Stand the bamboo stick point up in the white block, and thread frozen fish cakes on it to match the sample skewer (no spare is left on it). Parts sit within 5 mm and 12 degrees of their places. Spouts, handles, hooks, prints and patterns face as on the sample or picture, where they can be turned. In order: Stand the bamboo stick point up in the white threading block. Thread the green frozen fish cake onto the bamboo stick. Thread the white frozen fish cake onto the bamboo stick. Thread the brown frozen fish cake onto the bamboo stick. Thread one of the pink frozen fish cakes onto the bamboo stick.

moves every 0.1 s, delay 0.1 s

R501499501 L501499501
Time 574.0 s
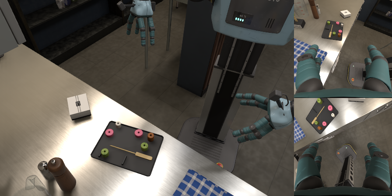C547 R493617438492597476454518587112t519434631i519566631m481566631r481434631e509565527 L570632352425558531528485595112t519566631i519434631m481434631r481566631e673624372

B503503495
B512509484
B524518468
B535526454
B543531444
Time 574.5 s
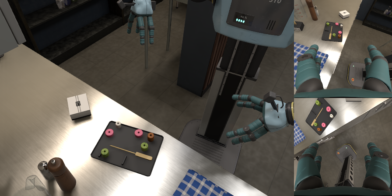C547 R493617439490596476459519590112t519434631i519566631m481566631r481434631e513565525 L564632348427559536534486593112t519566631i519434631m481434631r481566631e670624363

B548534438
B549534437
B546532441
B539528449
B529521461
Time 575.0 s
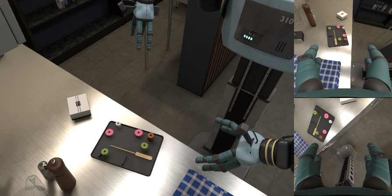C547 R493617432485597480482518597112t519434631i519566631m481566631r481434631e535565514 L540633327438558553555485582112t519566631i519434631m481434631r481566631e645624316

R502500505 B517513476
hold
hold
hold
L500500501
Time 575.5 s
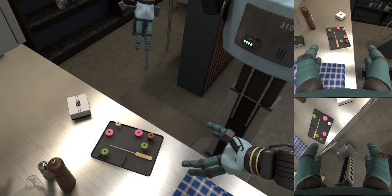C547 R494617434484597480486518597112t519434631i519566631m481566631r481434631e539564512 L537632327440559555559485580112t519566631i519434631m481434631r481566631e641624310

hold
hold
hold
hold
hold
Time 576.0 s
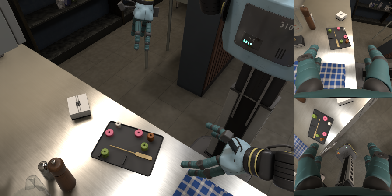C547 R493617432484597480486518597112t519434631i519566631m481566631r481434631e538565511 L536633326440558555559485580112t519566631i519434631m481434631r481566631e640624310

hold
hold
hold
hold
R502502497500499501500t500508500i500492500m500492500r500508500
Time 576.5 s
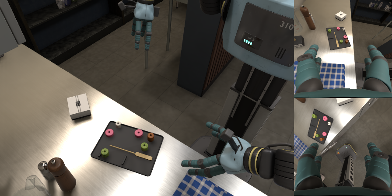C547 R493617433484597480486518597112t519434631i519566631m481566631r481434631e538565511 L536632326440558555559485580112t519566631i519434631m481434631r481566631e640624310

R503505493500497501500t500512500i500488500m500488500r500512500
R503511485500493502500t500511500i500489500m500489500r500511500
R502517476500490503500t500511499i500489499m500489499r500511499
R502523467499486504500t500511500i500489500m500489500r500511500
R502527461499484505500t500511500i500489500m500489500r500511500
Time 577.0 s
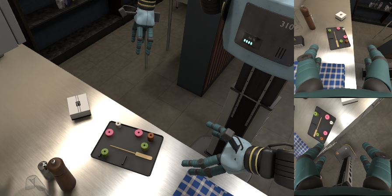C547 R493621427483596479478517596086t519449631i519552631m481552631r481448631e533565510 L536632326440558555559485580112t519566631i519434631m481434631r481566631e640624310

R503528458499483505500t500512500i500488500m500488500r500512500
R504529457499482505500t500512500i500489500m500489500r500511500
R504529456499482505500t500512500i500489500m500489500r500511500
R504529456499482506500t500511500i500488500m500488500r500512500
R504530455499482506500t500505500i500490500m500490500r500510500
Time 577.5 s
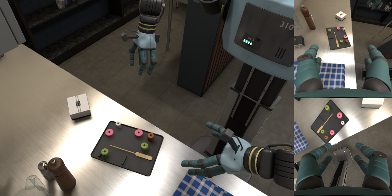C547 R494635408483595474451515586049t519469631i519534631m481534631r481466631e511578498 L536632326440559555559485580112t519566631i519434631m481434631r481566631e640624310

R503530455499482506500t500504500i500495500m500495500r500505500
R503530456499481506500t500503499i500497499m500497499r500503499
R503530457499481506500t500508499i500490498m500490498r500510498
R503531457499482506500t500501500i500498500m500498500r500502500
R504532457499482506500t500498500
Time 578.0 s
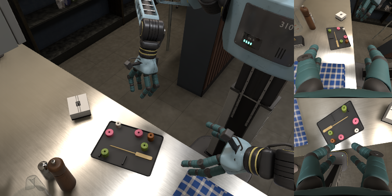C547 R494646391484594469431511571033t519476631i519525631m481525631r481475631e501593486 L536632326440559555559485580112t519566631i519434631m481434631r481566631e640624310

R503532458499482506500
R503533458499482506500t500498500
R503534460499482506500
R503535461499482506500e498523466
R502534464499482505500
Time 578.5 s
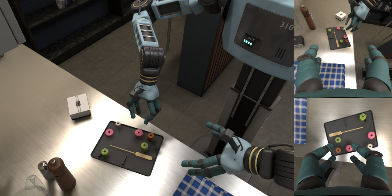C547 R495662371486592464413505549038t519473631i519527631m481527631r481473631e498611467 L536632326440559555559485580112t519566631i519434631m481434631r481566631e640624310

R501533467499483505500
R501529473499486504500
R501525479499488504500
R501517486499492503500
R501511492499495502500
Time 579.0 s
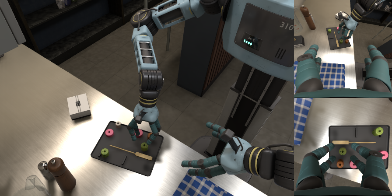C547 R496673360488591461405501532038t519473631i519527631m481527631r481473631e498616459 L536632326440558555559485580112t519566631i519434631m481434631r481566631e640624310

R501505496
hold
hold
R500500501
hold
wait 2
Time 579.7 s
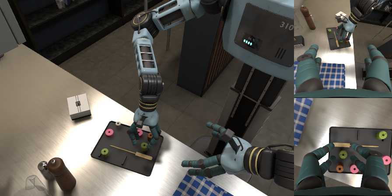C547 R495676358488591460404500529038t519473631i519527631m481527631r481473631e499617457 L536632326440558555559485580112t519566631i519434631m481434631r481566631e640624310

hold
R502499502
hold
hold
R501499501
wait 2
R501502500
R501505500
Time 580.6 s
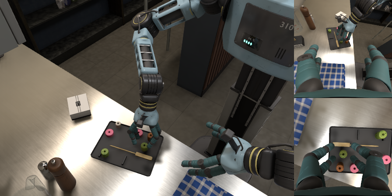C547 R496676359488591460404500529038t519473631i519527631m481527631r481473631e499617457 L536632326440558555559485580112t519566631i519434631m481434631r481566631e640624310

R501511499
R500516499
R500520499500499500500
R500522499
R501519499
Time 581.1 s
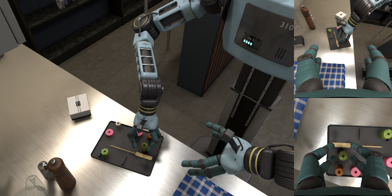C547 R495681358489591460404500528038t519473631i519527631m481527631r481473631e500619456 L536632326440558555559485580112t519566631i519434631m481434631r481566631e640624310

R501516500
R501511501
R501507501
hold
hold
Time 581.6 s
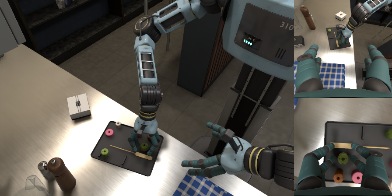C547 R495687358489591460404500528038t519473631i519527631m481527631r481473631e501621455 L536632326440558555559485580112t519566631i519434631m481434631r481566631e640624310

hold
Rt500504500i500495500m500495500r500505500
hold
Rt500504500i500494500m500494500r500506500
Rt500504500i500495500m500495500r500505500
Rt500504500
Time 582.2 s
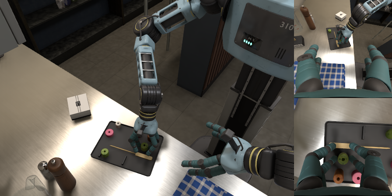C547 R495687358489591460404500528029t519477631i519522631m481522631r481478631e501621455 L536632326440558555559485580112t519566631i519434631m481434631r481566631e640624310

Rt500504501m500499500r500501500
Rt500501499i500495498m500494498r500506498
Rt500504498i500491496m500489496r500511496
Rt500501500i500500501m500497500r500503500
Ri500503501m500498500r500502500
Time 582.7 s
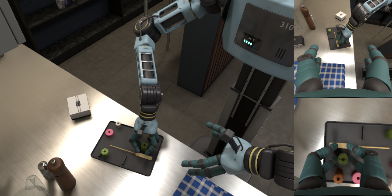C547 R495687358489591460404500528016t519482630i519514629m481520631r481480631e501621455 L536632326440558555559485580112t519566631i519434631m481434631r481566631e640624310

hold
Rm500497499r500503499
Rm500496499r500504499
hold
Rm500496499r500505499
R500498501m500495499
R500496502
R498494504r500505499
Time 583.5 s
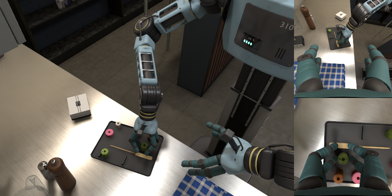C547 R495687358489591460404500528021t519481631i519519631m481520632r481480632e501621455 L536632326440558555559485580112t519566631i519434631m481434631r481566631e640624310

R496494506m500494499r500506498
R494496509
R493498510
R493501509m500493498r500507498
R494503507
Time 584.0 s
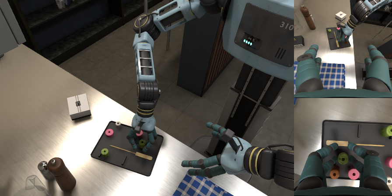C547 R493686361489591460404500528021t519481631i519519631m481520632r481480631e500619458 L536632326440558555559485580112t519566631i519434631m481434631r481566631e640624310

R496504505
R499504503t500494500i500506500m500499498r500501498
Rt500491500i500508500m500503498r500497499
Rm500504498r500496499
Rt500496500m500505499r500495499
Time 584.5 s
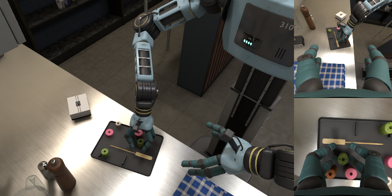C547 R492687362489591460404500528035t519474631i519525631m481522630r481478630e500619459 L536632326440558555559485580112t519566631i519434631m481434631r481566631e640624310

Ri500502500m500505500r500495500
Rm500504501
Rm500502501r500498501
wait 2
R501497502500501500500
R502494503500502500500
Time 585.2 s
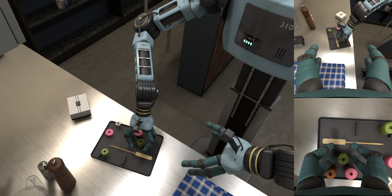C547 R492687362489591460404500528038t519473631i519527631m481527631r481473631e500619459 L536632326440558555559485580112t519566631i519434631m481434631r481566631e640624310

R502490505501505499500
R502487506501509498500
R502486505502514497500
R502487505502518496500
R502488503503521494500
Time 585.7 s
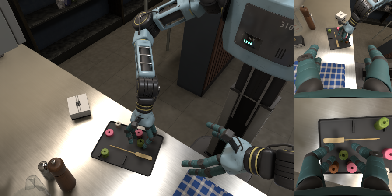C547 R492683364486592463408502539038t519473631i519527631m481527631r481473631e500618460 L536632326440558555559485580112t519566631i519434631m481434631r481566631e640624310

R502489502503523494500
R501490501504524494500
R501490500504524494500t500505500i500495500m500496500r500505500
R500490499503524494500
R500490498503524494500t500505500m500496500r500505500
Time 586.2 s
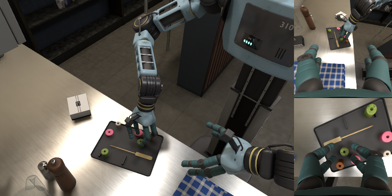C547 R492678364484595473429508570031t519476631i519524631m481525631r481476631e500620456 L536632326440558555559485580112t519566631i519434631m481434631r481566631e640624310

R499491497503524494500t500504500i500496500m500496500r500504500
R499492495503524494500t500503499i500497499r500503499
R498494493504524494500t500506498i500491498m500492498r500509498
R498495492504523494500t500502500i500498500m500498500r500502500
R497497492503523493500t500504500i500494499m500495499r500506499
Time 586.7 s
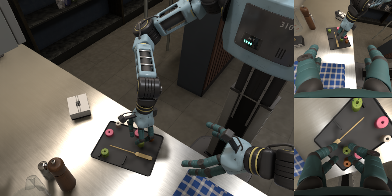C547 R491675362485597483458509590018t519483630i519517630m481518630r481483630e501621448 L536632326440558555559485580112t519566631i519434631m481434631r481566631e640624310

R497498492503524494500t500497501i500503501m500502501r500497501
R497500492503524494500
R497500491503524494500
R497502491503524494500
R497503492503524494500
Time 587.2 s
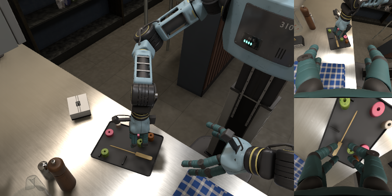C547 R490676359490599492493507599023t519480631i519519631m481520631r481481631e502622440 L536632326440558555559485580112t519566631i519434631m481434631r481566631e641624310

R497504493503524494500
R497505494503523494500
R498505495503521495500
R499505496503519495500
R499504497502515497500
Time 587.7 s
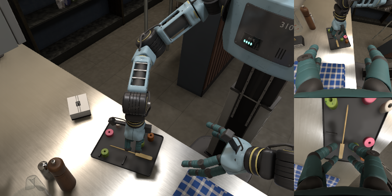C547 R489678356498600499525502597023t519480631i519520631m481520631r481480631e505623432 L536632326440558555559485580112t519566631i519434631m481434631r481566631e641624310

R499502499501510498500
R500501500500506499500
hold
R501500501
hold
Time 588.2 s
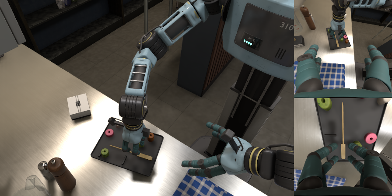C547 R488679355500600500535500594023t519480631i519520631m481520631r481480631e505623431 L536632326440558555559485580112t519566631i519434631m481434631r481566631e641624310

hold
R501502501t500504500i500496500m500495500r500504500
R501505501
R501510501t500505500i500496500r500504500
R501514501t500504500i500496500m500496500r500504500
R501518501t500503499i500496499m500495499r500505499
R501520502t500502500i500498500m500498500r500502500
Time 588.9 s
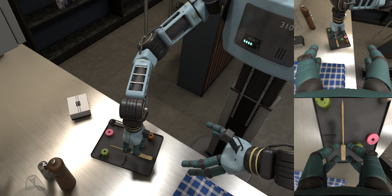C547 R488682355500600500535500594014t519485631i519515631m481515631r481485631e506624430 L536632326440558555559485580112t519566631i519434631m481434631r481566631e641624310

R501518501t500503499i500496499m500496499r500504499
R501515501500499500500t500499500i500501500m500501500r500499500
R501510501t500502500i500496499m500496499r500504499
R501507502t500499501i500501501m500501501r500499501
Rt500502500i500496499m500496499r500504499
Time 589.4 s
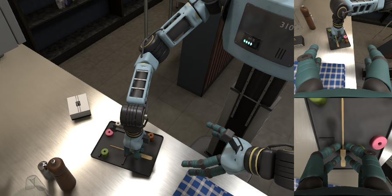C547 R488689355500600500534500594008t519487630i519512630m481511630r481488630e507626430 L536632326440558555559485580112t519566631i519434631m481434631r481566631e641624310

Rt500499501i500502501m500502501r500498501
hold
Rt500504500i500497501m500497501r500503501
Rt500505500
Rt500506500m500495500r500505500
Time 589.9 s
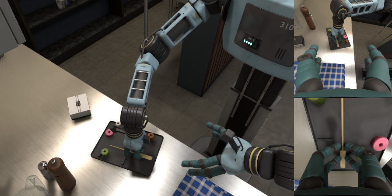C547 R489690355500600500534500594004t519490631i519510631m481510631r481490631e508626430 L536632326440558555559485580112t519566631i519434631m481434631r481566631e641624310

Rt500505500i500495500m500494500r500506500
Rt500502499i500497499m500496498r500504498
Rt500505498i500492497m500491497r500509497
Rt500506497i500491496m500491496r500509496
Rt500504499i500494498m500494498r500506498
Rt500503499i500495498
hold
R500499501
R500496501t500502499i500495498
R501492501
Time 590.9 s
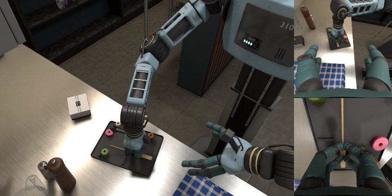C547 R488690356500600500534500594000t519494631i519507631m481507631r481493631e507626430 L536632326440558555559485580112t519566631i519434631m481434631r481566631e641624310

R501483500499501499500
R502477500499501498500i500496498
R503473499497502495500
R504472499494503492500e497498505
R505476499491506487500
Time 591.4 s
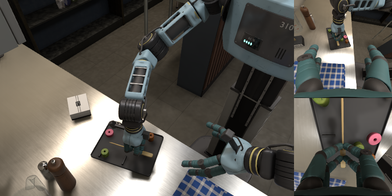C547 R489681355504600497536502593000t519494631i519507631m481507631r481493631e506624431 L536632326440558555559485580112t519566631i519434631m481434631r481566631e641624310

R505481499489508484500
R505485499488509482500
R504487500488509481500
R503488501488509481500
R502488501488510480500
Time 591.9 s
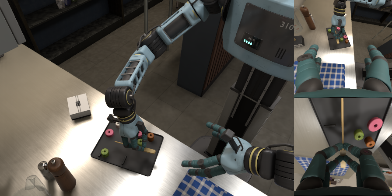C547 R491674354527594479548506587000t519494631i519507631m481507631r481493631e505626437 L536632326440558555559485580112t519566631i519434631m481434631r481566631e641624310

R500488502488510480500
R499488502488511480500
R499489503489511480500
R499489503489511480500
R498489503489511480500
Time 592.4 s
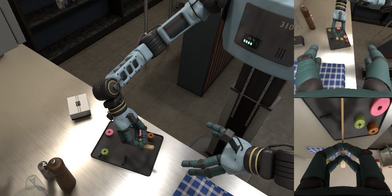C547 R492669354547577458563504578000t519494631i519507631m481507631r481493631e507629442 L536632326440558555559485580112t519566631i519434631m481434631r481566631e641624310

R497489504490511480500
R496488504490511480500
R495489504490511480500t500502498i500497498
R495488504490511480500
R494489505491511480500t500501499
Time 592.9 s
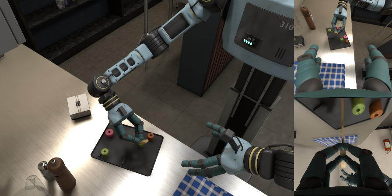C547 R490665355558557442573495568000t519494630i519507631m481507631r481493631e508631445 L536632326440558555559485580112t519566631i519434631m481434631r481566631e641624310

R494489505492512479500e509509501
R493489505492512479500e509509500
R492489506492511479500e509509500
R491489506492511479500
R491490507492511479500t500502499
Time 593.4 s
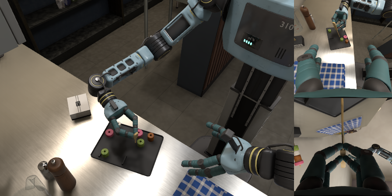C547 R487660356560531426580480557000t519493630i519507630m481507631r481493631e512635446 L536632326440558555559485580112t519566631i519434631m481434631r481566631e641624310

R490490507492511479500
R490491508492511479500
R489490508492511479500
R488491508493511478500
R487491508493511478500
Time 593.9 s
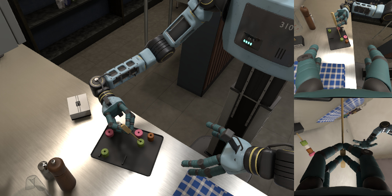C547 R481655359551502414579459546000t519493630i519507630m481507631r481493631e516639448 L536632326440558555559485580112t519566631i519434631m481434631r481566631e640625310

R487492509493510478500
R487492510493510478500
R487492510493510478500
R487493510494510479500
R491495508495507485500
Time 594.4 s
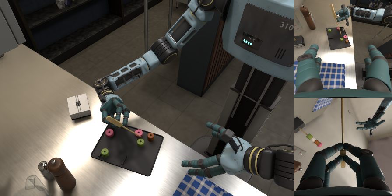C547 R475651363535479409568439540000t519493630i519507630m481507631r481493631e520642449 L536632326440558555559485580112t519566631i519434631m481434631r481566631e640625310

hold
R499499502
hold
hold
hold
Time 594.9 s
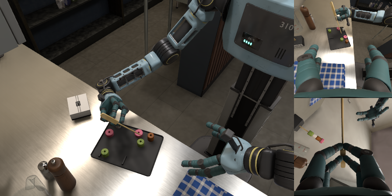C547 R473650364530474408565435540000t519493630i519507630m481507631r481493631e522642449 L536632326440558555559485580112t519566631i519434631m481434631r481566631e640625310

hold
hold
R502499500
hold
hold
Ri500496499
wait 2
R496497505498503493500
R491496508496506486500
R486495511494509480500
R485495512493509478500
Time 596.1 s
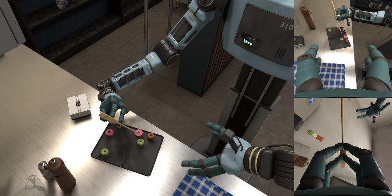C547 R472650364526471408562432539000t519493630i519506631m481507631r481493631e523643450 L536632326440558555559485580112t519566631i519434631m481434631r481566631e640625310

R484496513493509478500
R484496514493509478500
R484498514493509477500
R484498514493509477500e517508498
R483499515492508477500
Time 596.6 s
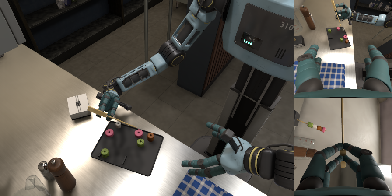C547 R463648370500457410541418539000t519493630i519506631m481507631r481493631e530647451 L536632326440558555559485580112t519566631i519434631m481434631r481566631e640624310

R483499516492508478500
R483500516492508478500
R484500516492508478500i500497498
R484501516491508477500
R484502517491508477500
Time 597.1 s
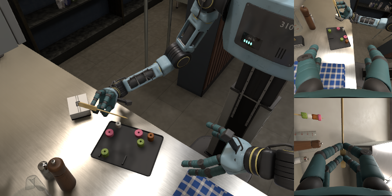C547 R455648377475451416518413546000t519493630i519506630m481507631r481493631e537650451 L536632326440558555559485580112t519566631i519434631m481434631r481566631e640624310

R484503517491508477500i500497499
R485504518491507478500
R485504518491507478500
R485504518490507478500
R485504518490507478500
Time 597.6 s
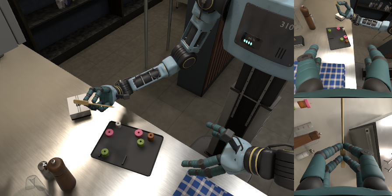C547 R449649383453453425497416555000t519493630i519507630m481507631r481493631e542651452 L536632326440558555559485580112t519566631i519434631m481434631r481566631e640624310

R485506519489507478500
R485507520489507478500
R486507520489507479500
R487507519489506479500
R487508519488506479500
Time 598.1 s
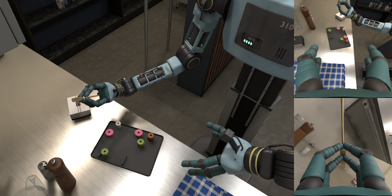C547 R441653392431462439476432569000t519493630i519507630m481507631r481493631e548652453 L536632326440558555559485580112t519566631i519434631m481434631r481566631e640624310

R487508520487506479500
R487509520487506479500
R488509520487506479500
R489509520487506480500
R489511520486506480500
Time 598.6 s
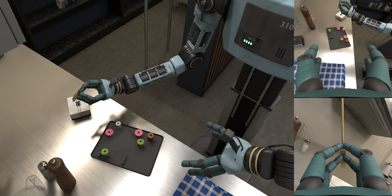C547 R435656399418474450466452581000t519493630i519507630m481507631r481493631e550653454 L536632326440558555559485580112t519566631i519434631m481434631r481566631e640624310

R490511521486506480500
R490511521485506481500
R491511520485506481500
R492511519486505483500
R493510516487505485500
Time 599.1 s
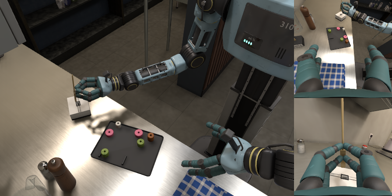C547 R430662409408491462464484592000t519493630i519507630m481507631r481493631e552653455 L536632326440558555559485580112t519566631i519434631m481434631r481566631e640624310

R495507513490504489500
R497505509493503492500
hold
hold
hold
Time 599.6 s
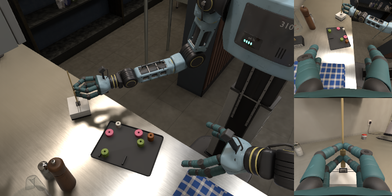C547 R428665413406499466466499594000t519493630i519507630m481507631r481493631e552653456 L536632326440558555559485580112t519566631i519434631m481434631r481566631e640624310

hold
R500500501
R500501501
R501502501i500496498
R501504501500499500500
R501506501
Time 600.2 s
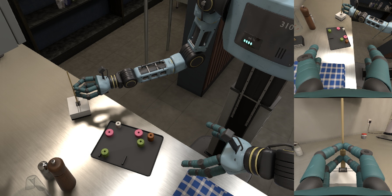C547 R428666413406500467467500594000t519493630i519506630m481507631r481493631e551653456 L536632326440558555559485580112t519566631i519434631m481434631r481566631e640624310

R501507501i500496499
R501508500
R501509500
R501510500
R501512501
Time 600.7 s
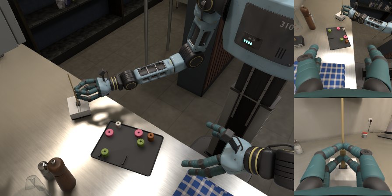C547 R428670413406500466466500594000t519493630i519506631m481507631r481493631e551653455 L536632326440558555559485580112t519566631i519434631m481434631r481566631e640624310

R501514501
R501514501
R501513501i500497498
R501511501
R500508501
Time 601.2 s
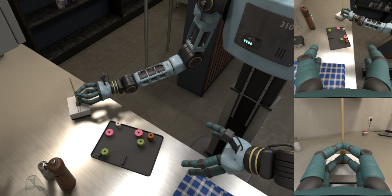C547 R428675413406500466466500594000t519493630i519506630m481507631r481493631e550652454 L536632326440558555559485580112t519566631i519434631m481434631r481566631e640624310

R500504500
Rt500499500i500500499m500497498r500503498
Rt500494500i500505500m500503499r500497499
Rt500491501i500509501m500507500r500493500
Rm500508500r500493500
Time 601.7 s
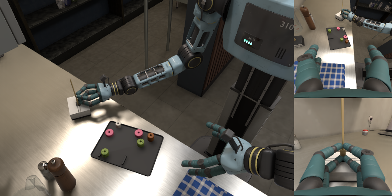C547 R427677413406500466466500594005t519488630i519510630m481509631r481491631e549652454 L536632326440558555559485580112t519566631i519434631m481434631r481566631e640624310

Rt500496501
Rt500499500m500503500
hold
Rt500501500i500499500
Ri500499500
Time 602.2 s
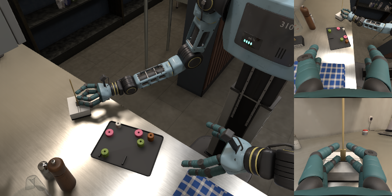C547 R427677413406500466466500594014t519485631i519515631m481514631r481486631e549652454 L536632326440558555559485580112t519566631i519434631m481434631r481566631e640624310

hold
hold
hold
hold
hold
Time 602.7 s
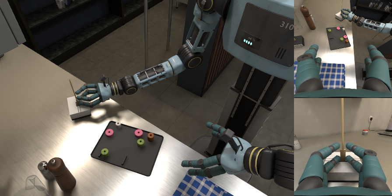C547 R427677413406500466466500594013t519485631i519514631m481514631r481486631e549652454 L536632326440558555559485580112t519566631i519434631m481434631r481566631e640624310

hold
hold
hold
hold
hold
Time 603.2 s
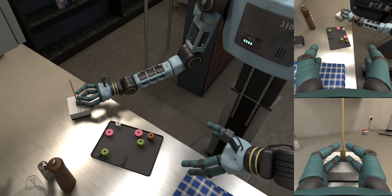C547 R427677413406500466466500594013t519485631i519514631m481514631r481486631e549652454 L536632326440558555559485580112t519566631i519434631m481434631r481566631e640624310

hold
hold
R504498502t500492500i500508500m500508500r500492500
R509496502500499499500t500487500i500513500m500513500r500487500
R517493502502497498500
R525491499504495496500
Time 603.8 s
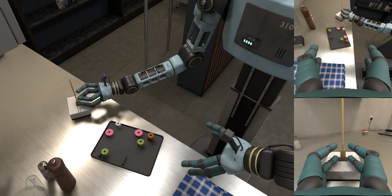C547 R429676414406501465465500594029t519477631i519522631m481522631r481478631e550652455 L536632326440558555559485580112t519566631i519434631m481434631r481566631e640624310

R535489493506493493500
R542488486508490490500
R546489477510488488500
R548491470511486487500e507489541
R547494465512485486500e497488538
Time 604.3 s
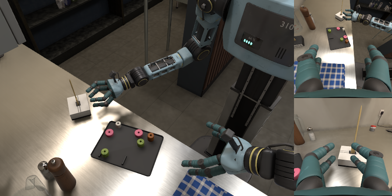C547 R446672407413519454452494588038t519473631i519527631m481527631r481473631e560650469 L536632326440558555559485579112t519566631i519434631m481434631r481566631e640624310

R547496463512485486500e488488534
R546498461512485485500e482489526
R545499460512485485500e477491518
R544500459512485485500e473493510
R544500459512485485500e470496502
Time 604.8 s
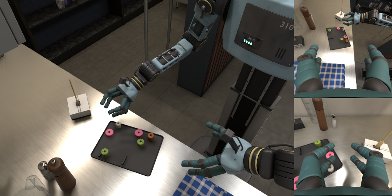C547 R465672390430544443434492575039t519472631i519527631m481527631r481473631e554647479 L536632326440558555559485580112t519566631i519434631m481434631r481566631e640625310

R544501459512485485500e469498494
R543502459513485485500
R542504460512485486500
R540504462512485486500
R536504467510487487500
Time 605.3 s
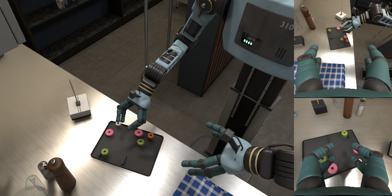C547 R481673375451564441421495561039t519472631i519527631m481527631r481473631e546647475 L536632326440558555559485580112t519566631i519434631m481434631r481566631e640624310

R531504473509489489500
R523503481506492492500
R515502488504495495500
R508501494502497497500
hold
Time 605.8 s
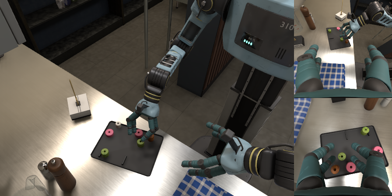C547 R492675365467576444413500550039t519472631i519527631m481527631r481473631e539648466 L536632326440558555559485580112t519566631i519434631m481434631r481566631e640624310

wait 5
R500500501
hold
hold
R500502500
R500505499
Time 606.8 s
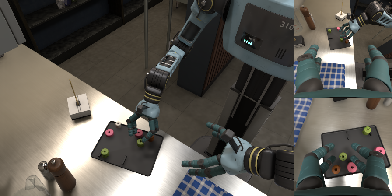C547 R492675365468576444413500549039t519472631i519527631m481527631r481473631e539648465 L536632326440558555559485580112t519566631i519434631m481434631r481566631e640624310

R499511498
R499515498e499500499
R499520498
R499521498
R499520499
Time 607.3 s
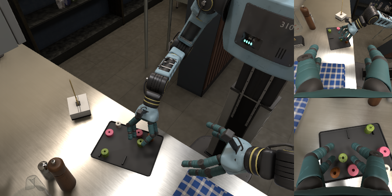C547 R491682364468576444413500549039t519472631i519527631m481527631r481473631e539649465 L536632326440558555559485580112t519566631i519434631m481434631r481566631e640624310

R500516500
R500511501
R501507501
hold
hold
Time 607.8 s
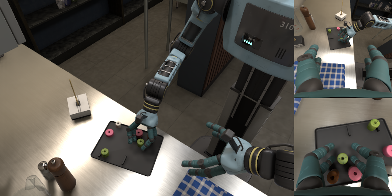C547 R491687363468576444413500549039t519472631i519527631m481527631r481473631e540649464 L536632326440558555559485580112t519566631i519434631m481434631r481566631e640624310

hold
Rt500505500i500495500m500495500r500505500
hold
Rt500505500i500495500m500495500r500505500
Rt500505500i500495500m500495500r500505500
Rt500503499i500496499m500496499r500504499
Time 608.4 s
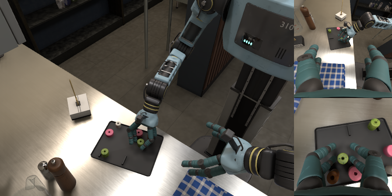C547 R491687363468576444413500549029t519478631i519523631m481523631r481477631e540649465 L536632326440558555559485580112t519566631i519434631m481434631r481566631e640624310

Rt500507498i500491497m500490497r500510497
Rt500502499i500498499m500497499r500503499
Rt500505499i500493498m500491498r500508498
Rt500507498i500490497m500486495r500514495
Ri500489497m500485495r500515495
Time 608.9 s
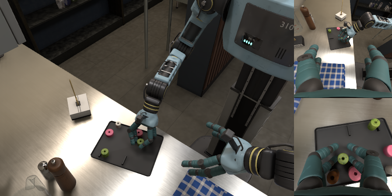C547 R491687363468576444413500549015t519484630i519515629m481520631r481480631e540649465 L536632326440558555559485580112t519566631i519434631m481434631r481566631e640624310

Rt500495502i500506503m500500501r500501501
Rr500500501
hold
Ri500505501m500498500
R500498501t500505500i500495500m500499499
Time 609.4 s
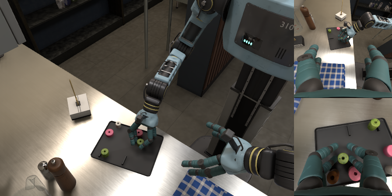C547 R491687363468576444413500549020t519481631i519517631m481521632r481479631e540649465 L536632326440558555559485580112t519566631i519434631m481434631r481566631e640624310

R499494501i500495500
R496485503500502500500t500505500i500495500
R491475507500504500500t500505500i500495500
R483466513500506500500t500505500i500495500
R474459519500508501500t500505500i500495500m500499500
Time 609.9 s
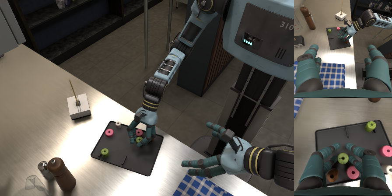C547 R489682365467576444414500551008t519488631i519512631m481521631r481479632e539649465 L536632326440558555559485580112t519566631i519434631m481434631r481566631e640624310

R466455524500510500500t500505500i500495500e482493504
R460454528500512500500t500505500i500495500e479491504
R455456531500512500500t500501499i500498499m500497499r500503499
R452458533500512500500t500503498i500494497m500492498r500508498
R451460535500512501500t500506497i500490495m500487496r500513496
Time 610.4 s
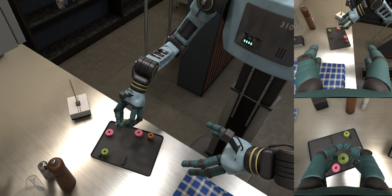C547 R476666374460576449422500562000t519493631i519507631m481521631r481479631e533646466 L536632326440558555559485580112t519566631i519434631m481434631r481566631e640624310

R450462535500512501500t500506497i500490495r500513496
R449464536500513501500t500504497i500493496r500512496
R448466536500513500500t500499499i500499498m500491498r500509498
R447468537500513500500t500494501i500505501m500493500r500506500e474484499
R446470537500512500500t500493501i500508501r500505500
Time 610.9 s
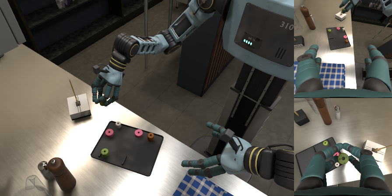C547 R452649390451576458435501576000t519493630i519506630m481520631r481481631e522640466 L536632326440558555559485580112t519566631i519434631m481434631r481566631e640624310

R446473538500512501500m500492499r500507499
R447477537500512501500m500491499
R452482535501511501500m500490498r500510498
R458488530501510501500m500489497r500511497
R468493523500508501500m500488496r500512497
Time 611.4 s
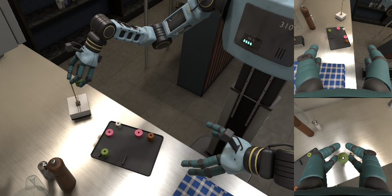C547 R429639406445576466449501586011t519486631i519514631m481520633r481480633e512633466 L536632326440558555559485580112t519566631i519434631m481434631r481566631e640625310

R478496516m500486496r500513496
R488498509500503501500m500485495r500514495
R495499505m500484495r500515495
Rm500483494r500516495
Rr500517494
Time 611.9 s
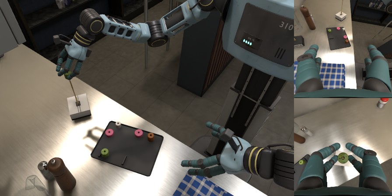C547 R421638411443576470454500589011t519486631i519514631m481519633r481481633e510631465 L536632326440558555559485580112t519566631i519434631m481434631r481566631e640625310

Rm500481493r500518494
Rr500519493
Rm500479492r500520493
Rm500479491r500520492
R503499500m500478491r500521492
Rm500477490r500522491
Rm500476490r500523491
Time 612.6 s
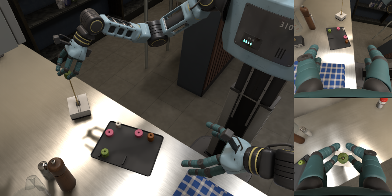C547 R421638411442576470454500589011t519486631i519514631m481519633r481481633e511631465 L536632326440558555559485580112t519566631i519434631m481434631r481566631e640625310

Rm500475489r500524490
Rm500474488r500525489
Rr500526489
Rm500473487r500527488
Rm500472487
Rm500471486r500528487
R501500499500500499500r500529486
R501502499m500470485r500530485
R501504499501500499500m500469484r500531485
R501507500501500499500r500531484
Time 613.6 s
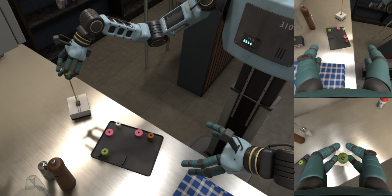C547 R421639411443576470454500589011t519486631i519514631m481518632r481481632e510631465 L536632326440558555559485580112t519566631i519434631m481434631r481566631e640625310

R501508500m500468483r500532484
R501510500m500467482r500533483
R501510500m500466482
R501510500m500466481r500534482
R501512500m500465480r500535481
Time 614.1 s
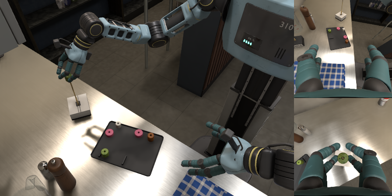C547 R421642411443577471454500589011t519486631i519514631m481518632r481481632e511631464 L536632326440558555559485580112t519566631i519434631m481434631r481566631e640624310

R500512500
R499512500m500464480r500536480
Rm500463479r500537479
Rm500462479
Rm500462478r500538478
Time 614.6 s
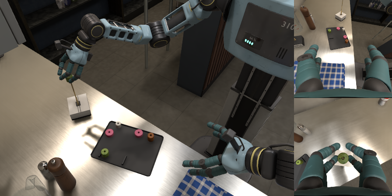C547 R421643411443577471454500589011t519486631i519514631m481518632r481482632e511632464 L537632326440558555559485580112t519566631i519434631m481434631r481566631e640625310

Rm500461477
Rm500460477r500539477
hold
Rr500540476
R498511501m500460476
R498513501
R499514500e502501503
R499516500
R498516500
R498516500
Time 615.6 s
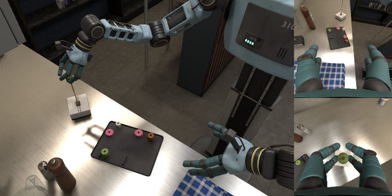C547 R421643411443577471454500589011t519486631i519514631m481518632r481482632e511632465 L537632326440558555559485580112t519566631i519434631m481434631r481566631e640624310

hold
hold
R497516500
R497517500
R498518501
R498519500
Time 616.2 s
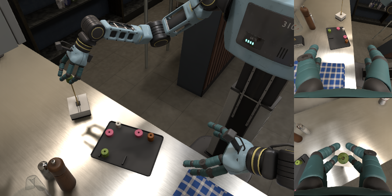C547 R421644411443577471454500589011t519486631i519514631m481518632r481482632e511632465 L537632326440558555559485580112t519566631i519434631m481434631r481566631e640624310

R498519500
R498518500
R498517500
hold
hold
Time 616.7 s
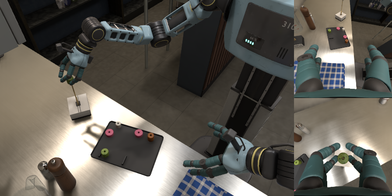C547 R422646411443577471454500589011t519486631i519514631m481518632r481482632e512632465 L537632326440558555559485580112t519566631i519434631m481434631r481566631e640624310

hold
R497517500
R497519500
R498524500
R498529501
R498535501
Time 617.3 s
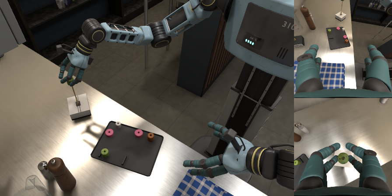C547 R421647411443577471454500589011t519486631i519514631m481518632r481482632e512633465 L537632326440558555559485580112t519566631i519434631m481434631r481566631e640624310

R498539501
R498541501
R498541500
R498542500
R499542501
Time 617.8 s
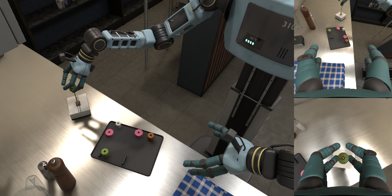C547 R421658411443577471454500589011t519486631i519514631m481519632r481482632e515636465 L537632326440558555559485580112t519566631i519434631m481434631r481566631e640624310

R499541501
R499540501
R499536501
R499533501
R498527501
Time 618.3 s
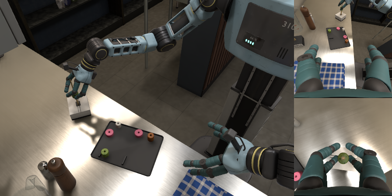C547 R421667411443577471454500589011t519486631i519514631m481519632r481483632e518637464 L537632326440558555559485580112t519566631i519434631m481434631r481566631e640624310

R499523501
hold
R499517501
hold
hold
hold
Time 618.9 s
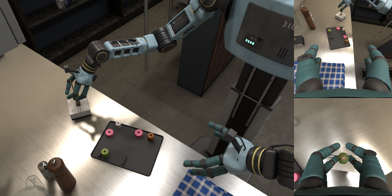C547 R421669411443576471454499589011t519486631i519514631m481519632r481483632e518638464 L537632326440558555559485580112t519566631i519434631m481434631r481566631e640624310

hold
R499517500
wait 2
Rt500504500i500496500m500477490r500522490
R499512501m500491497r500508497
R500506501t500492500i500508500m500499498r500499498
R500501501t500485500i500514500m500503498r500494499
R500497501t500492500i500508500m500498498r500500499
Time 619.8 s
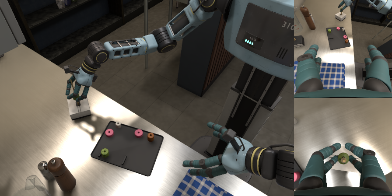C547 R421671410444577471454500589020t519482631i519518631m481521631r481480630e518638464 L536633326440558555559485580112t519566631i519434631m481434631r481566631e640625310

R502494502t500491500i500510500m500505499r500493500
Rm500506500
R504496501m500506501r500494501
hold
hold
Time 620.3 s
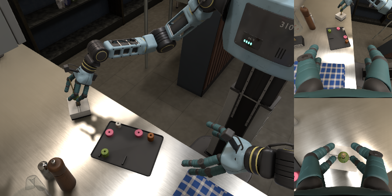C547 R422669411444577471454500589038t519473631i519527631m481526630r481474631e519638465 L536632326440558555559485580112t519566631i519434631m481434631r481566631e640624309

hold
hold
hold
hold
R503497501
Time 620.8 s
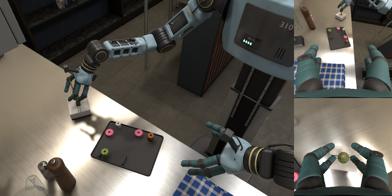C547 R421669411444577471454500589038t519473631i519527631m481527631r481473631e519638465 L536632326440558555559485580112t519566631i519434631m481434631r481566631e640624310

R506494502
R510488504500501500500
R516483505500502499500e504500510
R524479504500506498500e506501509
R532480500500509496500r500501500
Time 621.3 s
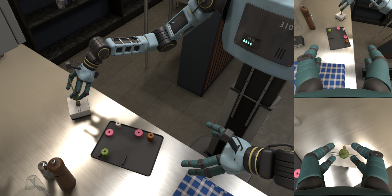C547 R426664412444578472456500590038t519473631i519527631m481527631r481473631e521639468 L536632326440558555559485580112t519566631i519434631m481434631r481566631e640624310

R539486491501513495500t500503500i500494499m500495499r500506499
R543494483501517493500i500497500m500497500r500503500
R545504475502520492500i500495499m500495499r500505499
R546511470501522491500t500499500i500501500m500501500r500500501
R546517467501522491500t500500501i500501500m500500501r500499500
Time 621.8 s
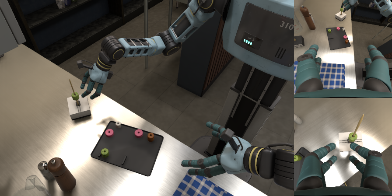C547 R443663406446583486479502598032t519475631i519523630m481523630r481477631e526643462 L536632326440558555559485580112t519566631i519434631m481434631r481566631e640624310

R545520467501522491500t500501500i500501501m500501501e511511464
R543521468502521492500t500501500e511509464
R541522470502521492500e511507464
R536520473501518493500
R531518478501515494500
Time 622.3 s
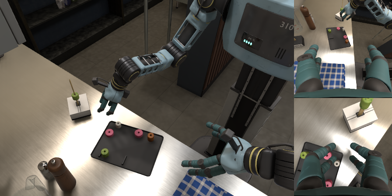C547 R460672393455589503510501600033t519476631i519525631m481524631r481475631e531648448 L536632326440558555559485580112t519566631i519434631m481434631r481566631e640624310

R522513485500511496500
R515508491500507497500
R508504496500504498500
R504501499
hold
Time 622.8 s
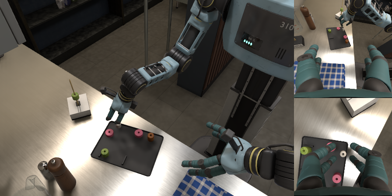C547 R467676388459591508520500598033t519476631i519525631m481524631r481475631e534648442 L536632326440558555559485580112t519566631i519434631m481434631r481566631e640624310

R501500501
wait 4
R500500502
hold
hold
R500500501
hold
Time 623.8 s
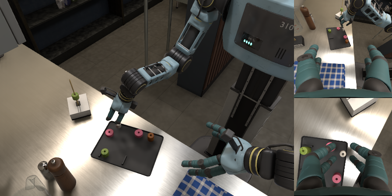C547 R466676389459591508520500598033t519476631i519525631m481524631r481475631e534648442 L536632326440558555559485580112t519566631i519434631m481434631r481566631e640624310

hold
R500502501
R500505501
R500511501
R499516501
R499521501
R499522501
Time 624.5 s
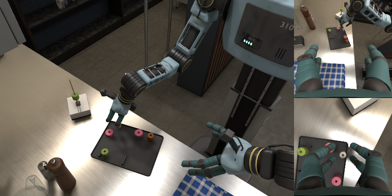C547 R466679389459591508520500598033t519476631i519525631m481524631r481475631e534649442 L536632326440558555559485580112t519566631i519434631m481434631r481566631e640624310

R499520501
R500516501
R500511501
R501507501
hold
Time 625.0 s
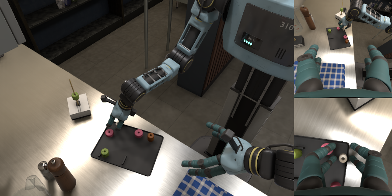C547 R465687389459591508520500598033t519476631i519525631m481524631r481475631e536649443 L536632326440558555559485580112t519566631i519434631m481434631r481566631e640624310

R501501501
hold
Rt500505500i500494500m500495500r500505500
hold
Rt500505500i500494500m500495500
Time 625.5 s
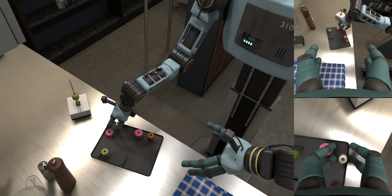C547 R465688389459591508520500598026t519479631i519521631m481522631r481478631e536649443 L536632326440558555559485580112t519566631i519434631m481434631r481566631e640624310

Rt500504500i500496500m500495500r500505500
Rt500502499i500496499m500496499r500503499
Rt500506498i500490497m500491497r500509497
Rt500502499i500497499m500497499r500502499
Rt500505499i500493498m500492498r500508498
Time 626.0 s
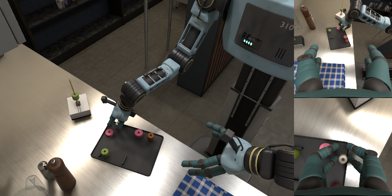C547 R465688389459591508520500598011t519485630i519513630m481517631r481483630e536649443 L536632326440558555559485580112t519566631i519434631m481434631r481566631e640624310

Rt500507498i500490496m500486495r500513496
Ri500489495m500485494r500515495
Rt500496502i500507502m500500501r500501501
Rt500493503r500500501
hold
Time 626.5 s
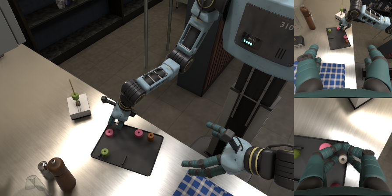C547 R465688389459591508520500598009t519486630i519511629m481517631r481482631e536649443 L536632326440558555559485580112t519566631i519434631m481434631r481566631e640624310

Rr500502500
Rt500505500i500497501r500501500
R500496501e495498501
R499491501500499500500t500505500
R496481503500496500500t500505500i500495500
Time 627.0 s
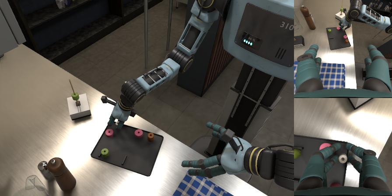C547 R465687389459591508520500598007t519489631i519512631m481518632r481482632e535649443 L536632326440558555559485580112t519566631i519434631m481434631r481566631e640624310

R491470506500493500500t500505500i500495500r500501499
R484459510500489500500t500505500i500495500
R477451513500486500500t500504500i500495500
R470447516500483500500t500502499i500497499m500494498r500505499
R465446518500482500500t500504497i500493496m500489496r500510497e466482510
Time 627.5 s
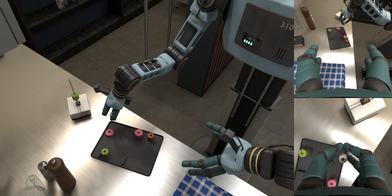C547 R459673392459591503507500600000t519494632i519508632m481518632r481482631e531647445 L536632326440558555559485580112t519566631i519434631m481434631r481566631e640624310

R460447520500481500500t500502498i500496497m500493497r500507498
R457449522500481500500m500494498
R455451524500481501500
R454454525500481501500
R453459525500482501500t500500499i500498500r500506499
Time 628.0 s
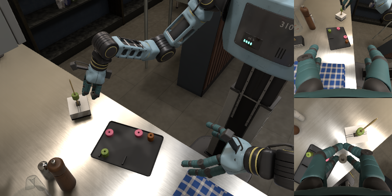C547 R440650401460591491477500597000t519494630i519507630m481516631r481483631e514636450 L536632326440558555559485580112t519566631i519434631m481434631r481566631e641624310

R453464525500482500500t500497500i500501500m500494499
R457472523499485500500t500496501i500503501m500494500r500507500
R463480520499487501500t500496501i500504501
R473488514499491501500m500493499r500508499
R483494509500494501500i500502500m500491498r500510498
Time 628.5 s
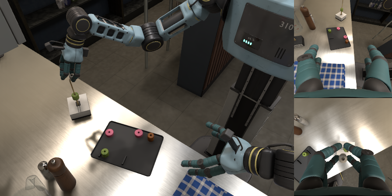C547 R422639410463591482457500590004t519489631i519510631m481517633r481483633e503625451 L536632326440558555559485580112t519566631i519434631m481434631r481566631e641624310

R492497505m500490497r500511497
Rm500489497r500511497
Rm500488496r500512496
Rm500487496r500513496
Rm500486495r500514495
Rm500485494r500515494
Rm500484494r500516494
R502499500m500483493r500517493
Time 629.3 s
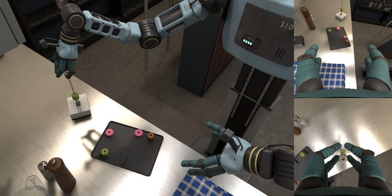C547 R420639411463591481454500589006t519489631i519511631m481516633r481484633e502623451 L536632326440558555559485580112t519566631i519434631m481434631r481566631e641624310

R503499499m500482493r500518493
Rm500481492r500519492
Rm500480492
Rm500479491r500520491
Rm500478491r500521491
Rm500477490r500522490
Rm500476489r500523489
Rm500475489
R501500500m500474488r500524488
R501501500500500499500r500525488
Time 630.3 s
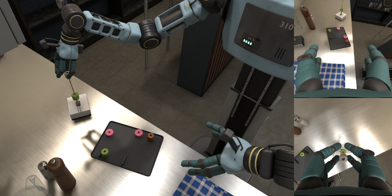C547 R420639411463591481454500589006t519489631i519511631m481516633r481484633e502623451 L536632326440558555559485580112t519566631i519434631m481434631r481566631e641624310

R501503500m500473487r500525487
R502506500501500499500m500472486r500526487
R502508500501500499500m500471485r500527486
R501510500m500470485
R500511500m500469484r500528485
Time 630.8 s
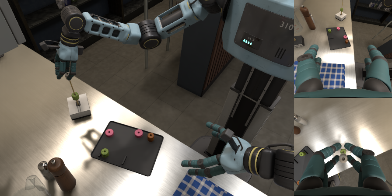C547 R420641410464592482454500589006t519489631i519511631m481516633r481485632e502623451 L536632326440558555559485580112t519566631i519434631m481434631r481566631e641624310

R500512500r500529485
R501512500m500468483r500530484
R500513500m500467482
R499512500r500531483
R498512500m500466481r500532483
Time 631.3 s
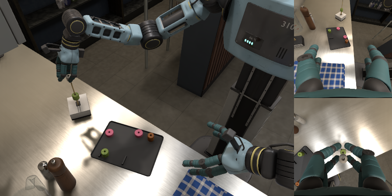C547 R420644410464592482454500589006t519489631i519511631m481515632r481484632e503624451 L537632326440558555559485580112t519566631i519434631m481434631r481566631e640624310

Rr500533482
Rm500465481r500534482
Rm500465480r500535481
Rm500464480
Rm500464479r500536480
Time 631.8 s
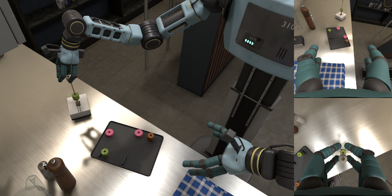C547 R420644410465592482454500589006t519489631i519511631m481515632r481484632e503624451 L537632326440558555559485580112t519566631i519434631m481434631r481566631e640624310

Rm500463479r500537480
R499511500499500501500m500463478r500538479
R499512501498500503500m500462477r500538478
R499513501497500504500r500539478
R500515501496500506500
R500516501497500506500e511513512
R499516502497500505500e510512511
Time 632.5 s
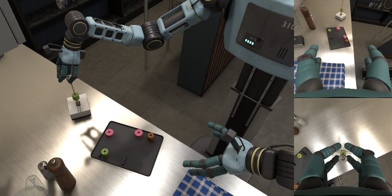C547 R420644410461590480455500589006t519489631i519511631m481515632r481484632e504626452 L537632326440558555559485580112t519566631i519434631m481434631r481566631e640624310

R498515502
hold
hold
hold
R498516500
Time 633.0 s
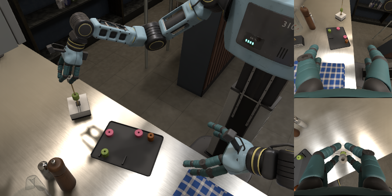C547 R421645411456587478455500589006t519489631i519511631m481515632r481484632e506628455 L537632326440558555559485580112t519566631i519434631m481434631r481566631e640624310

R498518500m500461476
R498522500r500539477
R498527500
R498533500501499499500
R497537501501499498500
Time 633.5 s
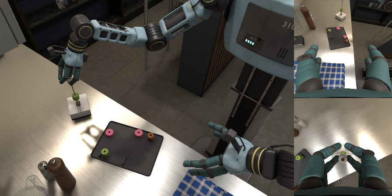C547 R421647410456587477455500589006t519489631i519511631m481515632r481484632e507629455 L537632326440558555559485580112t519566631i519434631m481434631r481566631e640624310

R497540501
R497540501501500498500
R498539500
R499538500
R499535500500500499500
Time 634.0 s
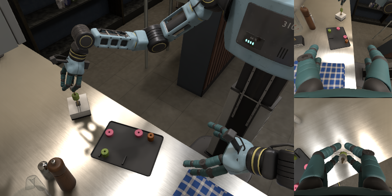C547 R421658410458588478454500589006t519489631i519511631m481515632r481484632e509631454 L537632326440558555559485580112t519566631i519434631m481434631r481566631e640624310

R498531501
R498526501500500499500
R498522501
hold
hold
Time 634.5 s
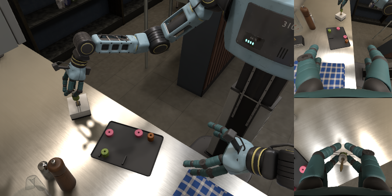C547 R421664410459589479454500589006t519489631i519511631m481515632r481484632e510632454 L537632326440558555559485580112t519566631i519434631m481434631r481566631e640624310

Rm500461475
hold
hold
R499510501t500505500i500495500m500487495r500513495
R500505501t500494500i500507500m500497497r500504497
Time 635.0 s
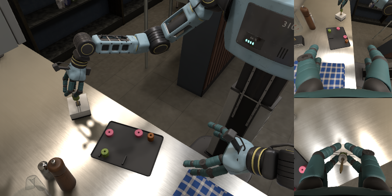C547 R421664410459589479454500589004t519490631i519510631m481515632r481484632e510632454 L537632326440558555559485580112t519566631i519434631m481434631r481566631e640624310

R500501501t500488500i500512500m500503498r500498498
R500498501t500493500i500507500m500497498r500504498
R501497501t500491500i500510500m500504499r500496499
Rm500505499r500495499
R503497501m500506499r500494499
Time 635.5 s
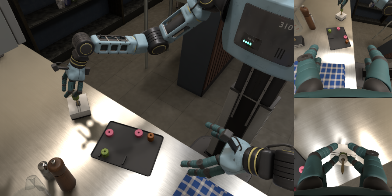C547 R420664410460589479454500589027t519478631i519522631m481519630r481481630e510633454 L536632326440559555559485580112t519566631i519434631m481434631r481566631e640624309

Rm500505501r500495501
Rt500499500
hold
hold
hold
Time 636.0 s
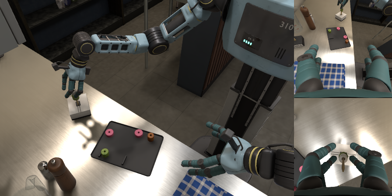C547 R420664410459589479454500589032t519476631i519524631m481525631r481476631e510633455 L536632326440558555559485580112t519566631i519434631m481434631r481566631e640624310

R503496501t500498500i500502500m500502500r500498500
R505492502
R509485504
R512478506
R515470507
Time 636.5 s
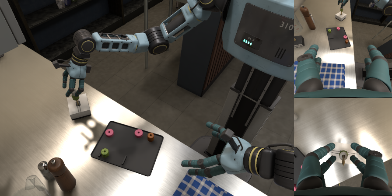C547 R422660411459589479454500589036t519474631i519526631m481526631r481474631e511633456 L536632326440558555559485580112t519566631i519434631m481434631r481566631e640624310

R518466508
R523467505500499500500
R529471500501498499500e502501509
R538481492501496499500
R545491484501494498500
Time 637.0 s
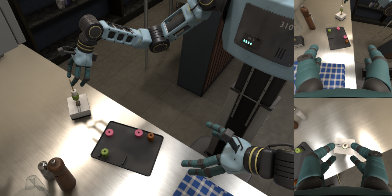C547 R432647412459589478453500588036t519474631i519526631m481526631r481474631e512634460 L536632326440558555559485580112t519566631i519434631m481434631r481566631e640625310

R551503476501493498500
R555512469501492498500
R557519466501492498500
R557523464501492498500
R557526464501492498500
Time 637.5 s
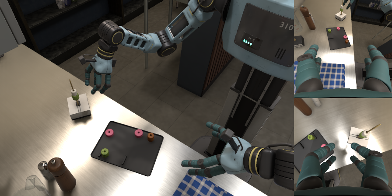C547 R452651402463590476445499583036t519474631i519526631m481526631r481474631e519640460 L536632326440558555559485580112t519566631i519434631m481434631r481566631e640625310

R556527464501492498500e523514496
R555528464501492498500e522512496
R555528464500491498500
R555528464500491498500
R555528466500492498500
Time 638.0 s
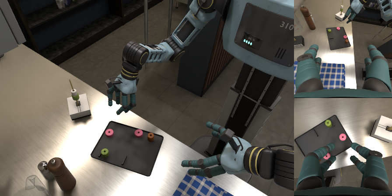C547 R474662386468591474435499576036t519474631i519526631m481526631r481474631e529646459 L536632326440558555559485580112t519566631i519434631m481434631r481566631e640624310

R553527467501492499500
R551525469501492499500
R545522474500493499500e514506492
R538518479500495498500e511504494
R527512486500496499500
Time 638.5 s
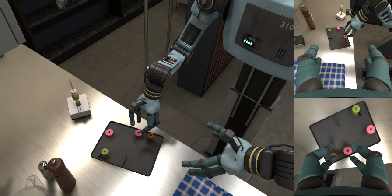C547 R497674372472592471427499569036t519474631i519526631m481526631r481474631e539650455 L536632326440558555559485580112t519566631i519434631m481434631r481566631e640624310

R517507492
R509503496
R504501499
hold
hold
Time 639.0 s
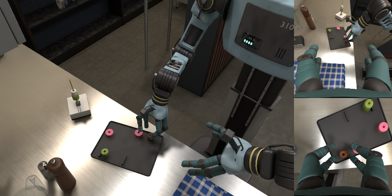C547 R501676369473592471426499567036t519474631i519526631m481526631r481474631e540651454 L536632326440558555559485580112t519566631i519434631m481434631r481566631e640624310

hold
hold
R500500502
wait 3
R500502501
R499506501
R499511500
R499516500
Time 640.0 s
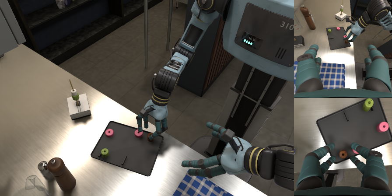C547 R501677370473592471426499567036t519474631i519526631m481526631r481474631e540651454 L536632326440558555559485580112t519566631i519434631m481434631r481566631e640624310

R499520499
R499522500
R500521500
R500517500
R501511500
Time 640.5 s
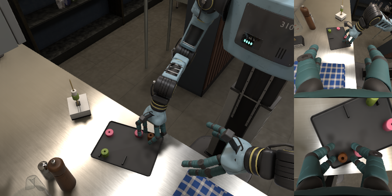C547 R500686369473592471426499567036t519474631i519526631m481526631r481474631e542651455 L536632326440558555559485580112t519566631i519434631m481434631r481566631e640624310

R501507501
hold
R500501501
R500500501
Rt500506500i500494500m500496500r500505500
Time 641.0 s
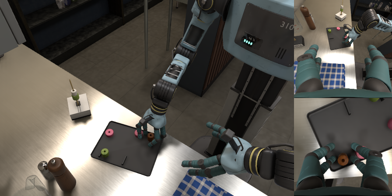C547 R500688369473592471426499567036t519474631i519526631m481526631r481474631e543651456 L536632326440558555559485580112t519566631i519434631m481434631r481566631e640624310

hold
Rm500496500
Rt500504500i500496500m500496500r500505500
Ri500497500m500496500
Rm500499500r500501500
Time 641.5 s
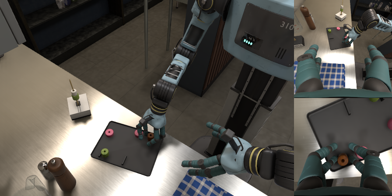C547 R500688369473592471426499567023t519481631i519520631m481522631r481479631e543651455 L536632326440558555559485580112t519566631i519434631m481434631r481566631e640624310

Rt500505499i500493498m500494499r500506499
Rt500500499i500499500m500497500r500502500
Rt500499500
hold
Ri500502500
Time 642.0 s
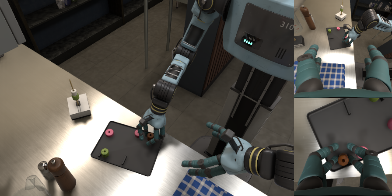C547 R500688369473592471426499567019t519482631i519517631m481520631r481481631e543651455 L536632326440558555559485580112t519566631i519434631m481434631r481566631e640624310

Rm500497500
hold
R500498501499500500500t500505500i500495500m500499500r500501500
R500494501i500496500
R497487503497501502500t500505500i500496500m500500499
R492479506495502504500t500505500i500495500
R484471511492503508500t500505500
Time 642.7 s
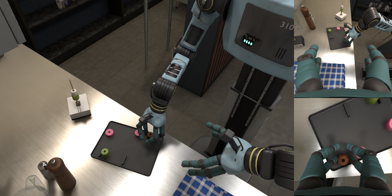C547 R499685370471591469426500568010t519487631i519514631m481520631r481480632e543651457 L536632326440558555559485580112t519566631i519434631m481434631r481566631e640624310

R475463515489504511500t500505500i500495500e496496522
R467459520488505512500t500505500i500495500m500500501e494494525
R459458523487506512500t500505500i500495500m500500501e493493525
R454460525488507512500i500495500m500500501e492493522
R451461526490507511500t500501499i500499499m500497499r500503499e490492518
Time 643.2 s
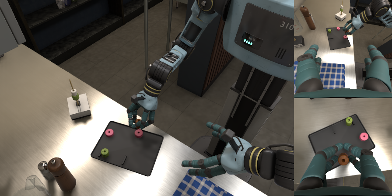C547 R485668377455579457431501573000t519494632i519508631m481521632r481481632e541649467 L536632326440558555559485580112t519566631i519434631m481434631r481566631e640624310

R450463527493507509500t500504497i500494497m500491497r500508497e486492512
R448464527495507506500t500503498i500496498m500493498r500506498e482491507
R447466528497507504500t500502499i500497498e476490502
R446467528499507501500t500498500i500500499m500494499r500506499e471489498
R446469529502507499500t500494501i500504500m500493500r500506500e467486494
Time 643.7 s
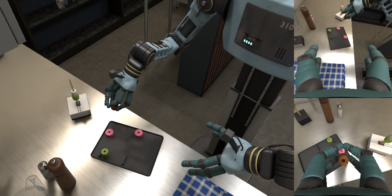C547 R462654388445572457439501579000t519494631i519508630m481520631r481482631e533645470 L536632326440558555559485580112t519566631i519434631m481434631r481566631e640625310

R445470529503508496500t500493501i500505501e462483490
R444472529505508493500m500492499
R443474529507507491500t500498500m500491499r500508499
R444476529508507488500m500490498r500509498
R445480529509507486500m500489497r500511498
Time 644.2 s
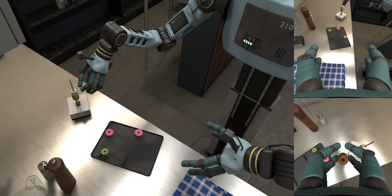C547 R441644399448579467446500584008t519488631i519512631m481519633r481481633e519638466 L536632326440558555559485580112t519566631i519434631m481434631r481566631e640625310

R450485526509506486500m500488496r500512497
R457489523508505487500m500487496r500513496
R468493518506504489500m500486495r500514495
R479496513505503492500m500485495r500515495
R489498507m500484494r500516494
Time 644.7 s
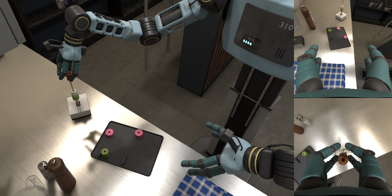C547 R421639410464591480453501588008t519488631i519512631m481518633r481482633e501621456 L536632326440559555559485580112t519566631i519434631m481434631r481566631e641625310

Rm500483493r500517494
Rm500482493r500517493
Rm500481492r500518492
Rm500480492r500519492
Rm500479491r500520491
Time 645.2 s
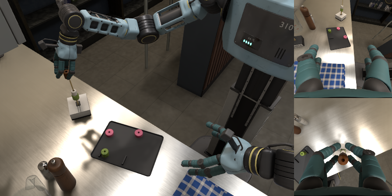C547 R419639411465592481454500589008t519488631i519512631m481518633r481482633e500620455 L536632326440558555559485580112t519566631i519434631m481434631r481566631e641625310

Rm500479491r500521491
Rm500478490r500522491
Rm500477490r500523490
R502499499m500476489r500524490
Rm500475489r500525489
Rm500475488r500526488
Rm500474488r500527488
Rm500473487r500527487
Rm500472487r500528487
Rm500472486r500529486
Rm500471485r500530485
R502501501501500499500m500470485r500531485
R503503501m500470484r500532484
R503505500m500469484
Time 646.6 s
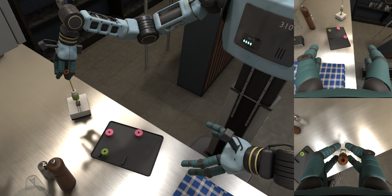C547 R420639410465592482454500589008t519488631i519512631m481517632r481482632e500620455 L536632326440558555559485580112t519566631i519434631m481434631r481566631e640625310

R502508500501500499500m500468483r500533483
R502510500m500468482r500534482
R501512500501500500500m500467482
R501512500m500466481r500535481
R501514500m500466481r500536480
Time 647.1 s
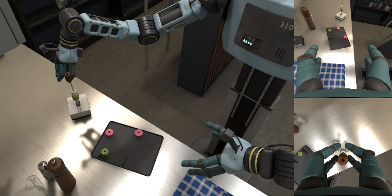C547 R420643410466592483454499589008t519488631i519512631m481517632r481482632e501621454 L536632326440558555559485580112t519566631i519434631m481434631r481566631e640624310

R500516501m500465480r500537479
R498516501
R497515501m500464479r500538478
Rm500463479r500538478
Rm500462478r500539478
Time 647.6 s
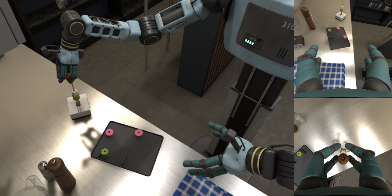C547 R420644410466593483454499589008t519488631i519512631m481518632r481483632e501621454 L537632326440558555559485580112t519566631i519434631m481434631r481566631e640625310

R498513501m500461478
Rm500460477
hold
hold
hold
R498511502499500501500
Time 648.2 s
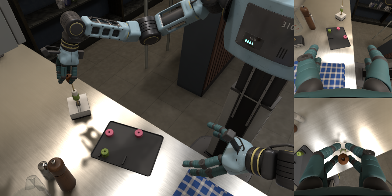C547 R420645410466593483454499589008t519488631i519512631m481518632r481483632e501621454 L537632326440558555559485580112t519566631i519434631m481434631r481566631e640625310

R498512502499500502500
R499513502498500505500
R500514502497500506500
R500515502496500508500
R499515502496500507500r500539478
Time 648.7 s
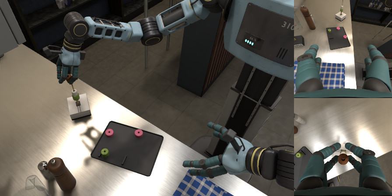C547 R421645410460590480454499589008t519488631i519512631m481518632r481483632e503624457 L537632326440558555559485580112t519566631i519434631m481434631r481566631e640625310

R499515502496500506500r500539478
R499515502497500505500r500539478
Rr500539477
Rm500460476
hold
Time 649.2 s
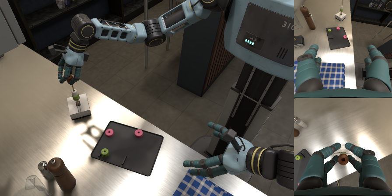C547 R421646410454586477454499589008t519488631i519512631m481518632r481483632e506627460 L537632326440558555559485580112t519566631i519434631m481434631r481566631e640625310

hold
hold
hold
R497515501e502501504
R497517501e503502504
R498521502
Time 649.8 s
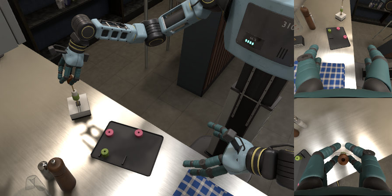C547 R421646410454586477454499589008t519488631i519512631m481517632r481483632e506627460 L537632326440558555559485580112t519566631i519434631m481434631r481566631e640624310

R498526502
R498531501
R497534501
R497535501
R497535501
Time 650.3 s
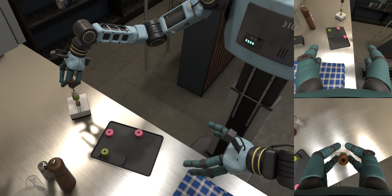C547 R421652410454586477454499589008t519488631i519512631m481517632r481483632e507629461 L537632326440558555559485580112t519566631i519434631m481434631r481566631e640624310

R498532501
R498529501
R498525501
hold
R498518502
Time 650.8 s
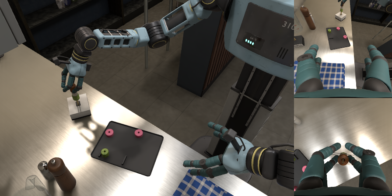C547 R421658410454586477454499589008t519488631i519512631m481517632r481483632e509630461 L537632326440558555559485580112t519566631i519434631m481434631r481566631e640624310

hold
hold
hold
hold
R498511501t500505500i500494500m500487495r500513495
R499506501t500494500i500507500m500495498r500504498
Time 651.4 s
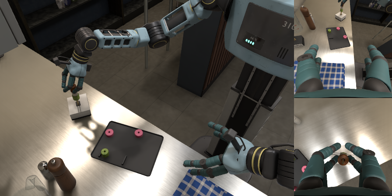C547 R421658410454586477454499589008t519488631i519512631m481517632r481483632e509630461 L537632326440558555559485580112t519566631i519434631m481434631r481566631e640624310

R499503501t500487500i500513500m500502498r500497498
R499499502t500493500i500507500m500495498r500504498
R500498502t500490500i500510500m500504499r500496499
Rm500505499r500495499
Rm500506499r500494499
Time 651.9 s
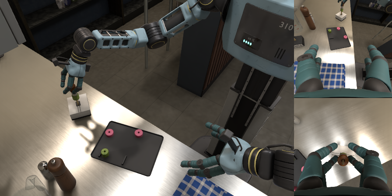C547 R420658410455586477454499589028t519478631i519522632m481520630r481480630e509631461 L536632326441559555559485580112t519566631i519434631m481434631r481566631e640624309

Rm500505500r500495500
Rm500503501r500497501
hold
Rr500499501
hold
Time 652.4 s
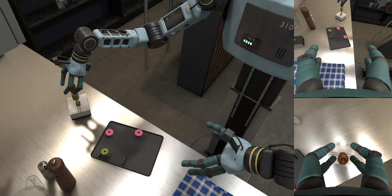C547 R421658411455586477454499589036t519474631i519526632m481526630r481474630e509631461 L536632326440558555559485580112t519566631i519434631m481434631r481566631e640624310

hold
R503496501t500496499i500504499m500504500r500496500
R505493502
R508487504
R512481505t500499500i500502500
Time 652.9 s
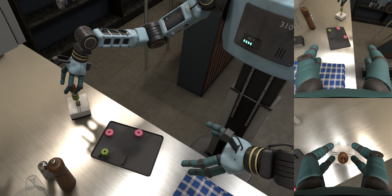C547 R421657411454586477454499589042t519471631i519529631m481529631r481471631e509631462 L536632326440558555559485580112t519566631i519434631m481434631r481566631e640624310

R517475506500499500500
R523472505500498500500
R530476500501495499500
R536483493501493499500
R543495485502489498500
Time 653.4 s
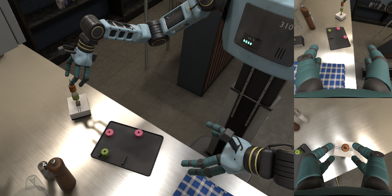C547 R429647412455586476451499587043t519470631i519530631m481530631r481470631e511631466 L536632326440558555559485580112t519566631i519434631m481434631r481566631e640624310

R549505477502487497500e512509507
R552515472502485497500
R553521469502485497500
R553526467501484497500
R552528466501484497500
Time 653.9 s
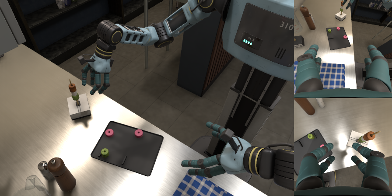C547 R451652400463588470434498575044t519470631i519530631m481530631r481470631e518636469 L536632326440558555559485580112t519566631i519434631m481434631r481566631e640624310

R551529466502484497500
R550530466502484497500
R550531467502484497500
R549530467501484497500
R548530469501485498500
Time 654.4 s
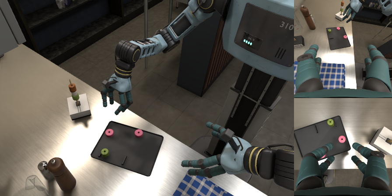C547 R472665386474590466419499558044t519470631i519530631m481530631r481470631e524641466 L536632326440558555559485580112t519566631i519434631m481434631r481566631e640624310

R545528472501486498500
R540524476501487498500e507506493
R533519481501489498500
R523513487
R515508492500496499500
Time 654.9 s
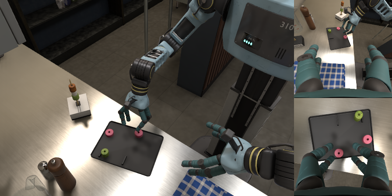C547 R487674376482591464410499544044t519470631i519530631m481530631r481470631e527644464 L536632326440558555559485580112t519566631i519434631m481434631r481566631e640624310

R508504497
hold
hold
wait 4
R500499502
hold
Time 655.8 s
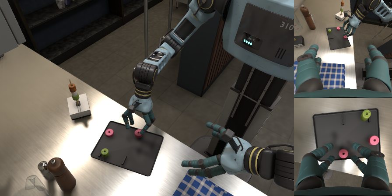C547 R490676375483592464409500542044t519470631i519530631m481530631r481470631e528644463 L536632326440558555559485580112t519566631i519434631m481434631r481566631e640624310

hold
hold
hold
R500503500500499500500
R500506500
R500511499
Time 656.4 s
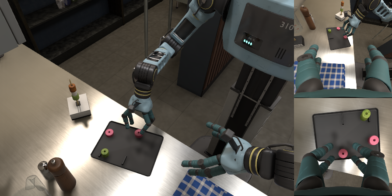C547 R489676375483592464409500542044t519470631i519530631m481530631r481470631e528644464 L536632326440558555559485580112t519566631i519434631m481434631r481566631e640624310

R500516499
R500520498
R501523499
R501521499
R501517500
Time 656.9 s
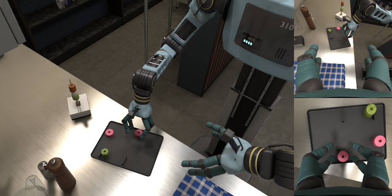C547 R489685374484592464409500541044t519470631i519530631m481530631r481470631e530645463 L536632326440558555559485580112t519566631i519434631m481434631r481566631e640624310

R500511500
R501507501
hold
R501501501
hold
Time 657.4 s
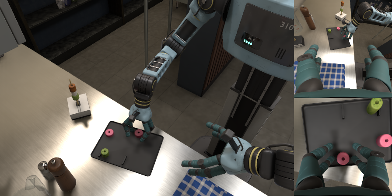C547 R489688374484592463409500541044t519470631i519530631m481530631r481470631e531646463 L536632326440558555559485580112t519566631i519434631m481434631r481566631e640624310

Rt500505500i500495500m500496500r500505500
hold
Ri500495500m500496500
Rt500504500i500495500m500496500r500504500
Rt500504500m500496500r500504500
Rt500501500m500498500r500503500
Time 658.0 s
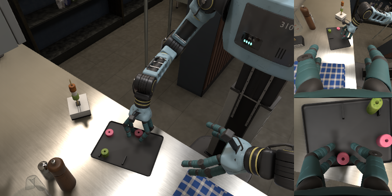C547 R489688374484592463409500541032t519476631i519524631m481525631r481475631e531646463 L536632326440558555559485580112t519566631i519434631m481434631r481566631e640624310

Rt500505499i500492498m500492498r500508498
Rt500508498i500486496m500486496r500514496
Rt500510497i500485495m500484495r500516495
Rt500497501i500505501m500499500r500500501
Ri500510503m500500501
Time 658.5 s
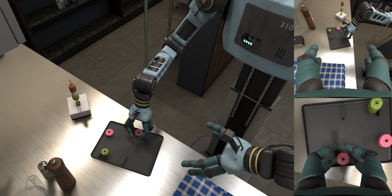C547 R489688374484592463409500541009t519485629i519510628m481522630r481478631e531646463 L536632326440558555559485580112t519566631i519434631m481434631r481566631e640624310

hold
Rm500498501
Rr500502499
hold
R500498501t500505500i500495500m500499499
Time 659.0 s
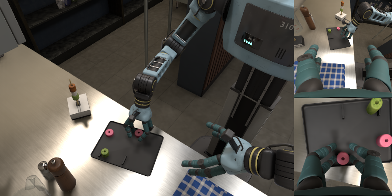C547 R489688374484592463409500541027t519478631i519521631m481523632r481476631e531646463 L536632326440558555559485580112t519566631i519434631m481434631r481566631e640624310

R500494501500501500500r500501500
R497487502500502500500i500495500
R492477505500504500500t500505500i500495500
R484467509500507500500t500505500i500495500m500499500r500501500
R476460514500509500500i500495500
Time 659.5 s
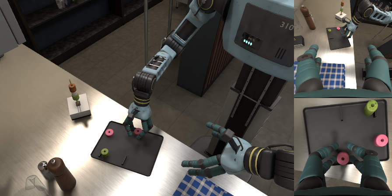C547 R487683375483592464410500544015t519484631i519515631m481523631r481476632e529645463 L536632326440558555559485580112t519566631i519434631m481434631r481566631e640624310

R468455518500511500500t500505500i500495500
R461454521500513500500t500505500i500495500e478488498
R456456524500514500500t500505500i500495500
R453458525500514500500t500505500i500495500
R451459527500514500500t500505500i500495500
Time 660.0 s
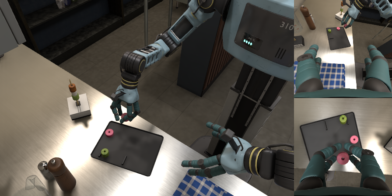C547 R472665383477592467419501559001t519492631i519508631m481524631r481476632e521640463 L536632326440558555559485580112t519566631i519434631m481434631r481566631e640625310

R450461527500514501500t500502499i500497498m500495498r500506498
R449463528501515501500t500500499i500498498m500494499
R448465528501515501500t500496499i500503499r500506499
R447467529500515500500t500492500i500507500m500494500r500506500
R447469529500514500500t500491501i500509501
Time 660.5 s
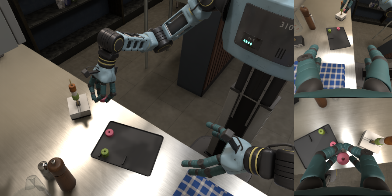C547 R452651393471592472431500573000t519492631i519507630m481523631r481477631e513635461 L536632326440558555559485580112t519566631i519434631m481434631r481566631e640625310

R447473529500514501500m500492500r500508500
R447477529500513501500t500497500m500491499r500509499
R451482527500512501500m500490498r500510498
R458488523500511501500m500489498r500511498
R468493518501509501500m500488497r500512497
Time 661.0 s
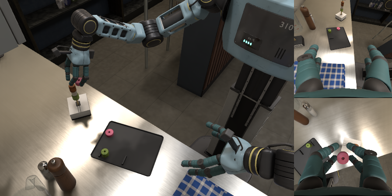C547 R428640406467592478448501585016t519484631i519516631m481522633r481478633e502623456 L536632326440558555559485580112t519566631i519434631m481434631r481566631e641625310

R479496512m500487496r500514496
R488498507501503502500m500486496r500515496
R495499504m500485495r500516495
R499499502500501501500m500484495r500517495
Rm500483494r500518494
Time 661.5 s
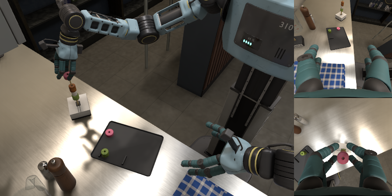C547 R420639411465592482454500589016t519484631i519516631m481522633r481478633e500620455 L536632326440558555559485580112t519566631i519434631m481434631r481566631e641625310

Rm500482494r500519493
Rm500482493r500520493
Rm500481493r500521492
Rm500480492r500521492
R503499500m500479492r500522491
R503499499m500478491r500523491
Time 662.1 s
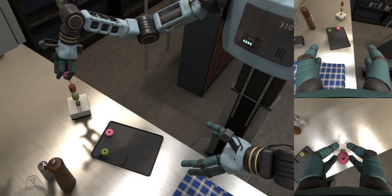C547 R420639411465592482454500589016t519484631i519516631m481522632r481479633e500620455 L536632326440558555559485580112t519566631i519434631m481434631r481566631e640625310

Rm500477491r500524490
Rm500476490
Rm500475490r500525489
Rm500474489r500526488
Rm500473489r500527488
Rm500472488
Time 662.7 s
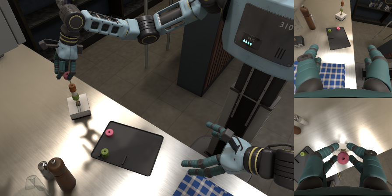C547 R420639410465592482454500589016t519484631i519516631m481522632r481479632e500620455 L536632326440558555559485580112t519566631i519434631m481434631r481566631e640625310

R502500501r500528487
R502501501m500471487r500529487
R502503500500500501500m500470486r500530486
R502505500m500469486
R502507500m500468485r500531485
R502509500r500532485
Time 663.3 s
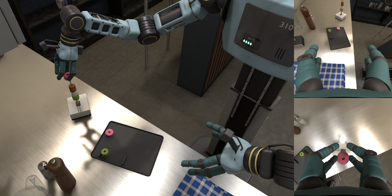C547 R420640410464591482454500589016t519484631i519516631m481521632r481479632e501621455 L536632326440558555559485580112t519566631i519434631m481434631r481566631e640625310

R501511500m500467484r500533484e502502504
R501512500m500466483e502502503
R501513501m500465483r500534483
R500515501500500500500m500465482r500535482
R499515500m500464482
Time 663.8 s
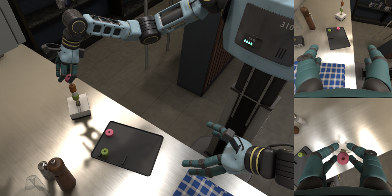C547 R420643410463591481454500589016t519484631i519516631m481521632r481479632e502622456 L537632326440558555559485580112t519566631i519434631m481434631r481566631e640624310

R498514500m500464481r500536481
R497514500m500463481r500537481
Rr500538481
Rm500462480r500539480
Rr500540479
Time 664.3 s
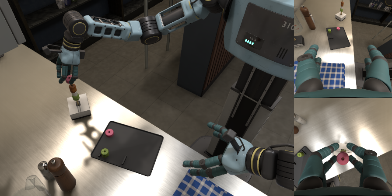C547 R420644410463591481454500589016t519484631i519516631m481520632r481479632e502622456 L537632326440558555559485580112t519566631i519434631m481434631r481566631e640625310

Rm500461479
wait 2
R499513501
R499516501
R499519501
R498523501r500541478
R498526501
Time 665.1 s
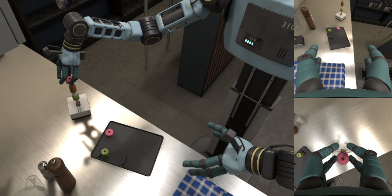C547 R421646410463591481454500589016t519484631i519516631m481520632r481479632e502623456 L537632326440558555559485580112t519566631i519434631m481434631r481566631e640625310

R498526501
R499525502
R499522502
hold
R498516501
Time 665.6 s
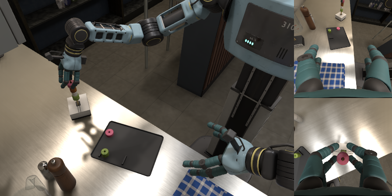C547 R421651410463591481454500589016t519484631i519516631m481520632r481479632e503624457 L537632326440558555559485580112t519566631i519434631m481434631r481566631e640625310

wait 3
R497516502
hold
R498517501
R497517501
R497517501
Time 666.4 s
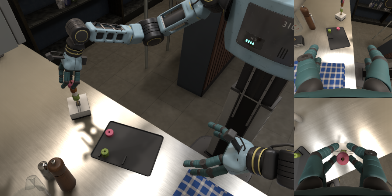C547 R421651410463591481454500589016t519484631i519516631m481520631r481479632e503625456 L537632326440558555559485580112t519566631i519434631m481434631r481566631e640625310

R497516501t500505500i500494500m500478492r500523491
R498511501m500493498r500508498
R499506502t500492500i500508500m500500499r500502499
R499501502t500485500i500516500m500506499r500496499
R499497502t500493500i500508500m500499500r500503499
R501494502t500490500i500511499m500507499r500494499
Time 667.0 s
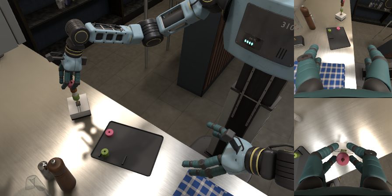C547 R420652410464592482454500589029t519477631i519522632m481524631r481476631e504625457 L536633326440558555559485580112t519566631i519434631m481434631r481566631e640625309

Rt500494500m500506500r500494500
Rm500507500r500493500
Ri500503500m500503501
Rr500498500
hold
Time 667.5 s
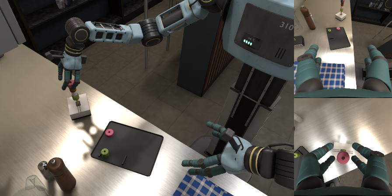C547 R421651411463591481454500589043t519470631i519530631m481530631r481470631e504625457 L536632326440558555559485580112t519566631i519434631m481434631r481566631e640625310

hold
hold
hold
R503496501
R504493501
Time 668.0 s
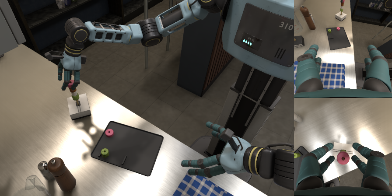C547 R420651410464591481454500589044t519470631i519530631m481530631r481470631e504625457 L536632326440558555559485580112t519566631i519434631m481434631r481566631e640625310

R507486503
R510480505
R515472508
R521467510
R526463513
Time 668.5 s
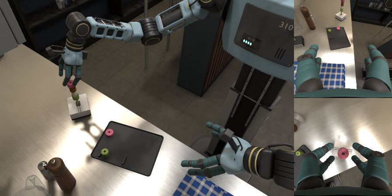C547 R424643412463591481454500589044t519470631i519530631m481530631r481470631e504624460 L536632326440558555559485580112t519566631i519434631m481434631r481566631e640625310

R529461514
R529463514
R526468513e499492516
R520476511e499490517
R515484508e498490515
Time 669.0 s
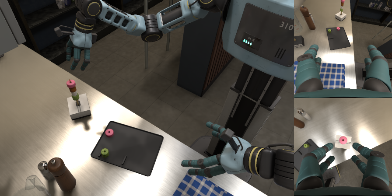C547 R434630417463591481454500589044t519470631i519530631m481530631r481470631e505624465 L536632326440558555559485580112t519566631i519434631m481434631r481566631e640625310

R509490504e498493509
R505495502
hold
hold
hold
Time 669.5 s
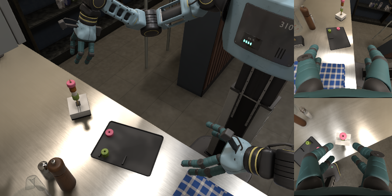C547 R437626419463591481454500589044t519470631i519530631m481530631r481470631e504621469 L536632326440558555559485580112t519566631i519434631m481434631r481566631e640625310

hold
hold
hold
hold
hold
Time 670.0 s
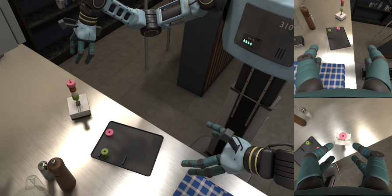C547 R437626419464591481454500589044t519470631i519530631m481530631r481470631e504621469 L536632326440558555559485580112t519566631i519434631m481434631r481566631e640625310

hold
hold
hold
hold
hold
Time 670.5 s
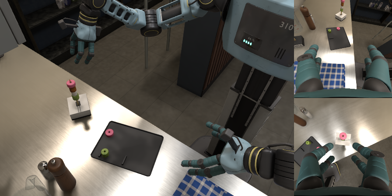C547 R437626419464591481454500589044t519470631i519530631m481530631r481470631e504621469 L536632326440558555559485580112t519566631i519434631m481434631r481566631e640625310

done
